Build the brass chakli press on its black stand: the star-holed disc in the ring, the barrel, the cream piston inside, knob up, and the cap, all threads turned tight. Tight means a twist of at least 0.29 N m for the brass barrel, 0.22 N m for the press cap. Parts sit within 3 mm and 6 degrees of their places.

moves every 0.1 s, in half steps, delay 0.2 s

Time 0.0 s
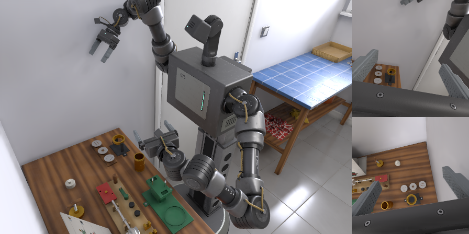C537 R415636535451573453435505576110e474561518 L486655435457507590590491544110e571685370

hold
R500496500 L500496500
R500484500e500484500 L500484500e500484500
R500468500e500468500 L500468500e500468500
R501454503e500454500 L500452500e500454500
R501444503e506452501 L502444501e496450498
R501446503e504452500 L502446501e498450499
R500448500e503454499 L500450500e498452499
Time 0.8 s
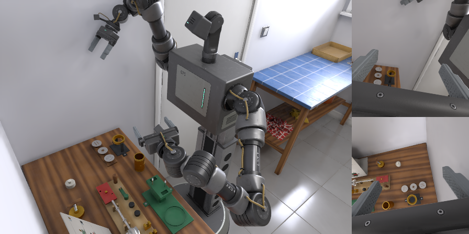C537 R415629535451573453435505576110e474554518 L486648435457507590590491544110e571677370

R500454500e500454500 L500454500e500454500
R499456497e500454500 L498456499e500454500
R500456500e500454500 L499454502e500454500
R500456500e498456499 L500456500e500456500
R499454502e500456500 L502454501e500456500
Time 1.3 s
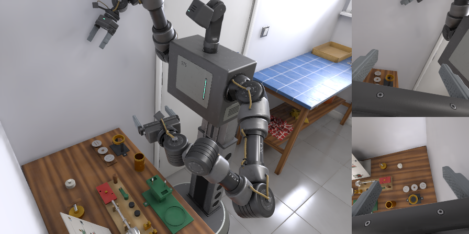C537 R415617535451573453435505576110e475542518 L486636435457507590590491544110e570666370

R500456500e500456500 L500456500e502456501
R500464500e493456501 L500464500e504460502
R500480500e491468500 L500480500e505472502
hold
hold
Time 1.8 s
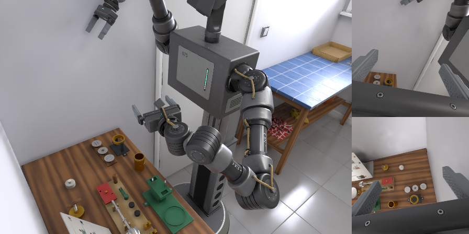C537 R415607535451573453435505576110e474532518 L486626435457507590590491544110e571656370

hold
hold
hold
B500500501
B499500506
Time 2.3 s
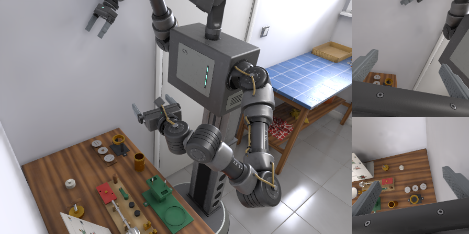C537 R414607535451573453435505576110e474532518 L486626435457507590590491544110e571656370

B498500514
B496500524
R503498497 B495500533
B494500542
B492500550
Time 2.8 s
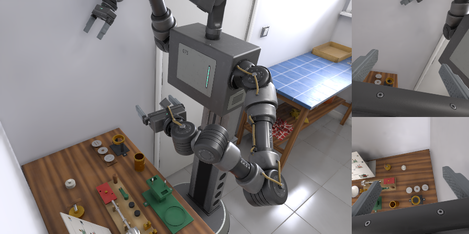C537 R414607527454573450430505572110e475532515 L492626433452507587587491549110e581656373

L503500499 B491500558
B490499565
R502498501 B490499570
L503498499 B488499575
B488499579
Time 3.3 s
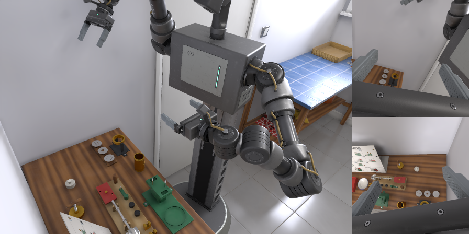C537 R419607501466573441417505555110e481532501 L515626425434507575574491566110e614656385

R502500501 B487499583
R502500501 B487499584
L501500503 B486499586
B487499586
B487499586
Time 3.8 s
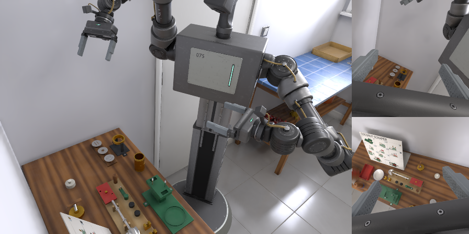C537 R434607467484573434404505528110e493532486 L548626423415507552552491585110e655656414

B487499584
B487499582
B488499577
B489499572
B490499567
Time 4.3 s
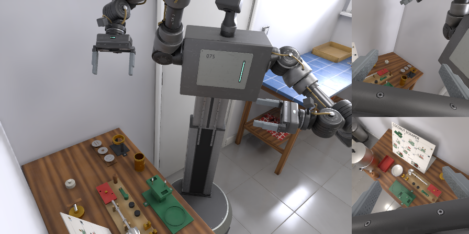C537 R459607439504573432400505499110e510532474 L581626431403507525524491597110e686656454

L496500498 B491499561
B492499554
R497500501 B493499546
B494500537
B495500528
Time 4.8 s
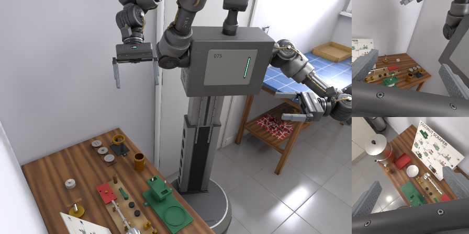C537 R481607425519573435403505478110e523532469 L602626442400507504504491600110e699656486

R496500500 L496500500 B497500519
B499500510
hold
L497500497
R498500499
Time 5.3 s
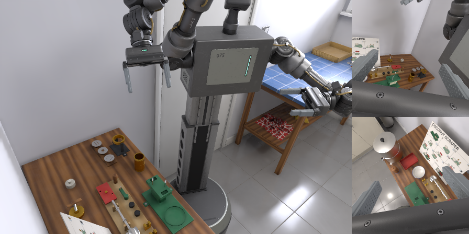C537 R487607422523573436404505472110e527532469 L607626446400507498497491600110e702656496

hold
hold
hold
hold
hold
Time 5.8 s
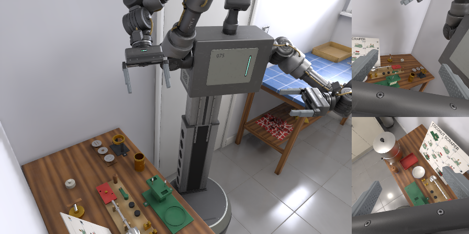C537 R487607422523573436404505472110e526532469 L607626446400507498498491600110e702656496

hold
hold
R497502503503502499500
R492506503505506498500
R488512503506510496500
R486516502509512495500e499510478
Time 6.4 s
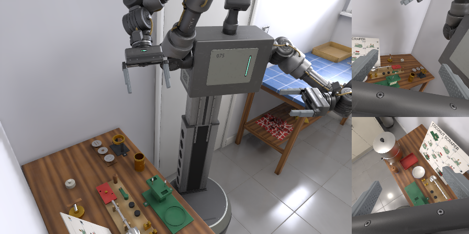C537 R487607422522574436404506473110e526532468 L607626446400507498498491600110e702656496

R481520502511516496500e500514471
R478524505513518495500e502516468
R474526508516522494500e500518467
R471528511517526492500e499522464
R466530513519530493500e499526458
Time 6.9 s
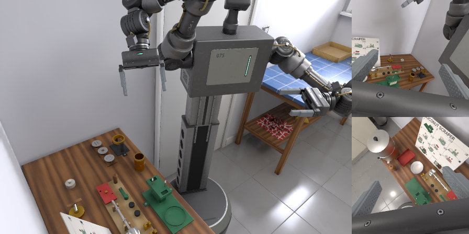C537 R482612423518578440402511486110e526535462 L607626446400507498498491600110e702656496

R462534516520534494500e498528455
R459536519522536495500e498532451
R457538522523540493500e497538448
R453538527524544496500e496544446
R451538530524550496500e497548444
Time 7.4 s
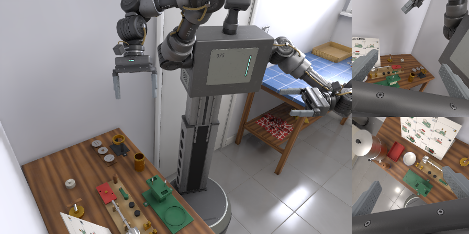C537 R474620426508587451403517515110e525542451 L607626446400507498498491600110e702656496

R448536536525552498500e497552439
R447534540526556501500e497560439
R444532545525558503500e495566438
R445530549526562505500e494572440
R443524553524566509500e492578439
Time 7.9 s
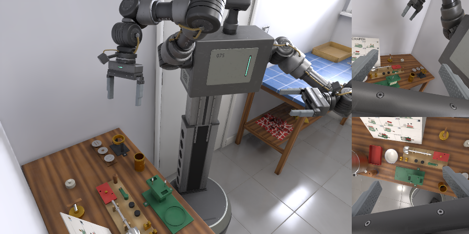C537 R461628435492595470419512557110e524555437 L607626446400507498498491600110e702656496

R441516557524568515500e492584441
R443510562522572519500e491592443
R445504563520574524500e489600447
R449496565520574529500e487606450
R451486564517574534500e486612454
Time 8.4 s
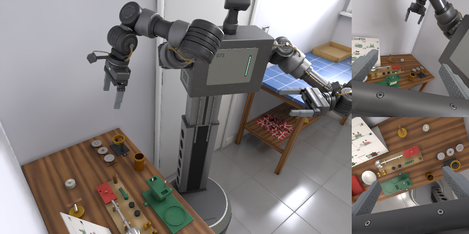C537 R448633448473596498463491592110e522576423 L607626446400507498498491600110e702656496

R453476564516574542500e482616461
R458468562513574550500e480624467
R465458559510572555500e478628472
R472452551508568561500e475630482
R480444544506562569500e476634491 Le500500500
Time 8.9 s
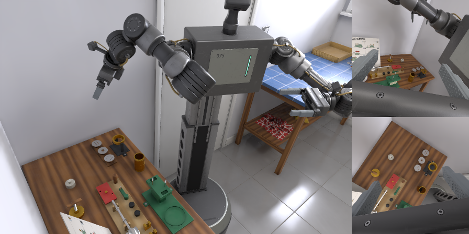C537 R436628463452581534529479593110e517604414 L607626446400507498498491600110e702656496

R489434534505558577500e471636500
R496424524503550585500e466640511
R502418514502540591500e460644521
R513396495503526600500e453638531
R528372473510508603500e445628539
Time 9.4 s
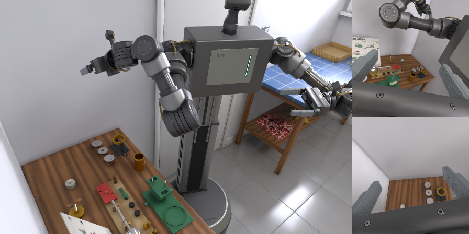C537 R433612472436544563574511567110e510636415 L607626446400507498498491600110e702656496

R546354448521490598500e440608541
R566348427535476586500e439586538
R591352412547472576500e440564534
R618364400558474570500e440554534
R646386391563480568500e438546535
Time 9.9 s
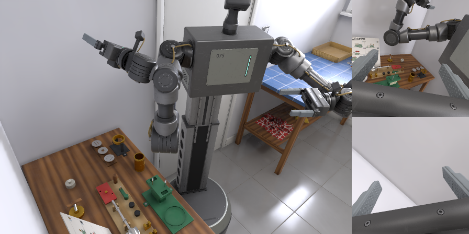C537 R443581461424478561544552573110e497660423 L607626446400507498498491600110e702656496

R672414383567484570500e433542536
R692448383567492575500e427536539
R708484390566500581500e413530542
R714520406561514587500e392514545
R705554426552526594500e368492548
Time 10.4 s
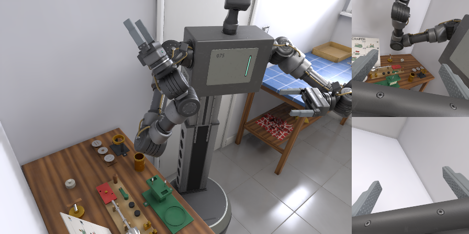C537 R482559435451416522509520598110e481670432 L607626446400507498498491600110e702656496

R673580449537534594500e355470548
R634596467525538590500e351450551
R599606477515538584500e360436553
R574620479511538582500e365422559
R550632481507536580500e376416564
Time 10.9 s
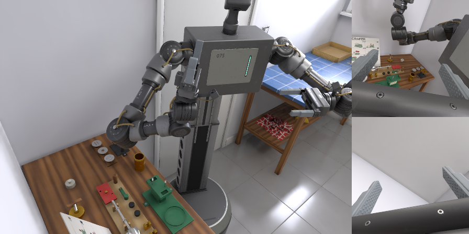C537 R525576420522403491527497596110e450664444 L607626446400507498498491600110e702656496

R530644483507534580500e384408570
R508652486506532578500e396406574
R484658491506532578500e410400578
R463660499507528576500e419396582
R444658507508526574500e431394585
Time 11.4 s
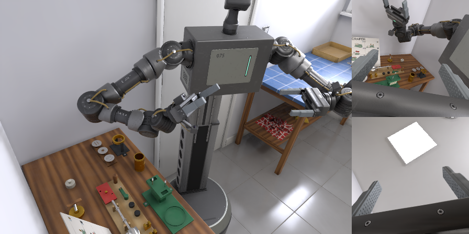C537 R533610416572436471549517585110e423643461 L607626446400507498498491600110e702656496

R425652516510524570500e442394588
R409646527510524570500
R395636538512522569500e466388590 Le500500500
R385624549514520566500e476392590
R379610559514518561500
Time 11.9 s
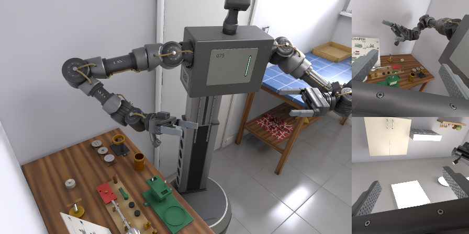C537 R516648419586489451549542577110e410617481 L607626446400507498498491600110e702656496

R373600572517518560500e497396589
R371582580517516558500e508394585
R372568589517514554500e515398584
R376556598518514552500e524402577
R378546605519514550500e531406576
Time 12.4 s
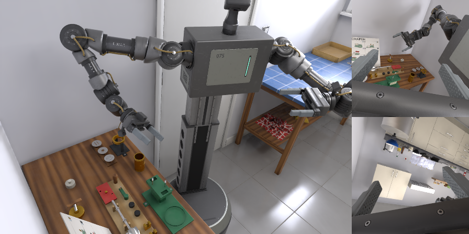C537 R486672435571537440536554576110e410592502 L607626446400507498498491600110e702656496

R377542615522512554500e538408570
R374548632525506562500e541414558
R380554634526498569500e538432533
R396558622526486569500e523458502
R415560600526476564500e507482475
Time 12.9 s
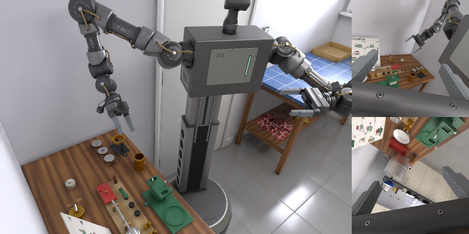C537 R455684463539573445517553583110e418571518 L607626446400507498498491600110e702656496

R433558579526468558500e494504460
R443558568527464552500e486518450
R450554561527462547500e482528448
R456548557526462540500e482534448
R463542553525462536500e482536452
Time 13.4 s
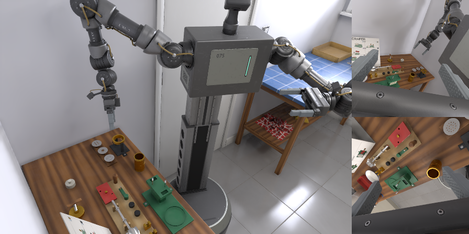C537 R437697486507594467474533591110e418571510 L607626445400507498498491600110e702656496

R467536549524462533500e482536457
R471532544524464529500e484538462
R474528543523466526500e487538466
R477524540521470521500e488536468
R481520537520472518500e490534474
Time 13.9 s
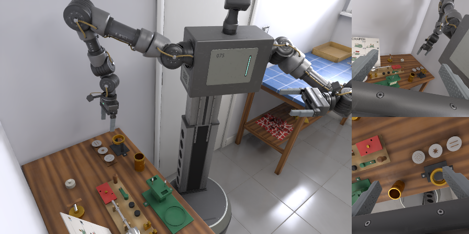C537 R428707498487598486441503581110e414580500 L607626446400507498498491600110e702656496

R482516534519474517500e490530478
R485512528518478515500e494526480
R488510525515480511500e494524484
R491508520513484510500
R493506516509486509500
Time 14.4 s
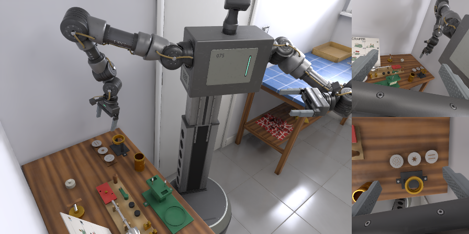C537 R423711506474597497426482565110e412587495 L607626446400507498498491600110e702656496

R494504513506490505500
R498502510505494502500
hold
R499500502
hold
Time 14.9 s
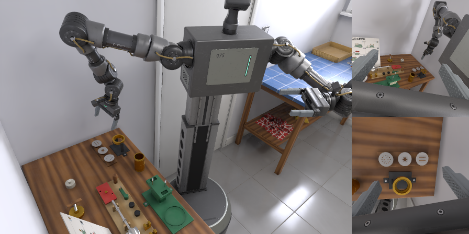C537 R422712509470595501421474556110e411589494 L607626446400507498498491600110e702656496

hold
R500500500
R500500500500500500460
R492510499497504497500
R482524496495512491500
R473554497490542478500
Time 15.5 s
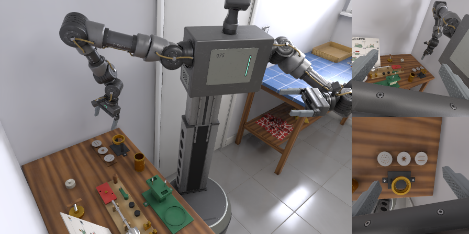C537 R422712509470595501421474556099e411589493 L607626446400507498498491600110e702656496

R470584497483574466500
R471610502478602470500
R476620504481616483500
R485624504489618486500
R494622504493612481500
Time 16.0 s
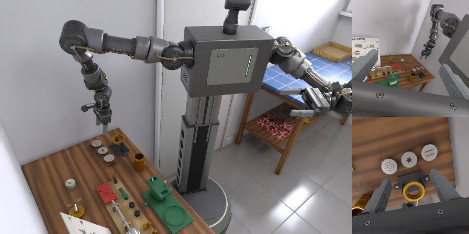C537 R415730509489599500458495591070e409605490 L607626446400507498498491600110e702656496

R499598502497580483500
R502572501500544491500
R500536500
R502516501500504500500
hold
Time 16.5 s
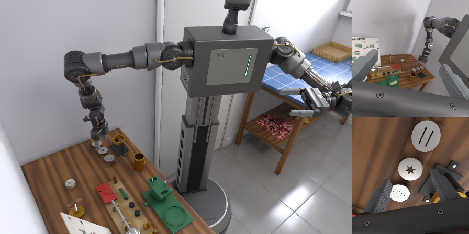C537 R414754510500600500524500597070e410627486 L607626445400507498498491600110e702656496

hold
R500498500
hold
R498500499
R500512500
R501528498
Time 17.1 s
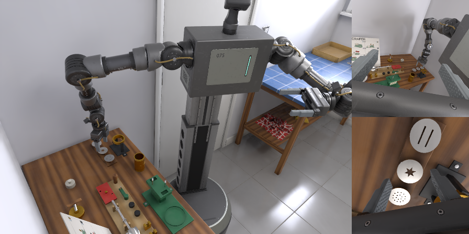C537 R414755510500600500525500597070e410627486 L607626446400507498498491600110e702656496

R501538498
R501536498
R500526500
R500514500
R500506500
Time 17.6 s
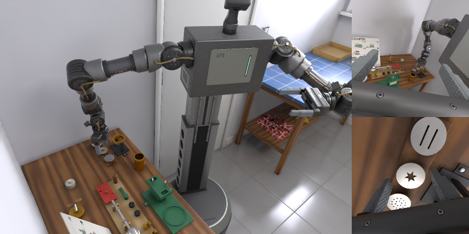C537 R414762509500600500525500597070e411635485 L607626446400507498498491600110e702656496

hold
hold
R500498500499500502480
hold
R499500502500500500500
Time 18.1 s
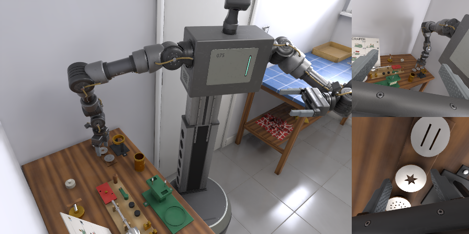C537 R414763509500600500524500597070e411635485 L607626446400507498498491600110e702656496

hold
hold
hold
R500484500
R502462501
R505424502
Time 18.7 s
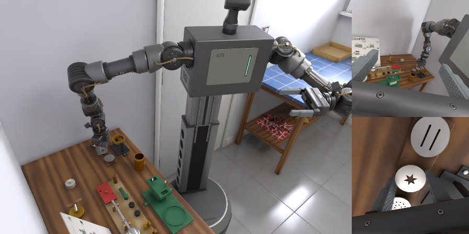C537 R414762509500600500524500597053e411635485 L607626446400507498498491600110e702656496

R516398507
R538388522
R563402535
R580442545
R582482546
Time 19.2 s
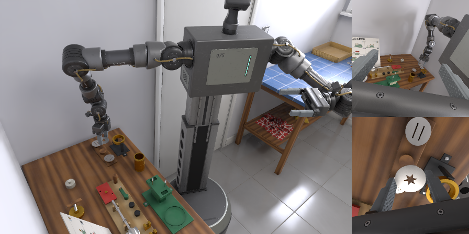C537 R420741513499600500524500597053e409615488 L607626446400507498498491600110e702656496

R568516540501500498500
R544528529
R524526515
R510520507
R504512502
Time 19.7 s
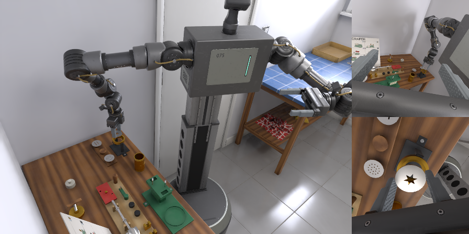C537 R434742521500600500524500597053e409625487 L607626446400507498498491600110e702656496

R500508500
R500504500
hold
hold
R500500500
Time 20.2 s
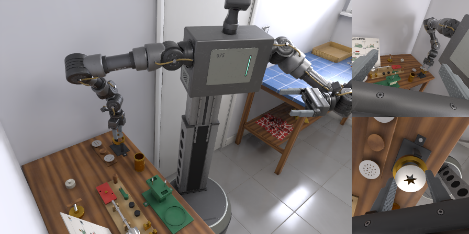C537 R435744521500600500524500597053e409627487 L607626446400507498498491600110e702656496

hold
R500504500
R500512500
R500522500
R501526498
R500522500
R500514500
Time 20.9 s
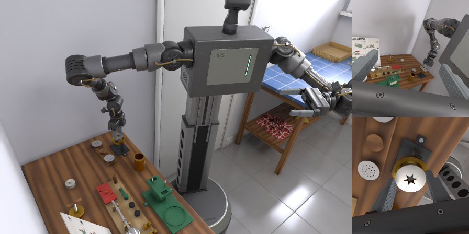C537 R435747521500600500524500597053e410630487 L607626446400507498498491600110e702656496

R500508500500500500509
hold
hold
hold
hold
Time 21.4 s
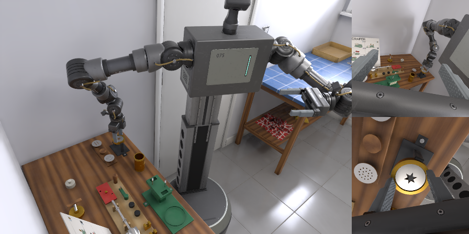C537 R435749521500600500524500597062e410632487 L607626446400507498498491600110e702656496

hold
R500482500
R502462495499494502516
R514440469500468504500
R533432438503438508500
R554442410502408505500
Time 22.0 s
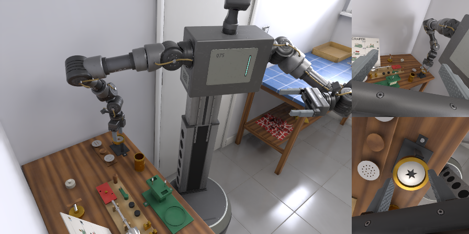C537 R435743519499600500517500598067e409626487 L607626446400507498498491600110e702656496

R571462396501388503500
R587484397502380496500
R598496402502378495500
R602512417502386495500
R598524430502402496500
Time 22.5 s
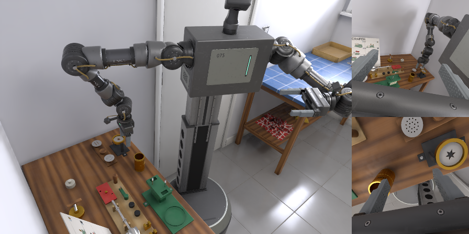C537 R453735496498600499434499575078e409617485 L607626446400507498498491600110e702656496

R570532453501436498500
R538534475502470501500
R513524495502492501500
R504512500
hold
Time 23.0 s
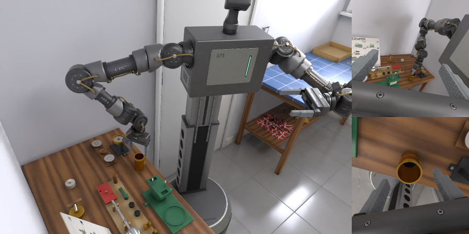C537 R468741486499600500407500536078e413634477 L607626445400507498498491600110e702656496

hold
hold
R500514500
R499534502501500498500
R499560502
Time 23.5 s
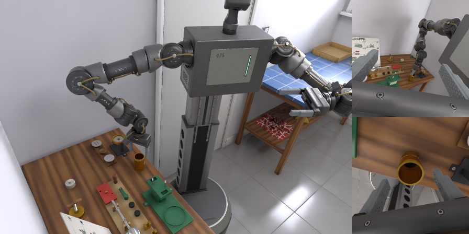C537 R468742486500600500407500536078e413634477 L607626446400507498498491600110e702656496

R499576502
R502576501
R500562500
R501542498
R500526500
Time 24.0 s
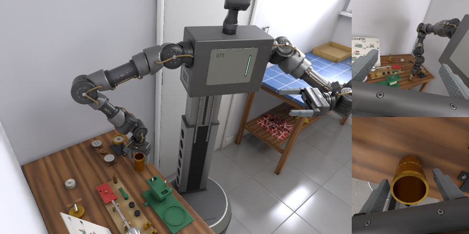C537 R468758486500600500407500536078e417646476 L607626446400507498498491600110e702656496

R500512500
hold
hold
R500500500500500500466
hold
hold
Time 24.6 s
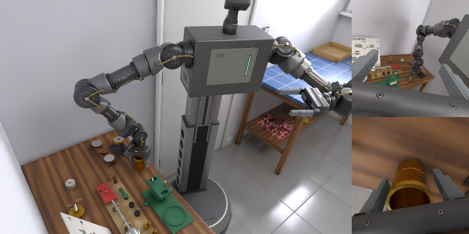C537 R468762486500600500407500536078e418648476 L607626446400507498498491600110e702656496

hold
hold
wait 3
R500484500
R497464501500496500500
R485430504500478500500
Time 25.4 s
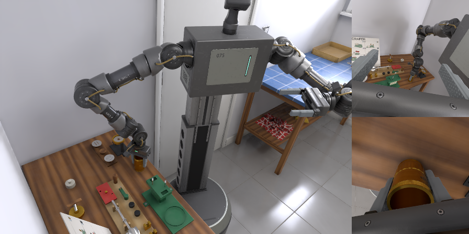C537 R468762486500600500407500536054e418648476 L607626446400507498498491600110e702656496

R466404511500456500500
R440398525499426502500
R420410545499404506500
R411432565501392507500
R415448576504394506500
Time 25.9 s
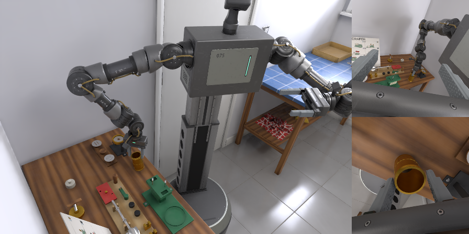C537 R460743489499600500400499502053e410626482 L607626445400507498498491600110e702656496

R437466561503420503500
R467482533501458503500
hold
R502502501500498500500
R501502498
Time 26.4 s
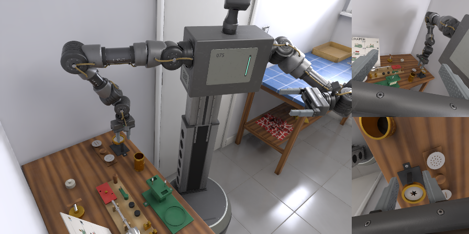C537 R445734502496600500418496443044e409614486 L607626446400507498498491600110e702656496

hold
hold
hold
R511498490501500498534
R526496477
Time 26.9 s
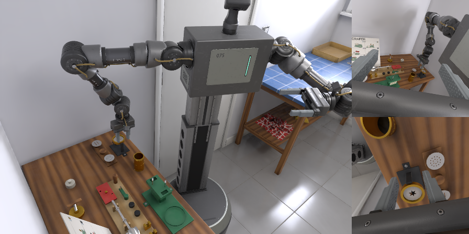C537 R446734501496600500418496443044e409614486 L607626446400507498498491600110e702656496

R549496454501500494500
R570498437501500494500
R586502436501500494500
R588510446
R566520466
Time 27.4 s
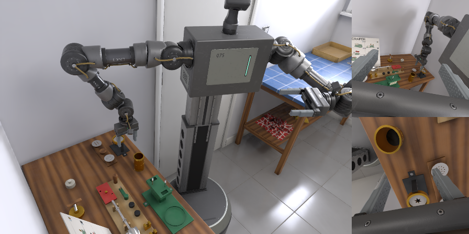C537 R456733492499600500418500443078e410619483 L607626446400507498498491600110e702656496

R536526483
R512520499
hold
hold
hold
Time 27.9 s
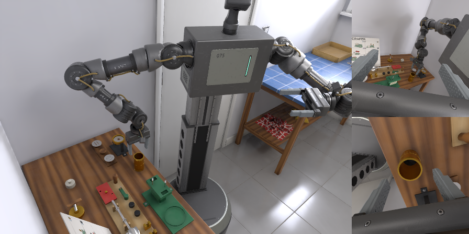C537 R467738486500600500418500443078e412631479 L607626445400507498498491600110e702656496

hold
R500518500
R500542500
R500572500
R500588500
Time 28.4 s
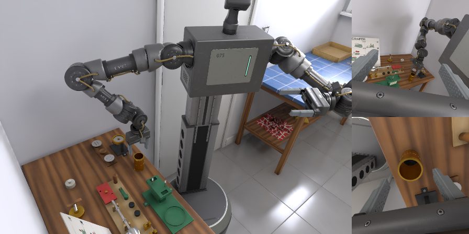C537 R467740486500600500418500443078e413633479 L607626446400507498498491600110e702656496

R500588500
R500576500
R500552500
R500530500
R500514500
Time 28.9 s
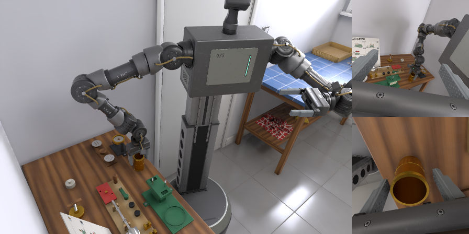C537 R467759486500600501418500443078e417647479 L607626446400507498498491600110e702656496

hold
hold
R500498500499500502466
hold
hold
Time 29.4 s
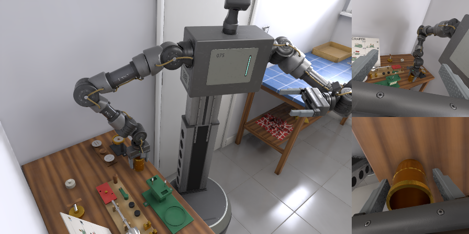C537 R467762486500600500418500443078e417648479 L607626446400507498498491600110e702656496

R500500500
hold
hold
hold
hold
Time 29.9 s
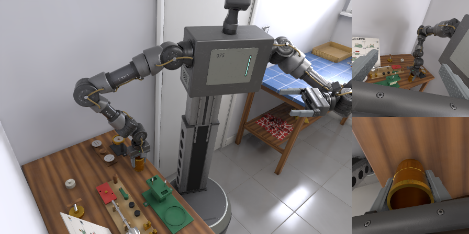C537 R467762486500600500418500443054e417648479 L607626446400507498498491600110e702656496

R500484500
R498464499
R483432499500498500500
R462408500500492500500
R436398506499482502500
R417402517498470504500
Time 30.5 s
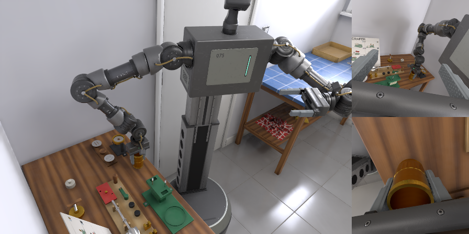C537 R464751486499600500419499441054e413638480 L607626445400507498498491600110e702656496

R406416537499464506500
R406426556501460507500
R417442581502460505500
R432454601502460501500e499440522
R451474612502462496500
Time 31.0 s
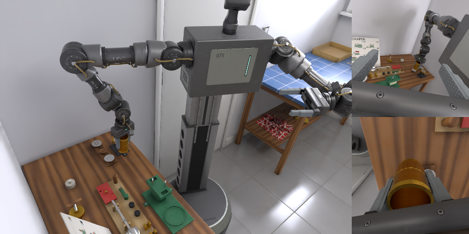C537 R443731496496600499439497421054e409609485 L607626446400507498498491600110e702656496

R466494608501466494500
R478516591501476494500
R485528566500486496500
R495530535501494498500
R500524515
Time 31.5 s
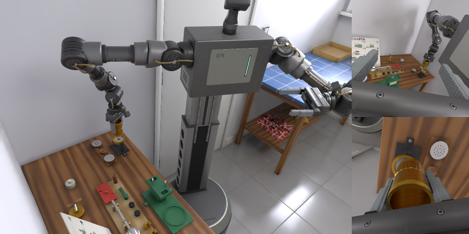C537 R435731519500600499460499408054e409614488 L607626446400507498498491600110e702656496

R501518503
R502512501500500500500
R500508500
R500506500
hold
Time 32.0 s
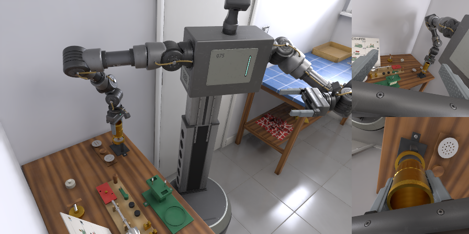C537 R435736521500600500461500408054e409620488 L607626446400507498498491600110e702656496

hold
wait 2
R502498501
hold
R503508499
R503516499
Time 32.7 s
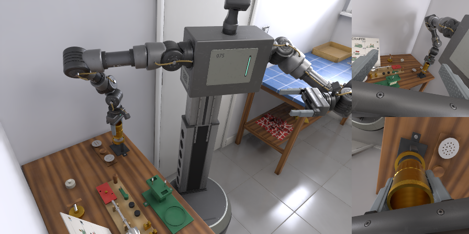C537 R435737521500600500461500408054e409620488 L607626446400507498498491600110e702656496

R504522500
R504522502
R502518501
R500512500500506500500
R499504502502536501500
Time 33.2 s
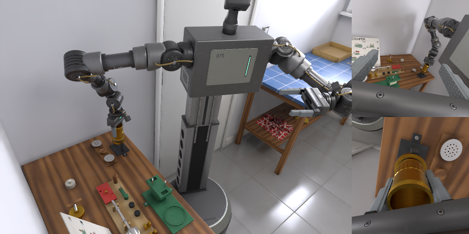C537 R435741521500600500461500408054e409625488 L607626446400507498498491600110e702656496

R502502501502574501500
R502502501502604501500
R502502501502618501500
R502502501502624501500
R502502501502626501500
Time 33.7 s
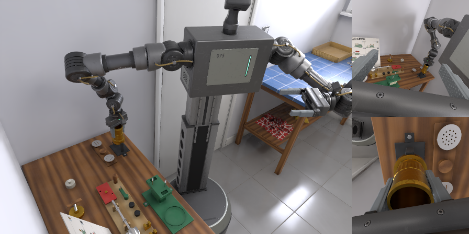C537 R435742521500600500421500438054e409625488 L607626446400507498498491600110e702656496

R502502501502628501500
R502502501502626501500
R504502502500626500500
R504502502500626500500
R504502502500628500500
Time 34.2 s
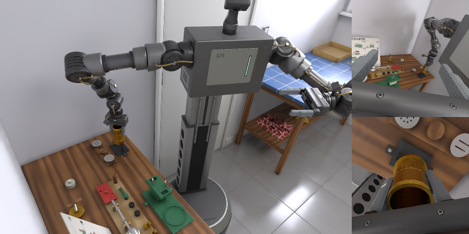C537 R435742521500600500407500537054e409626488 L607626446400507498498491600110e702656496

R504502502500626500500
R504502500500628500500
R504502500500628500500
R504502500500628500500
R504502500500626500500
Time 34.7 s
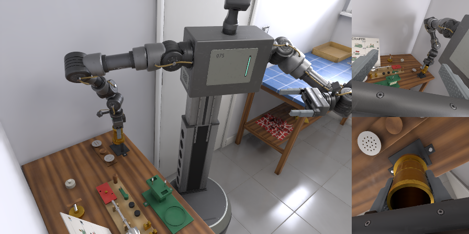C537 R435742521500600500486500599054e409625488 L607626446400507498498491600110e702656496

R504502500500626500500
R504502500500626500500
R503502499500628500500
R503502499500626500500
R503502499500626500500
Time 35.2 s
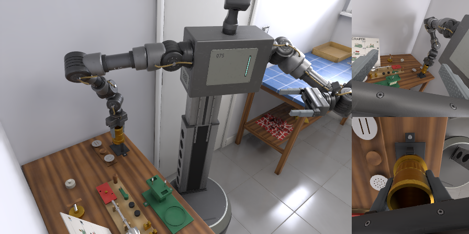C537 R435742521500600500578500562054e409625488 L607626446400507498498491600110e702656496

R503502499500626500500
R503502499500628500500
R503502499500628500500
R501502498500626500500
R501502498499624502500
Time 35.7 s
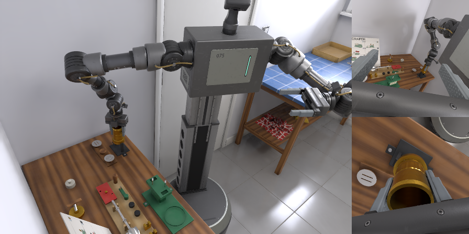C537 R435742521500600500593500464054e409625488 L607626446400507498498491600110e702656496

R501502498499608502500
R501502498499586502500
R501502498499550502500
R501502498499522502500
hold
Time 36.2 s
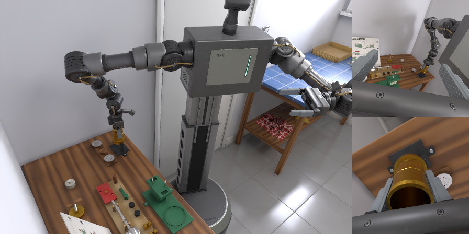C537 R435742521500600500531500405054e409625488 L607626446400507498498491600110e702656496

hold
R501504498500500500512
hold
hold
hold
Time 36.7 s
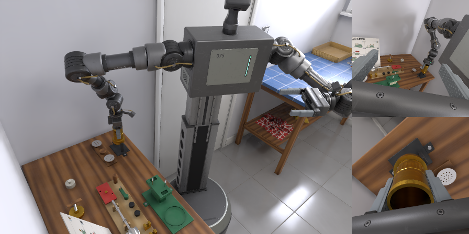C537 R435742521500600500526500404056e409625488 L607626446400507498498491600110e702656496

R500500500499492502500
R499498502499460502500
R501496503500422500500
R501496503500390500500
R502498501500376500500
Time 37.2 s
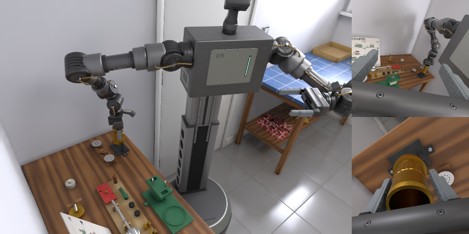C537 R435743521500600500549500413066e409626488 L607626446400507498498491600110e702656496

R500500500500368500500
R500500500500368500500
R499500502500368500500
R500500500500368500500
R500500500500368500500
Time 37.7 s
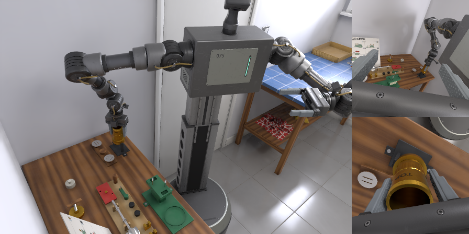C537 R435743521500600500600500501066e409626488 L607626446400507498498491600110e702656496

R500500500500366500500
R500500500500368500500
R500500500500368500500
R500500500500368500500
R500500500500368500500
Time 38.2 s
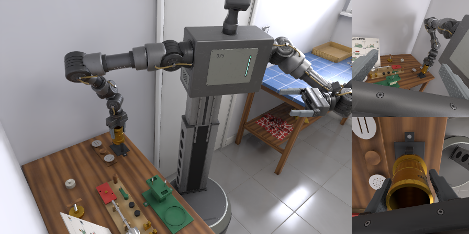C537 R435743521500600500545500589066e409625488 L607626446400507498498491600110e702656496

R500500500500366500500
R500500500500366500500
R502500501500368500500
R502500501498368499500
R500500500498368499500
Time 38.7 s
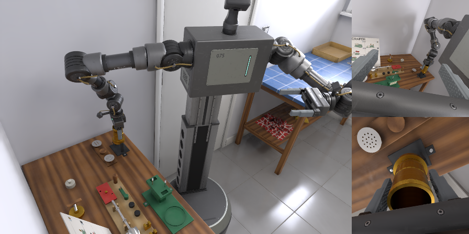C537 R435743521500600501440499580066e409625488 L607626446400507498498491600110e702656496

R500500500500368500500
R500500500500368500500
R500500500500368500500
R498500499500366500500
R500500500500372500500
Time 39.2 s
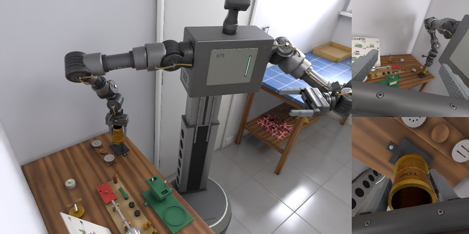C537 R435743521500600500401500483066e409626489 L607626446400507498498491600110e702656496

R500498500500398500500
R500498500500428500478
R500500500500462500500
hold
hold
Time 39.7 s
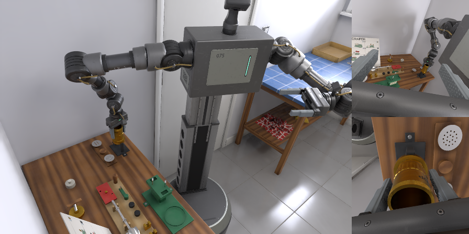C537 R435743521500600500440500420066e409625489 L607626446400507498498491600110e702656496

hold
hold
R502500501500506500500
R502500501500538500500
R502500501500574500500
R501500503500604500500
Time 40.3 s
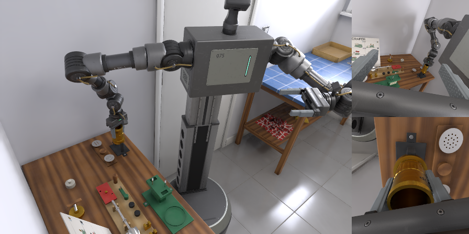C537 R435743521500600500439500421053e409625489 L607626446400507498498491600110e702656496

R501500503500618500500
R501500503500626500500
R501500503500626500500
R504500502500626500500
R504500502500626500500
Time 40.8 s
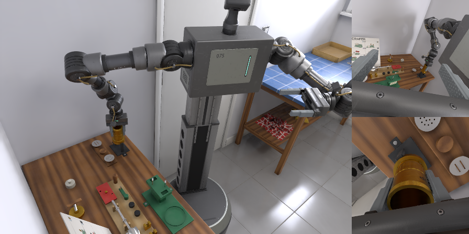C537 R435743521500600500400500498053e409625489 L607626445400507498498491600110e702656496

R504500502500628500500
R504500502500628500500
R504500502500626500500
R504500502500628500500
R504500502500628500500
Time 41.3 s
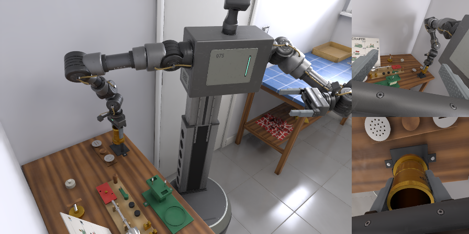C537 R435743521500600500448500585053e409625489 L607626446400507498498491600110e702656496

R504500502500628500500
R504500500500628500500
R504500500500626500500
R504500500500626500500
R504500500500628500500
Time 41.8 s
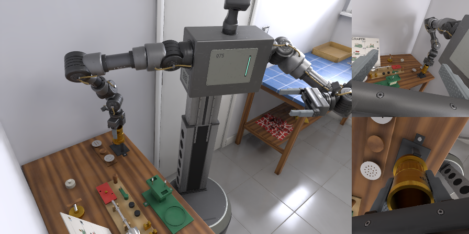C537 R435743521500600500548500588053e409625489 L607626446400507498498491600110e702656496

R504500500500626500500
R503500499500628500500
R503500499500628500500
R503500499500628500500
R503500499500626500500
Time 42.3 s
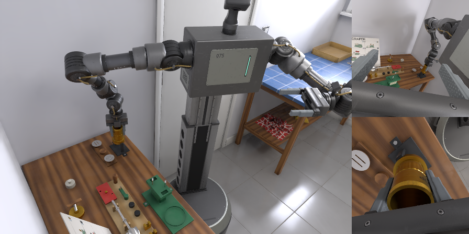C537 R435743522500600500600500502053e409626489 L607626446400507498498491600110e702656496

R503500499500624500500
R503500499500606500500
R501500498500586500500
R501500498500552500500
hold
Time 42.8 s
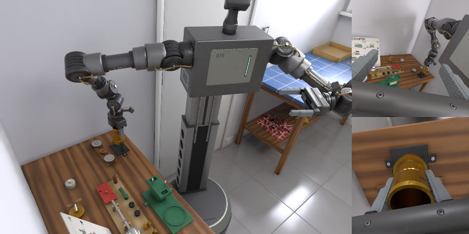C537 R435743521500600500558500418053e409626489 L607626446400507498498491600110e702656496

hold
hold
hold
R500500500500500500513
hold
hold
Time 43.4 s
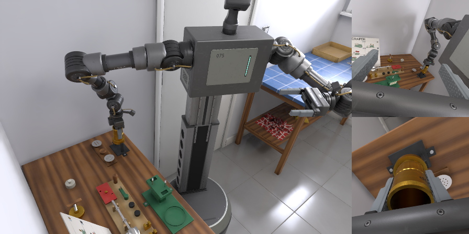C537 R435743521500600500544500410053e409626489 L607626446400507498498491600110e702656496

hold
R500500500500492500500
R500500500500460500500
R500500500500422500500
R500498500500392500500
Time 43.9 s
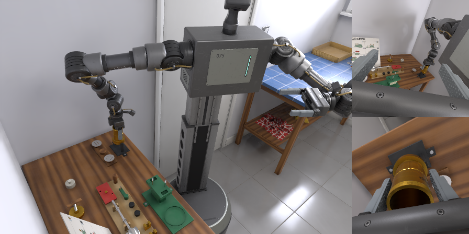C537 R435743521500600500552500415066e409626489 L607626446400507498498491600110e702656496

R500498500500376500500
R500500500500370500500
R500500500500368500500
R500500500500368500500
R500500500500368500500
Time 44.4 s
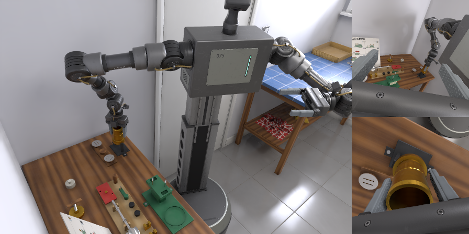C537 R435743521500600500600500497066e409626489 L607626446400507498498491600110e702656496

R502500501500368500500
R502500501500366500500
R500500500500368500500
R500500500500366500500
R500500500500370500500
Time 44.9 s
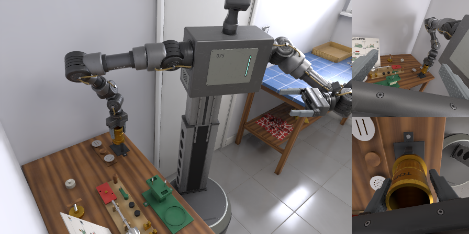C537 R435743521500600500548500588066e409626489 L607626446400507498498491600110e702656496

R499500502500368500500
R499500502500368500500
R500500500500368500500
R500500500500368500500
R500498500500368500500
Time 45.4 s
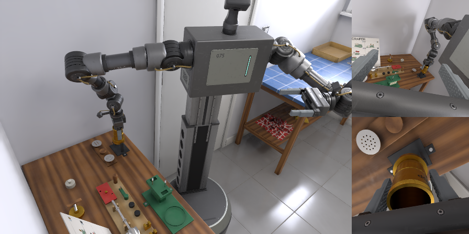C537 R435743521500600500444500583066e409625489 L607626446400507498498491600110e702656496

R500498500500368500500
R500500500500366500500
R502500501500368500500
R502500501500368500500
R500500500500368500500
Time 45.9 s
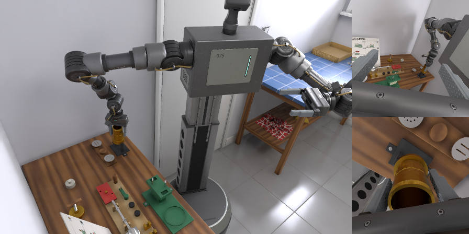C537 R435743521500600500401500487066e409625489 L607626446400507498498491600110e702656496

R500500500500372500500
R500500500501396498500
R500500500501428498478
R498500499500462500500
R500500500
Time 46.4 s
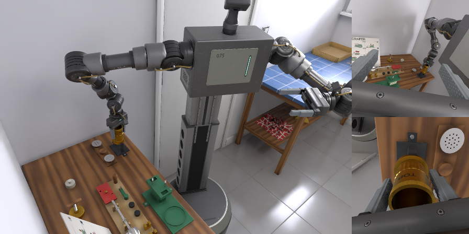C537 R435743521500600500450500413066e409625489 L607626446400507498498491600110e702656496

hold
hold
hold
R502500501500506500500
R502500501500538500500
R502500501500574500500
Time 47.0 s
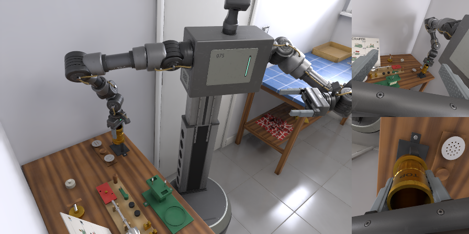C537 R435743521500600500455500411053e409625489 L607626446400507498498491600110e702656496

R502500501500604500500
R502500501500618500500
R502500501500626500500
R502500501500626500500
R502500501500626500500
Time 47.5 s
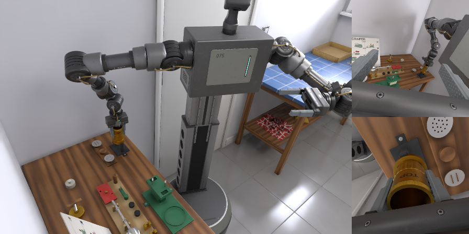C537 R435743521500600500404500471053e409625489 L607626446400507498498491600110e702656496

R502500501500628500500
R504500502500628500500
R504500502500626500500
R504500502500626500500
R504500502500626500500
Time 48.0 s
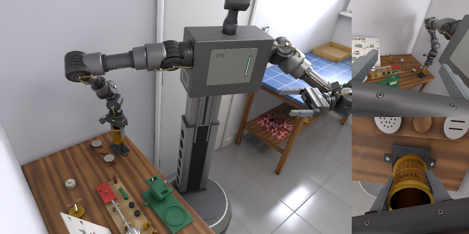C537 R435743521500600500427500569053e409625489 L607626446400507498498491600110e702656496

R504500502500626500500
R504500502500626500500
R504500502500626500500
R504500502500624500500
R504500500500626500500
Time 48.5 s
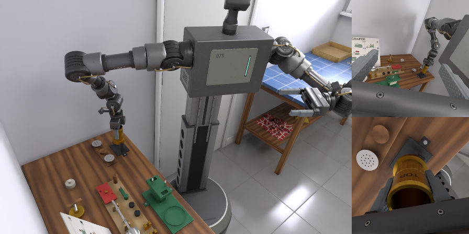C537 R435743521500600500523500597053e409625489 L607626446400507498498491600110e702656496

R504500500502626501500
R503500499502626501500
R503500499502624501500
R503500499500626500500
R503500499500626500500
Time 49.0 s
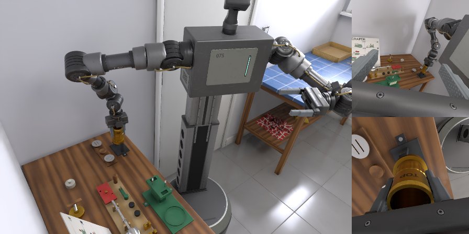C537 R435743521500600500596500529053e409626490 L607626446400507498498491600110e702656496

R503500499500626500500
R503500499500624500500
R503500499500608500500
R503500499500586500500
R503500499500552500500
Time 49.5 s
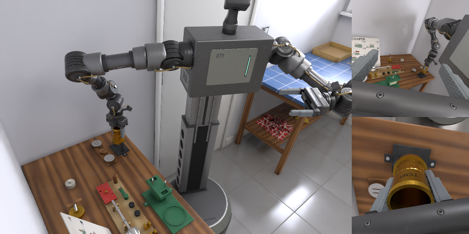C537 R435743521500600500576500435053e409626490 L607626446400507498498491600110e702656496

hold
hold
hold
R501500498500514500500
R501500498500524500500
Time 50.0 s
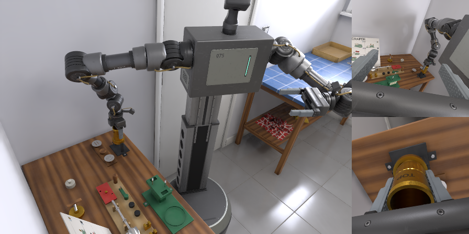C537 R435743521500600500560500420054e409626490 L607626446400507498498491600110e702656496

R502500501500530500500
R500500500500528500500
R500500500500518500500
hold
hold
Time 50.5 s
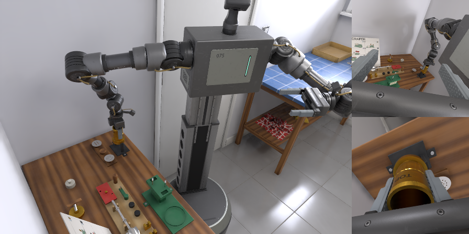C537 R435744521500600500546500411053e409626490 L607626446400507498498491600110e702656496

R500500500500502500515
hold
hold
hold
R500496500500498500500
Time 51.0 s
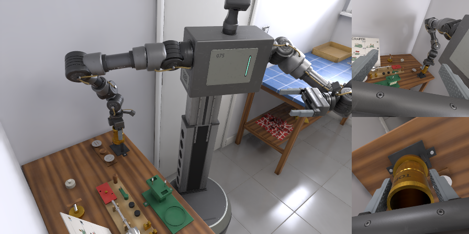C537 R435744521500600500545500410068e409626490 L607626446400507498498491600110e702656496

R500482500500486500500
R500460500500466500500
R500424500500434500500
R495398496501414503466
R474402466503432512500
R447428434504462526500
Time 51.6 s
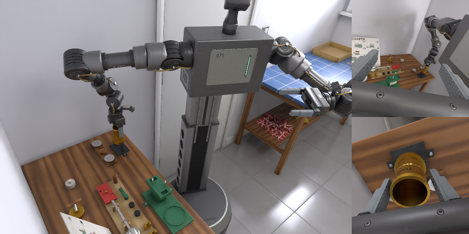C537 R435734521500600500569500427068e409617485 L607626446400507498498491600110e702656496

R424468406502474543500
R412500394502464554500
R408524388502450558500
R407532385505440557500
R412540385508436545500
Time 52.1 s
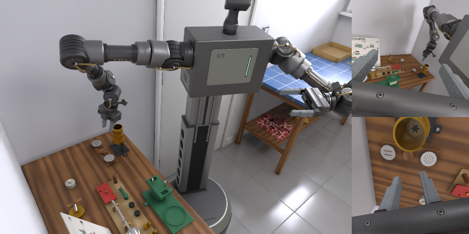C537 R420723503471596499587526458034e413604476 L607626445400507498498491600110e702656496

R416546385514436528500
R425556389521438498500
R435560396528440471500
R444562406533442451500
R450558416534444445500
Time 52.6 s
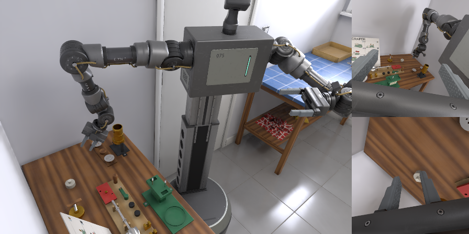C537 R400734476455588486588546509034e412609477 L607626446400507498498491600110e702656496

R453558424528452449500
R456558432522462457500
R467554448513478471500
R480546467
R491530485502498496500
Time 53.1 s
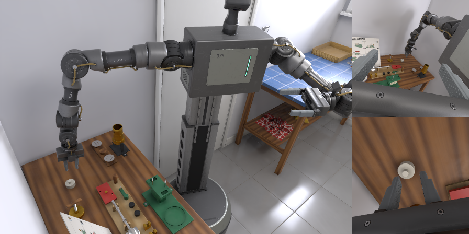C537 R389749456496600499586504551034e411626482 L607626446400507498498491600110e702656496

R497514497
hold
hold
hold
R500510500
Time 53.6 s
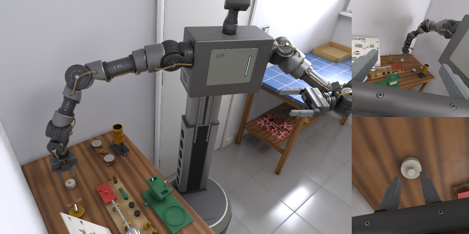C537 R387754454500600500585500553034e411634483 L607626446400507498498491600110e702656496

R502520501
R504530502
R502532501
R502528501
R500520500
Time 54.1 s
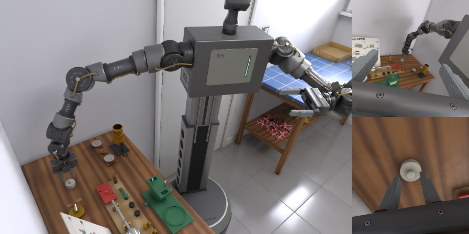C537 R387758454500600500585500553034e413639484 L607626446400507498498491600110e702656496

R498510499
hold
hold
R500498500499500502475
hold
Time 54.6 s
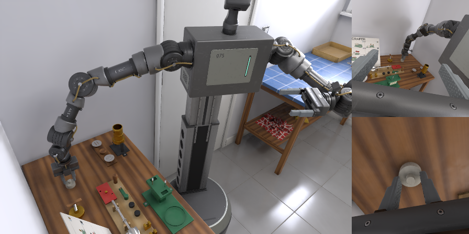C537 R387762454500600500585500553034e414643484 L607626446400507498498491600110e702656496

R500500500
hold
hold
hold
R500500500500500500495
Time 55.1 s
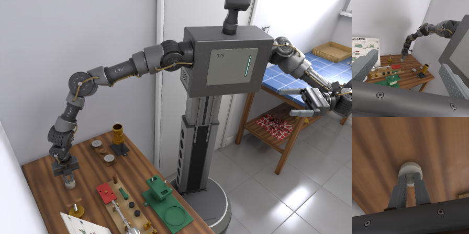C537 R387762454499600500585501553014e413642484 L607626446400507498498491600110e702656496

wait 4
R500484500
R500462500
R498424499496500509500
R504394500491500520500
R516374503485498533500
R528368511479500541500
R538368524477500545500
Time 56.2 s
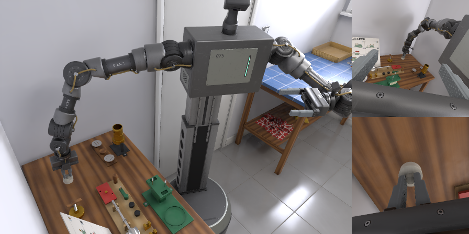C537 R387746453490599496584511553014e411616478 L606626446400507498498491600110e702656496

R543372537481502542500
R549386555489500530500
R558400570497500516500
R566418587505500504500
R572432599511502496500
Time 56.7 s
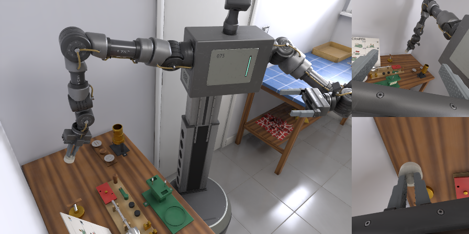C537 R397716462460590482576544549014e420587468 L607626445400507498498491600110e702656496

R575452611516502485500
R578468619520502472500
R579486622518500460500
R580498624517500453500
R579514626512498455500
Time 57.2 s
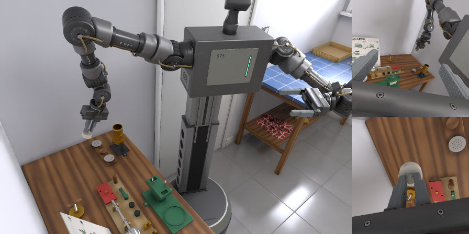C537 R414702487469595493581530551014e423576472 L607626445400507498498491600110e702656496

R576526623508498462500
R568542610503498473500
R555554596501500483500
R535556562
R518548532
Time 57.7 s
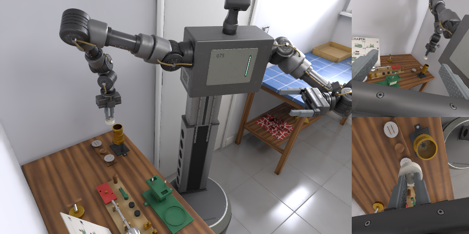C537 R432707515499600500585501553014e413591483 L607626446400507498498491600110e702656496

R505528509
R502510501
hold
hold
hold
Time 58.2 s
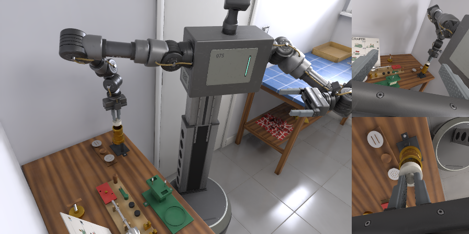C537 R435715521500600500585500553014e410601485 L607626445400507498498491600110e702656496

R500510500509500504500
R502520501517500510500
R503524497521500512500
R502520496518500513500
R500514496
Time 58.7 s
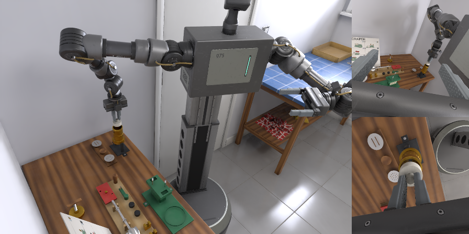C537 R435718521496600507585500553014e410601485 L607626446400507498498491600110e702656496

R501510498
R500508500
R502508501497500497500
R502508501492500494500
R499508502486500492500
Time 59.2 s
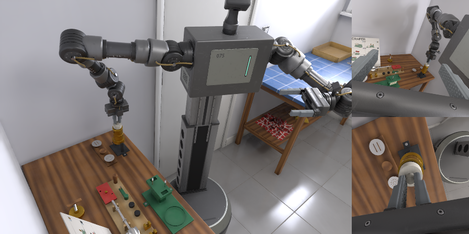C537 R435721521492599513585500553014e410602484 L607626446400507498498491600110e702656496

R498508505483500490500
R496508505483500490500
R496506505487500494500
hold
hold
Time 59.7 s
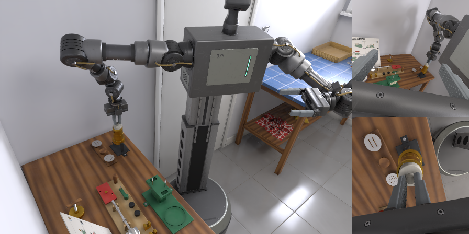C537 R435723521499600501585500553014e409608486 L607626446400507498498491600110e702656496

hold
hold
R502514501
R500532500
R500548500
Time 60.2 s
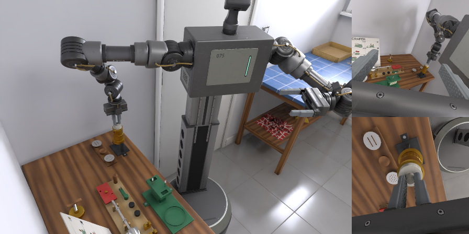C537 R435723522500600500585500552014e409610486 L607626446400507498498491600110e702656496

R498552499
R500544500
R501532498500500500510
R502516501500500500505
R502506501
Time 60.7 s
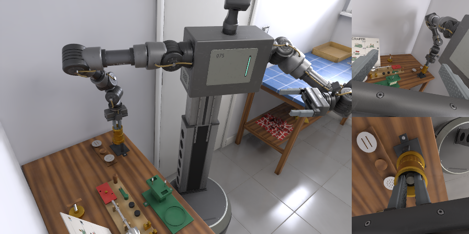C537 R435734521500600500585500552014e409619487 L607626446400507498498491600110e702656496

hold
hold
hold
hold
R500482500
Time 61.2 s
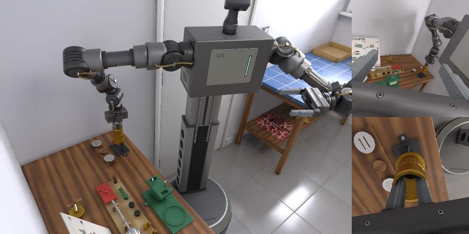C537 R435735522500600500585500552019e409620487 L607626446400507498498491600110e702656496

R499462497
R490436482499498502500
R481426459499496506540
R463442417500488520540
R452472388501480531540
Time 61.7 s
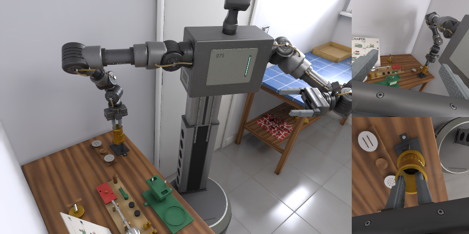C537 R434727520499600500585501553019e409608486 L607626446400507498498491600110e702656496

R446496368497470545540
R441504363492466551537
R445508361488462551500
R449512360487462549500
R456516359486462540500
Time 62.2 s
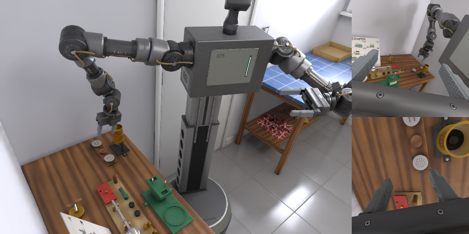C537 R422722492469595493568527569081e411600482 L607626445400507498498491600110e702656496

R460518356488464532500
R466524362497464512500
R473530362507464494500
R479534367522464475500
R485536374533464460500
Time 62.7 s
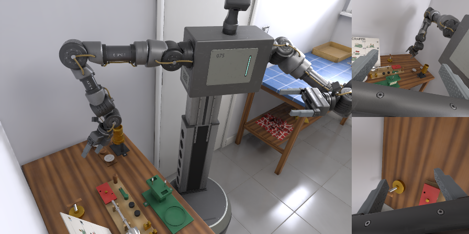C537 R412727458453584474535546582082e410609481 L607626446400507498498491600110e702656496

R488534382539466452500
R488534391539468452500
R488534400533476460500
R489536409524484471500
R492536426515490481500e548608429
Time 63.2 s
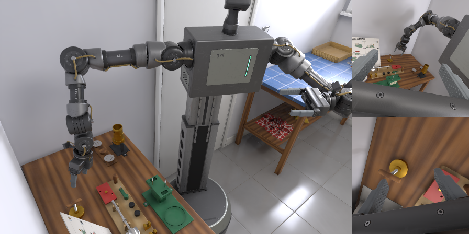C537 R408735429488599491518512598082e412625477 L607626446400507498497491600110e702656496

R496536452509494491500e543570438
R496528474e529536460
R496516494
hold
hold
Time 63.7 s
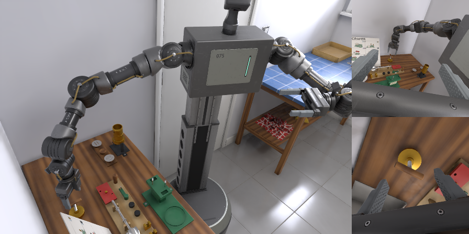C537 R407743415501600500513500599082e420641465 L607626445400507498498491600110e702656496

hold
R500514500
R498528499
R499552502
R496568500
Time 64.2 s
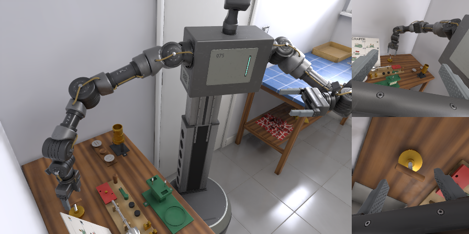C537 R407745415500600500513500599082e421643465 L607626446400507498498491600110e702656496

R499580502501500503500
R498576499
R498564499
R500550500
R500532500
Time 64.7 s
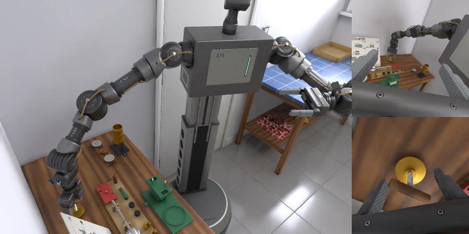C537 R406761415500600501513500599082e431656458 L607626446400507498498491600110e702656496

R500520500
hold
hold
R500500500
R500500500500500500471
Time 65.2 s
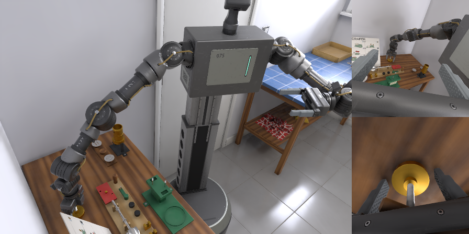C537 R406767415499600500513500599082e437661455 L607626446400507498498491600110e702656496

hold
hold
hold
hold
hold
hold
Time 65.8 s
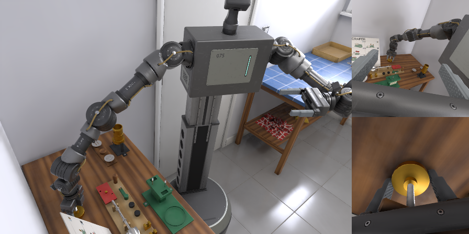C537 R406768415499600500513500599063e437661454 L607626446400507498498491600110e702656496

hold
R499484502
R500468504
R499450511496496505500
R502442519491490509500e420442580
R504438524488486512500e424438584
R505438527486480516500e437432577
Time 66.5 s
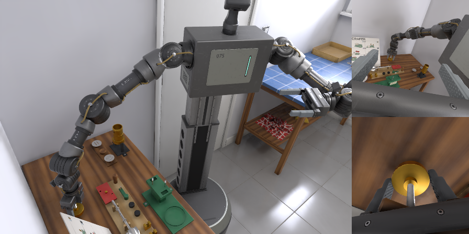C537 R406760417496600498510502599063e425653464 L607626445400507498498491600110e702656496

R508442536484466526500e443412562
R510444546482454536500
R517442565484440545500
R523438581489428559500
R525436599502418567500
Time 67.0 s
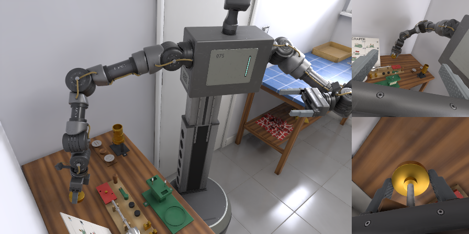C537 R407746426475595480477514596063e412631479 L607626445400507498498491600110e702656496

R527436614520416566500
R529440621538416557500
R532450627554418545500
R535456630566416528500
R539462632574416512500
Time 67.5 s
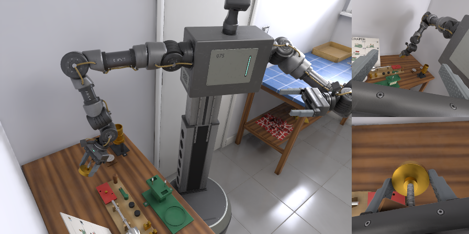C537 R414731453451581469422474557063e410616480 L607626446400507498498491600110e702656496

R542466635575412495500
R543472632570412477500
R545474628561412466500
R545476628549408461500
R545478628535406461500
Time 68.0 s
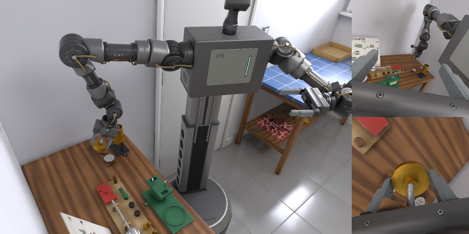C537 R423723485471595491409470472063e413599476 L607626446400507498498491600110e702656496

R542480625522410466500
R539482612512422473500
R531488596506444483500
R523494574501466492500
R517502554500484496500
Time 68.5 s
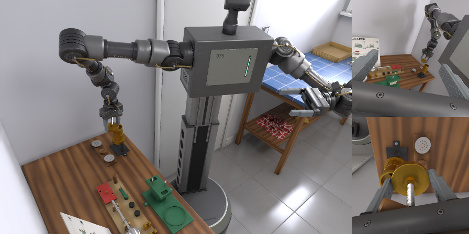C537 R433719513498600500444499417063e412601479 L607626446400507498498491600110e702656496

R511506538501492498500
R505510522
R502512510
R501510503
R500508500
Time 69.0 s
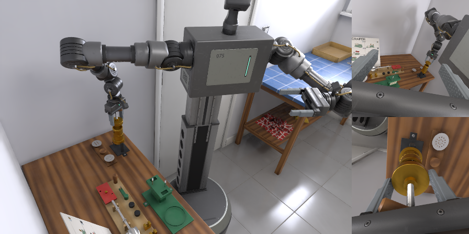C537 R435720522500600500451500413063e410609483 L607626446400507498498491600110e702656496

hold
hold
hold
R502510496
R502520495
R502530496
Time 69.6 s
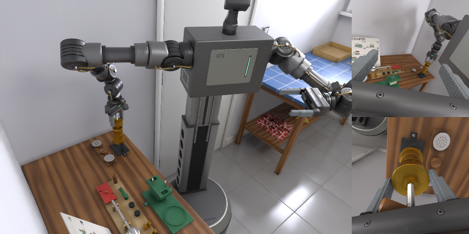C537 R435722522500600500451500413063e410610484 L607626446400507498498491600110e702656496

R501530498
R500524500
R500514500500506500500
R502506501500538500500
R500502500500574500500
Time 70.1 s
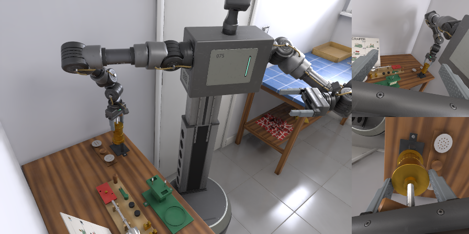C537 R435728521500600500450500413063e409615485 L607626446400507498498491600110e702656496

R500502500500604500500
R500502500500618500500
R500502500500624500500
R500502500500626500500
R500502500500626500500
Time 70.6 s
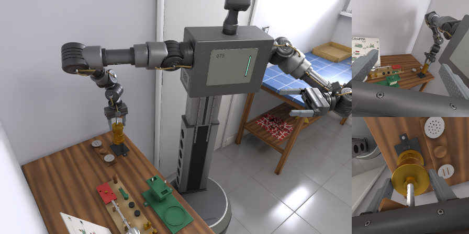C537 R435728521500600500406500467063e409615485 L607626446400507498498491600110e702656496

R500502500500628500500
R502502501500626500500
R502502501500626500500
R502502501500626500500
R502502501500628500500
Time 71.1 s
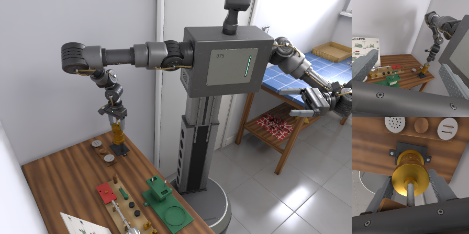C537 R435729521500600500424500564063e409615485 L607626446400507498498491600110e702656496

R502502501500628500500
R503502499498626499500
R503502499498626499500
R503502499498626499500
R503502499498628499500
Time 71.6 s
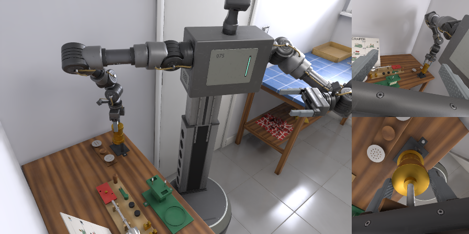C537 R435729521500600500518500598063e409615485 L607626446400507498498491600110e702656496

R503502499498626499500
R503502499498626499500
R503502497498626499500
R503502497498626499500
R503502497498626499500
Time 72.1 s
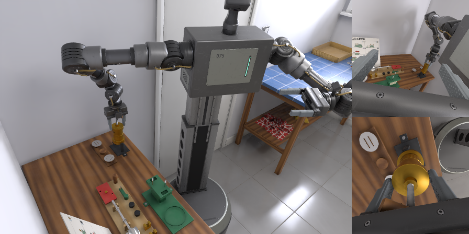C537 R435729522500600500594500534063e409615485 L607626446400507498498491600110e702656496

R503502497500626500500
R502502496500626500500
R502502496500628500500
R502502496500624500500
R501502498500606500500
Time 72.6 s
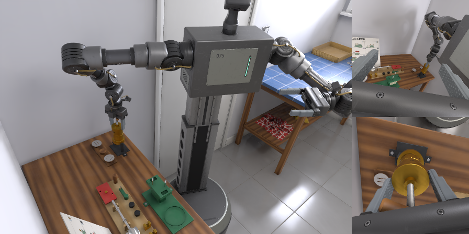C537 R435729522500600500577500436063e409615485 L607626446400507498498491600110e702656496

R501502498500586500500
R501502498500552500500
hold
hold
hold
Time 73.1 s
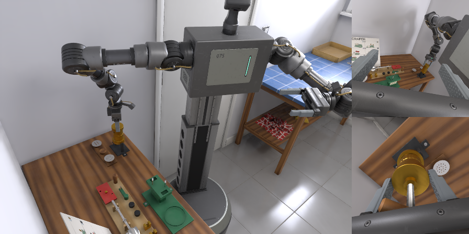C537 R435729521500600500516500401063e409615485 L607626446400507498498491600110e702656496

R501502498500500500513
hold
hold
hold
R500498500499480502500
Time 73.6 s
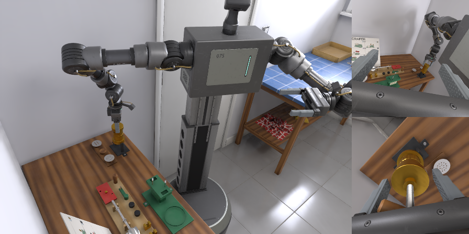C537 R436729521500600500516500401076e409615485 L607626446400507498498491600110e702656496

R497498501499444502500
R497496501500408500500
R497498501500386500500
R500498500500378500500
R502500501500376500500
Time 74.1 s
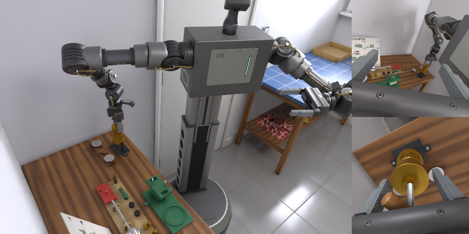C537 R435729521500600500562500422076e409615485 L607626446400507498498491600110e702656496

R502500501500374500500
R500500500500374500500
R500500500500374500500
R500500500499374502500
R500500500499374502500
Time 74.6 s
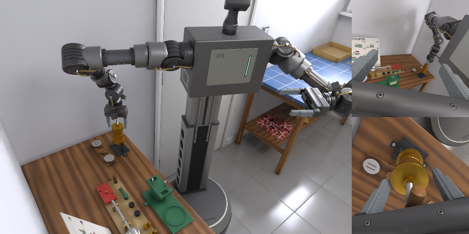C537 R435729521500600500599500515076e409615485 L607626446400507498498491600110e702656496

R500500500500374500500
R500500500502374501500
R500500500500374500500
R500500500499374502500
R500500500499374502500
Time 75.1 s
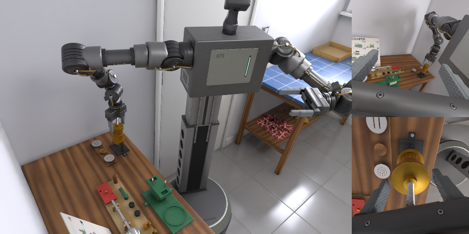C537 R435729521500600500537500593076e409615485 L607626446400507498498491600110e702656496

R502500501500374500500
R500500500500374500500
R500500500500372500500
R500500500500374500500
R500500500500374500500
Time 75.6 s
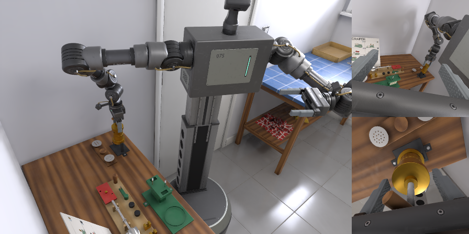C537 R435729521500600500437500578076e409615485 L607626446400507498498491600110e702656496

R499500502500376500500
R499500502500374500500
R500500500500374500500
R500498500500372500500
R500498500499374502500
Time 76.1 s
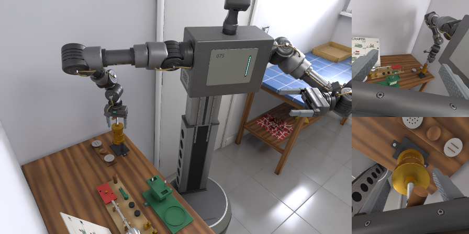C537 R435729521500600500401500484076e409615485 L607626446400507498498491600110e702656496

R500500500500390500500
R502500501500418500500
R500500500500448500477
hold
R500500500500492500500
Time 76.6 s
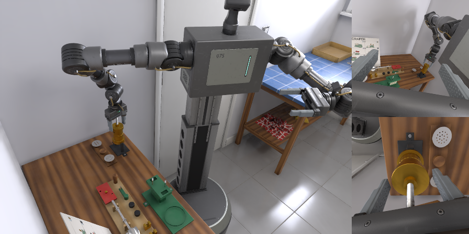C537 R435729521500600500443500418076e409615485 L607626446400507498498491600110e702656496

hold
hold
hold
R500500500500522500500
R500500500500558500500
R500500500500594500500
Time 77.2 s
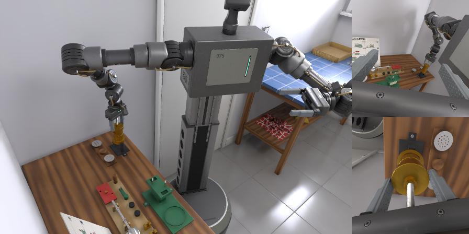C537 R435729521500600500445500416064e409615485 L607626446400507498498491600110e702656496

R500500500500616500500
R502500501500626500500
R502500501500630500500
R502500501498630499500
R502500501498630499500
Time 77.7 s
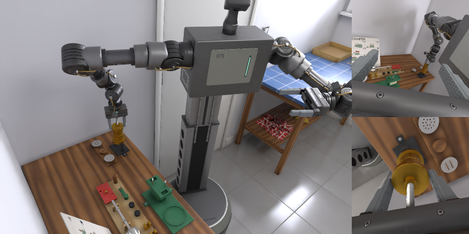C537 R435729521500600500401500485064e409615485 L607626446400507498498491600110e702656496

R502500501498630499500
R502500501498630499500
R502500501498630499500
R503500499498630499500
R503500499500630500500
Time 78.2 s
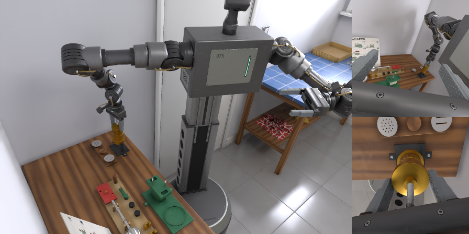C537 R435729521500600500440500580064e409615485 L607626446400507498498491600110e702656496

R503500499500630500500
R503500499500628500500
R503500499500630500500
R503500499500630500500
R503500499500632500500
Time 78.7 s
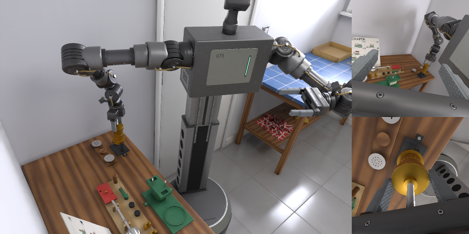C537 R435729521500600500542500591064e409615485 L607626446400507498498491600110e702656496

R503500499500630500500
R503500499500630500500
R503500499500630500500
R501500498500630500500
R501500498500630500500
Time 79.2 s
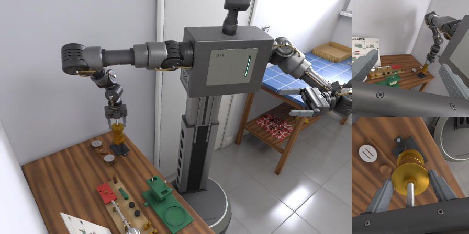C537 R435729521500600500600500506064e409616485 L607626446400507498498491600110e702656496

R501500498500630500500
R501500498500620500500
R501500498500602500500
R501500498500570500500
R501500498500536500500
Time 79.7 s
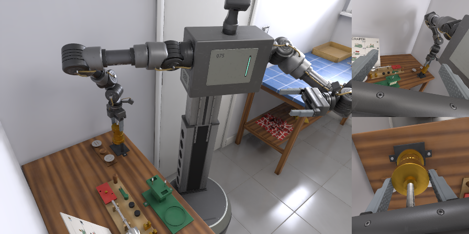C537 R435729521500600500556500417064e409616485 L607626446400507498498491600110e702656496

hold
hold
hold
R501500498500500500512
hold
hold
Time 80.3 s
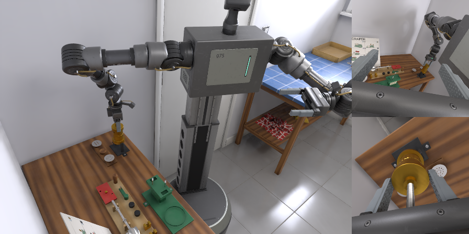C537 R435729521500600500535500406064e409616485 L607626446400507498498491600110e702656496

hold
hold
R499500502
R499500502500478500500
R499500502500442500500
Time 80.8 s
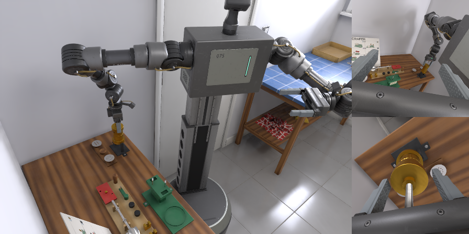C537 R435729521500600500535500406076e409616485 L607626446400507498498491600110e702656496

R500500500500408500500
R500500500500386500500
R500500500500376500500
R499498502500372500500
R500498500500372500500
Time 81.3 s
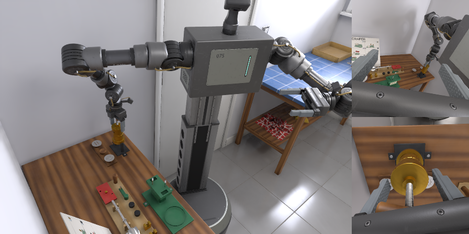C537 R435729521500600500589500454076e409616485 L607626446400507498498491600110e702656496

R500500500499372502500
R500500500499370502500
R502500501500372500500
R500500500500372500500
R500500500500372500500
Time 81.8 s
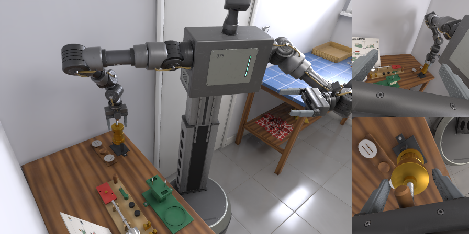C537 R435729521500600500583500555076e409616485 L607626446400507498498491600110e702656496

R500500500500372500500
R500500500500372500500
R500500500499370502500
R500500500499372502500
R502500501500370500500
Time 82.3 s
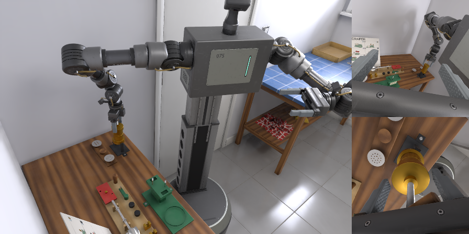C537 R435729521500600500492500600076e409616485 L607626446400507498498491600110e702656496

R500500500500372500500
R500500500500372500500
R500500500500372500500
R500500500500372500500
R500498500499372502500
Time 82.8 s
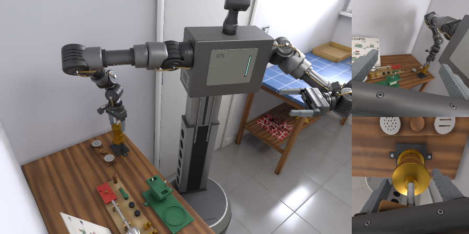C537 R435729521500600500409500541076e409616485 L607626446400507498498491600110e702656496

R500498500499370502500
R501500503500372500500
R500500500500388500500
R500500500500414500500
R500500500500448500477
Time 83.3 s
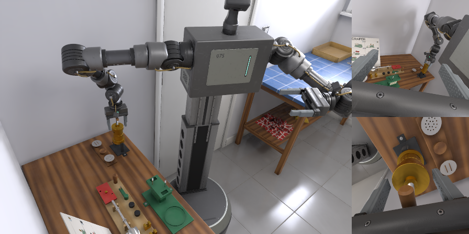C537 R435729521500600500419500442076e409616485 L607626446400507498498491600110e702656496

R500500500500476500500
hold
hold
hold
hold
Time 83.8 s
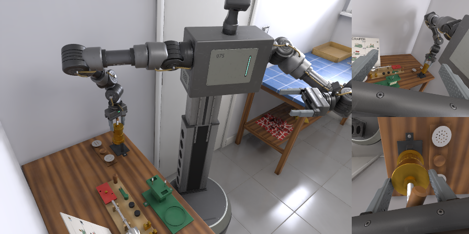C537 R435729521500600500435500424063e409616485 L607626446400507498498491600110e702656496

R500500500500520500500
R500500500500558500500
R500500500500594500500
R500500500500616500500
R502500501500624500500
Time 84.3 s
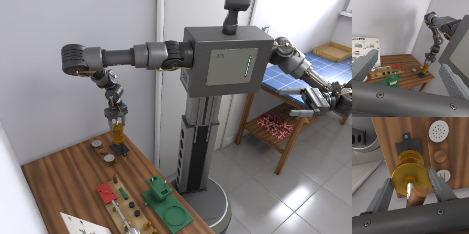C537 R435729521500600500414500449063e409616485 L607626446400507498498491600110e702656496

R502500501500628500500
R502500501500630500500
R502500501498630499500
R502500501498630499500
R502500501498630499500
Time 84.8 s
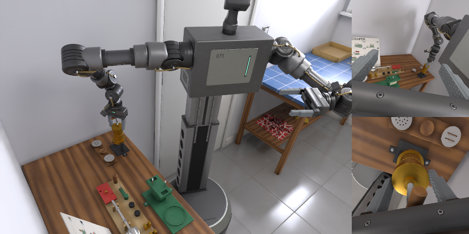C537 R435729521499600500414500550063e409616485 L607626446400507498498491600110e702656496

R502500501499630497500
R504500500499630497500
R504500500499630497500
R503500499498630499500
R503500499498630499500
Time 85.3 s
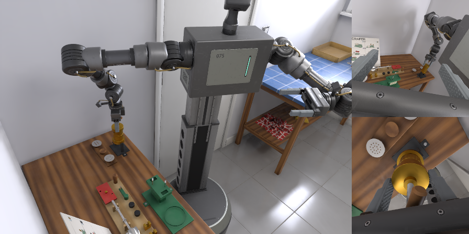C537 R435729521500600500503500600063e409616484 L607626446400507498498491600110e702656496

R503500499498630499500
R503500499498630499500
R503500499498630499500
R503500499497630501500
R503500499499630502500
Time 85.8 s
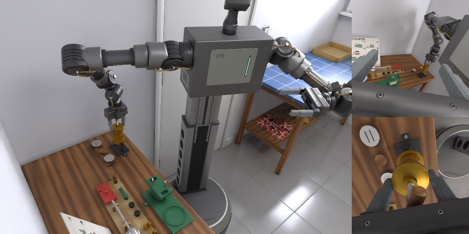C537 R435729521500600500589500545063e409616485 L607626446400507498498491600110e702656496

R501500498500630500500
R501500498500630500500
R501500498500630500500
R501500498500630500500
R501500498500622500500
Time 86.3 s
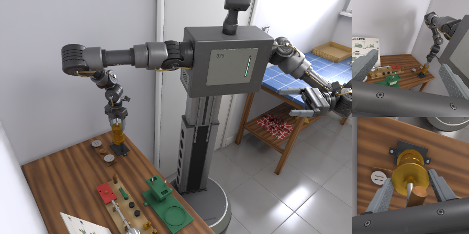C537 R435729521500600500582500443063e409616485 L607626446400507498498491600110e702656496

R501500498500604500500
R503500499500576500500
R504500500500542500500
hold
R503500499
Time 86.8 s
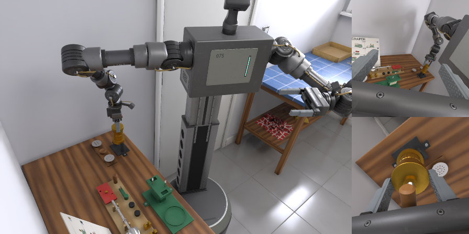C537 R435730521500600500526500403064e409616485 L607626446400507498498491600110e702656496

hold
R503500499500506500515
hold
hold
hold
hold
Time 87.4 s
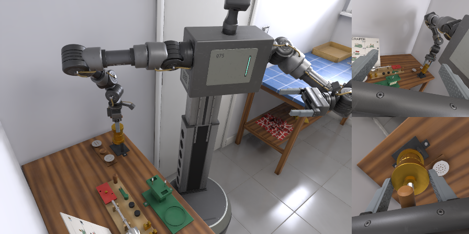C537 R435730521500600500523500403078e409616485 L607626446400507498498491600110e702656496

hold
R499496502500500500500
R499482502500488500500
R500462500500474500500
R500432500500454500500
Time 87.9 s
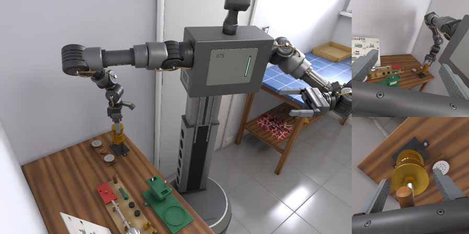C537 R435729521500600500524500403078e409616484 L607626446400507498498491600110e702656496

R498408499500440500500
R487392490500436500500e521418459
R474396475500446500512e532406444
R450420446500464500500e546396433
R430450426502482501500e556406426
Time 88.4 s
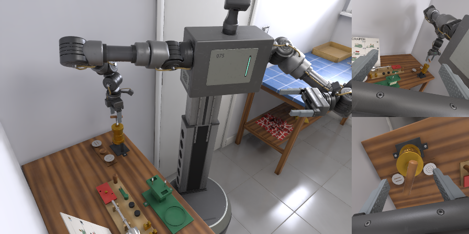C537 R433708519500600500563500423078e413600476 L607626446400507498498491600110e702656496

R416478414512494512500e567420416
R419494421521498521500e570446409
R440508440519498522500
R464514464511500514500
R485514484
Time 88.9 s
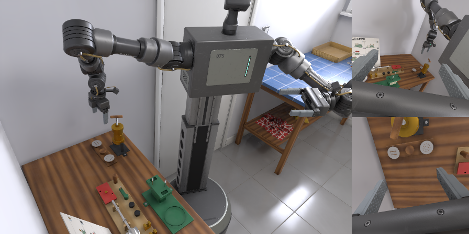C537 R416702502489599509569514429090e428584457 L607626445400507498497491600110e702656496

hold
hold
hold
hold
hold
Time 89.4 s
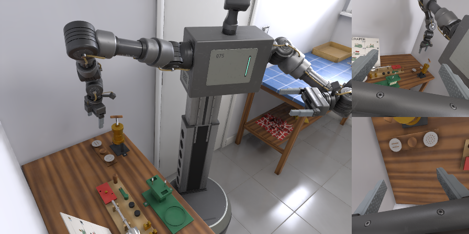C537 R414703500487599511568517429090e428584455 L607626446400507498498491600110e702656495

hold
hold
hold
hold
hold
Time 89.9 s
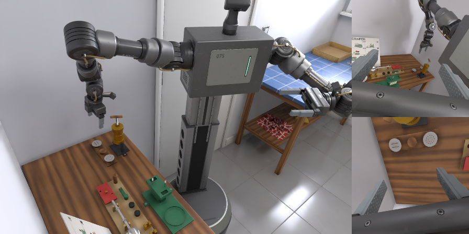C537 R414703500487599511568517429090e428584455 L607626446400507498498491600110e702656496

hold
hold
hold
hold
hold
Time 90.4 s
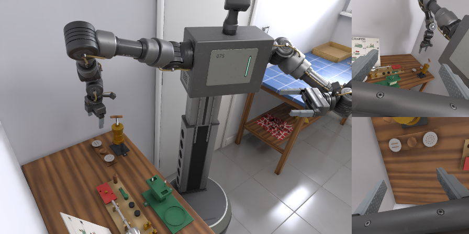C537 R414703500487599511568517429090e428584455 L607626446400507498498491600110e702656495

hold
hold
hold
hold
hold
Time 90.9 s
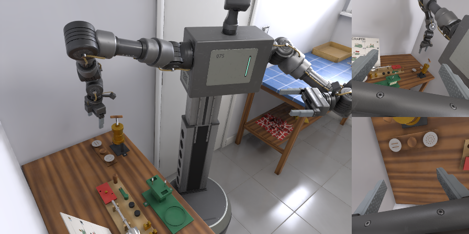C537 R414703500487599511568517429090e428584455 L607626446400507498498491600110e702656495

done
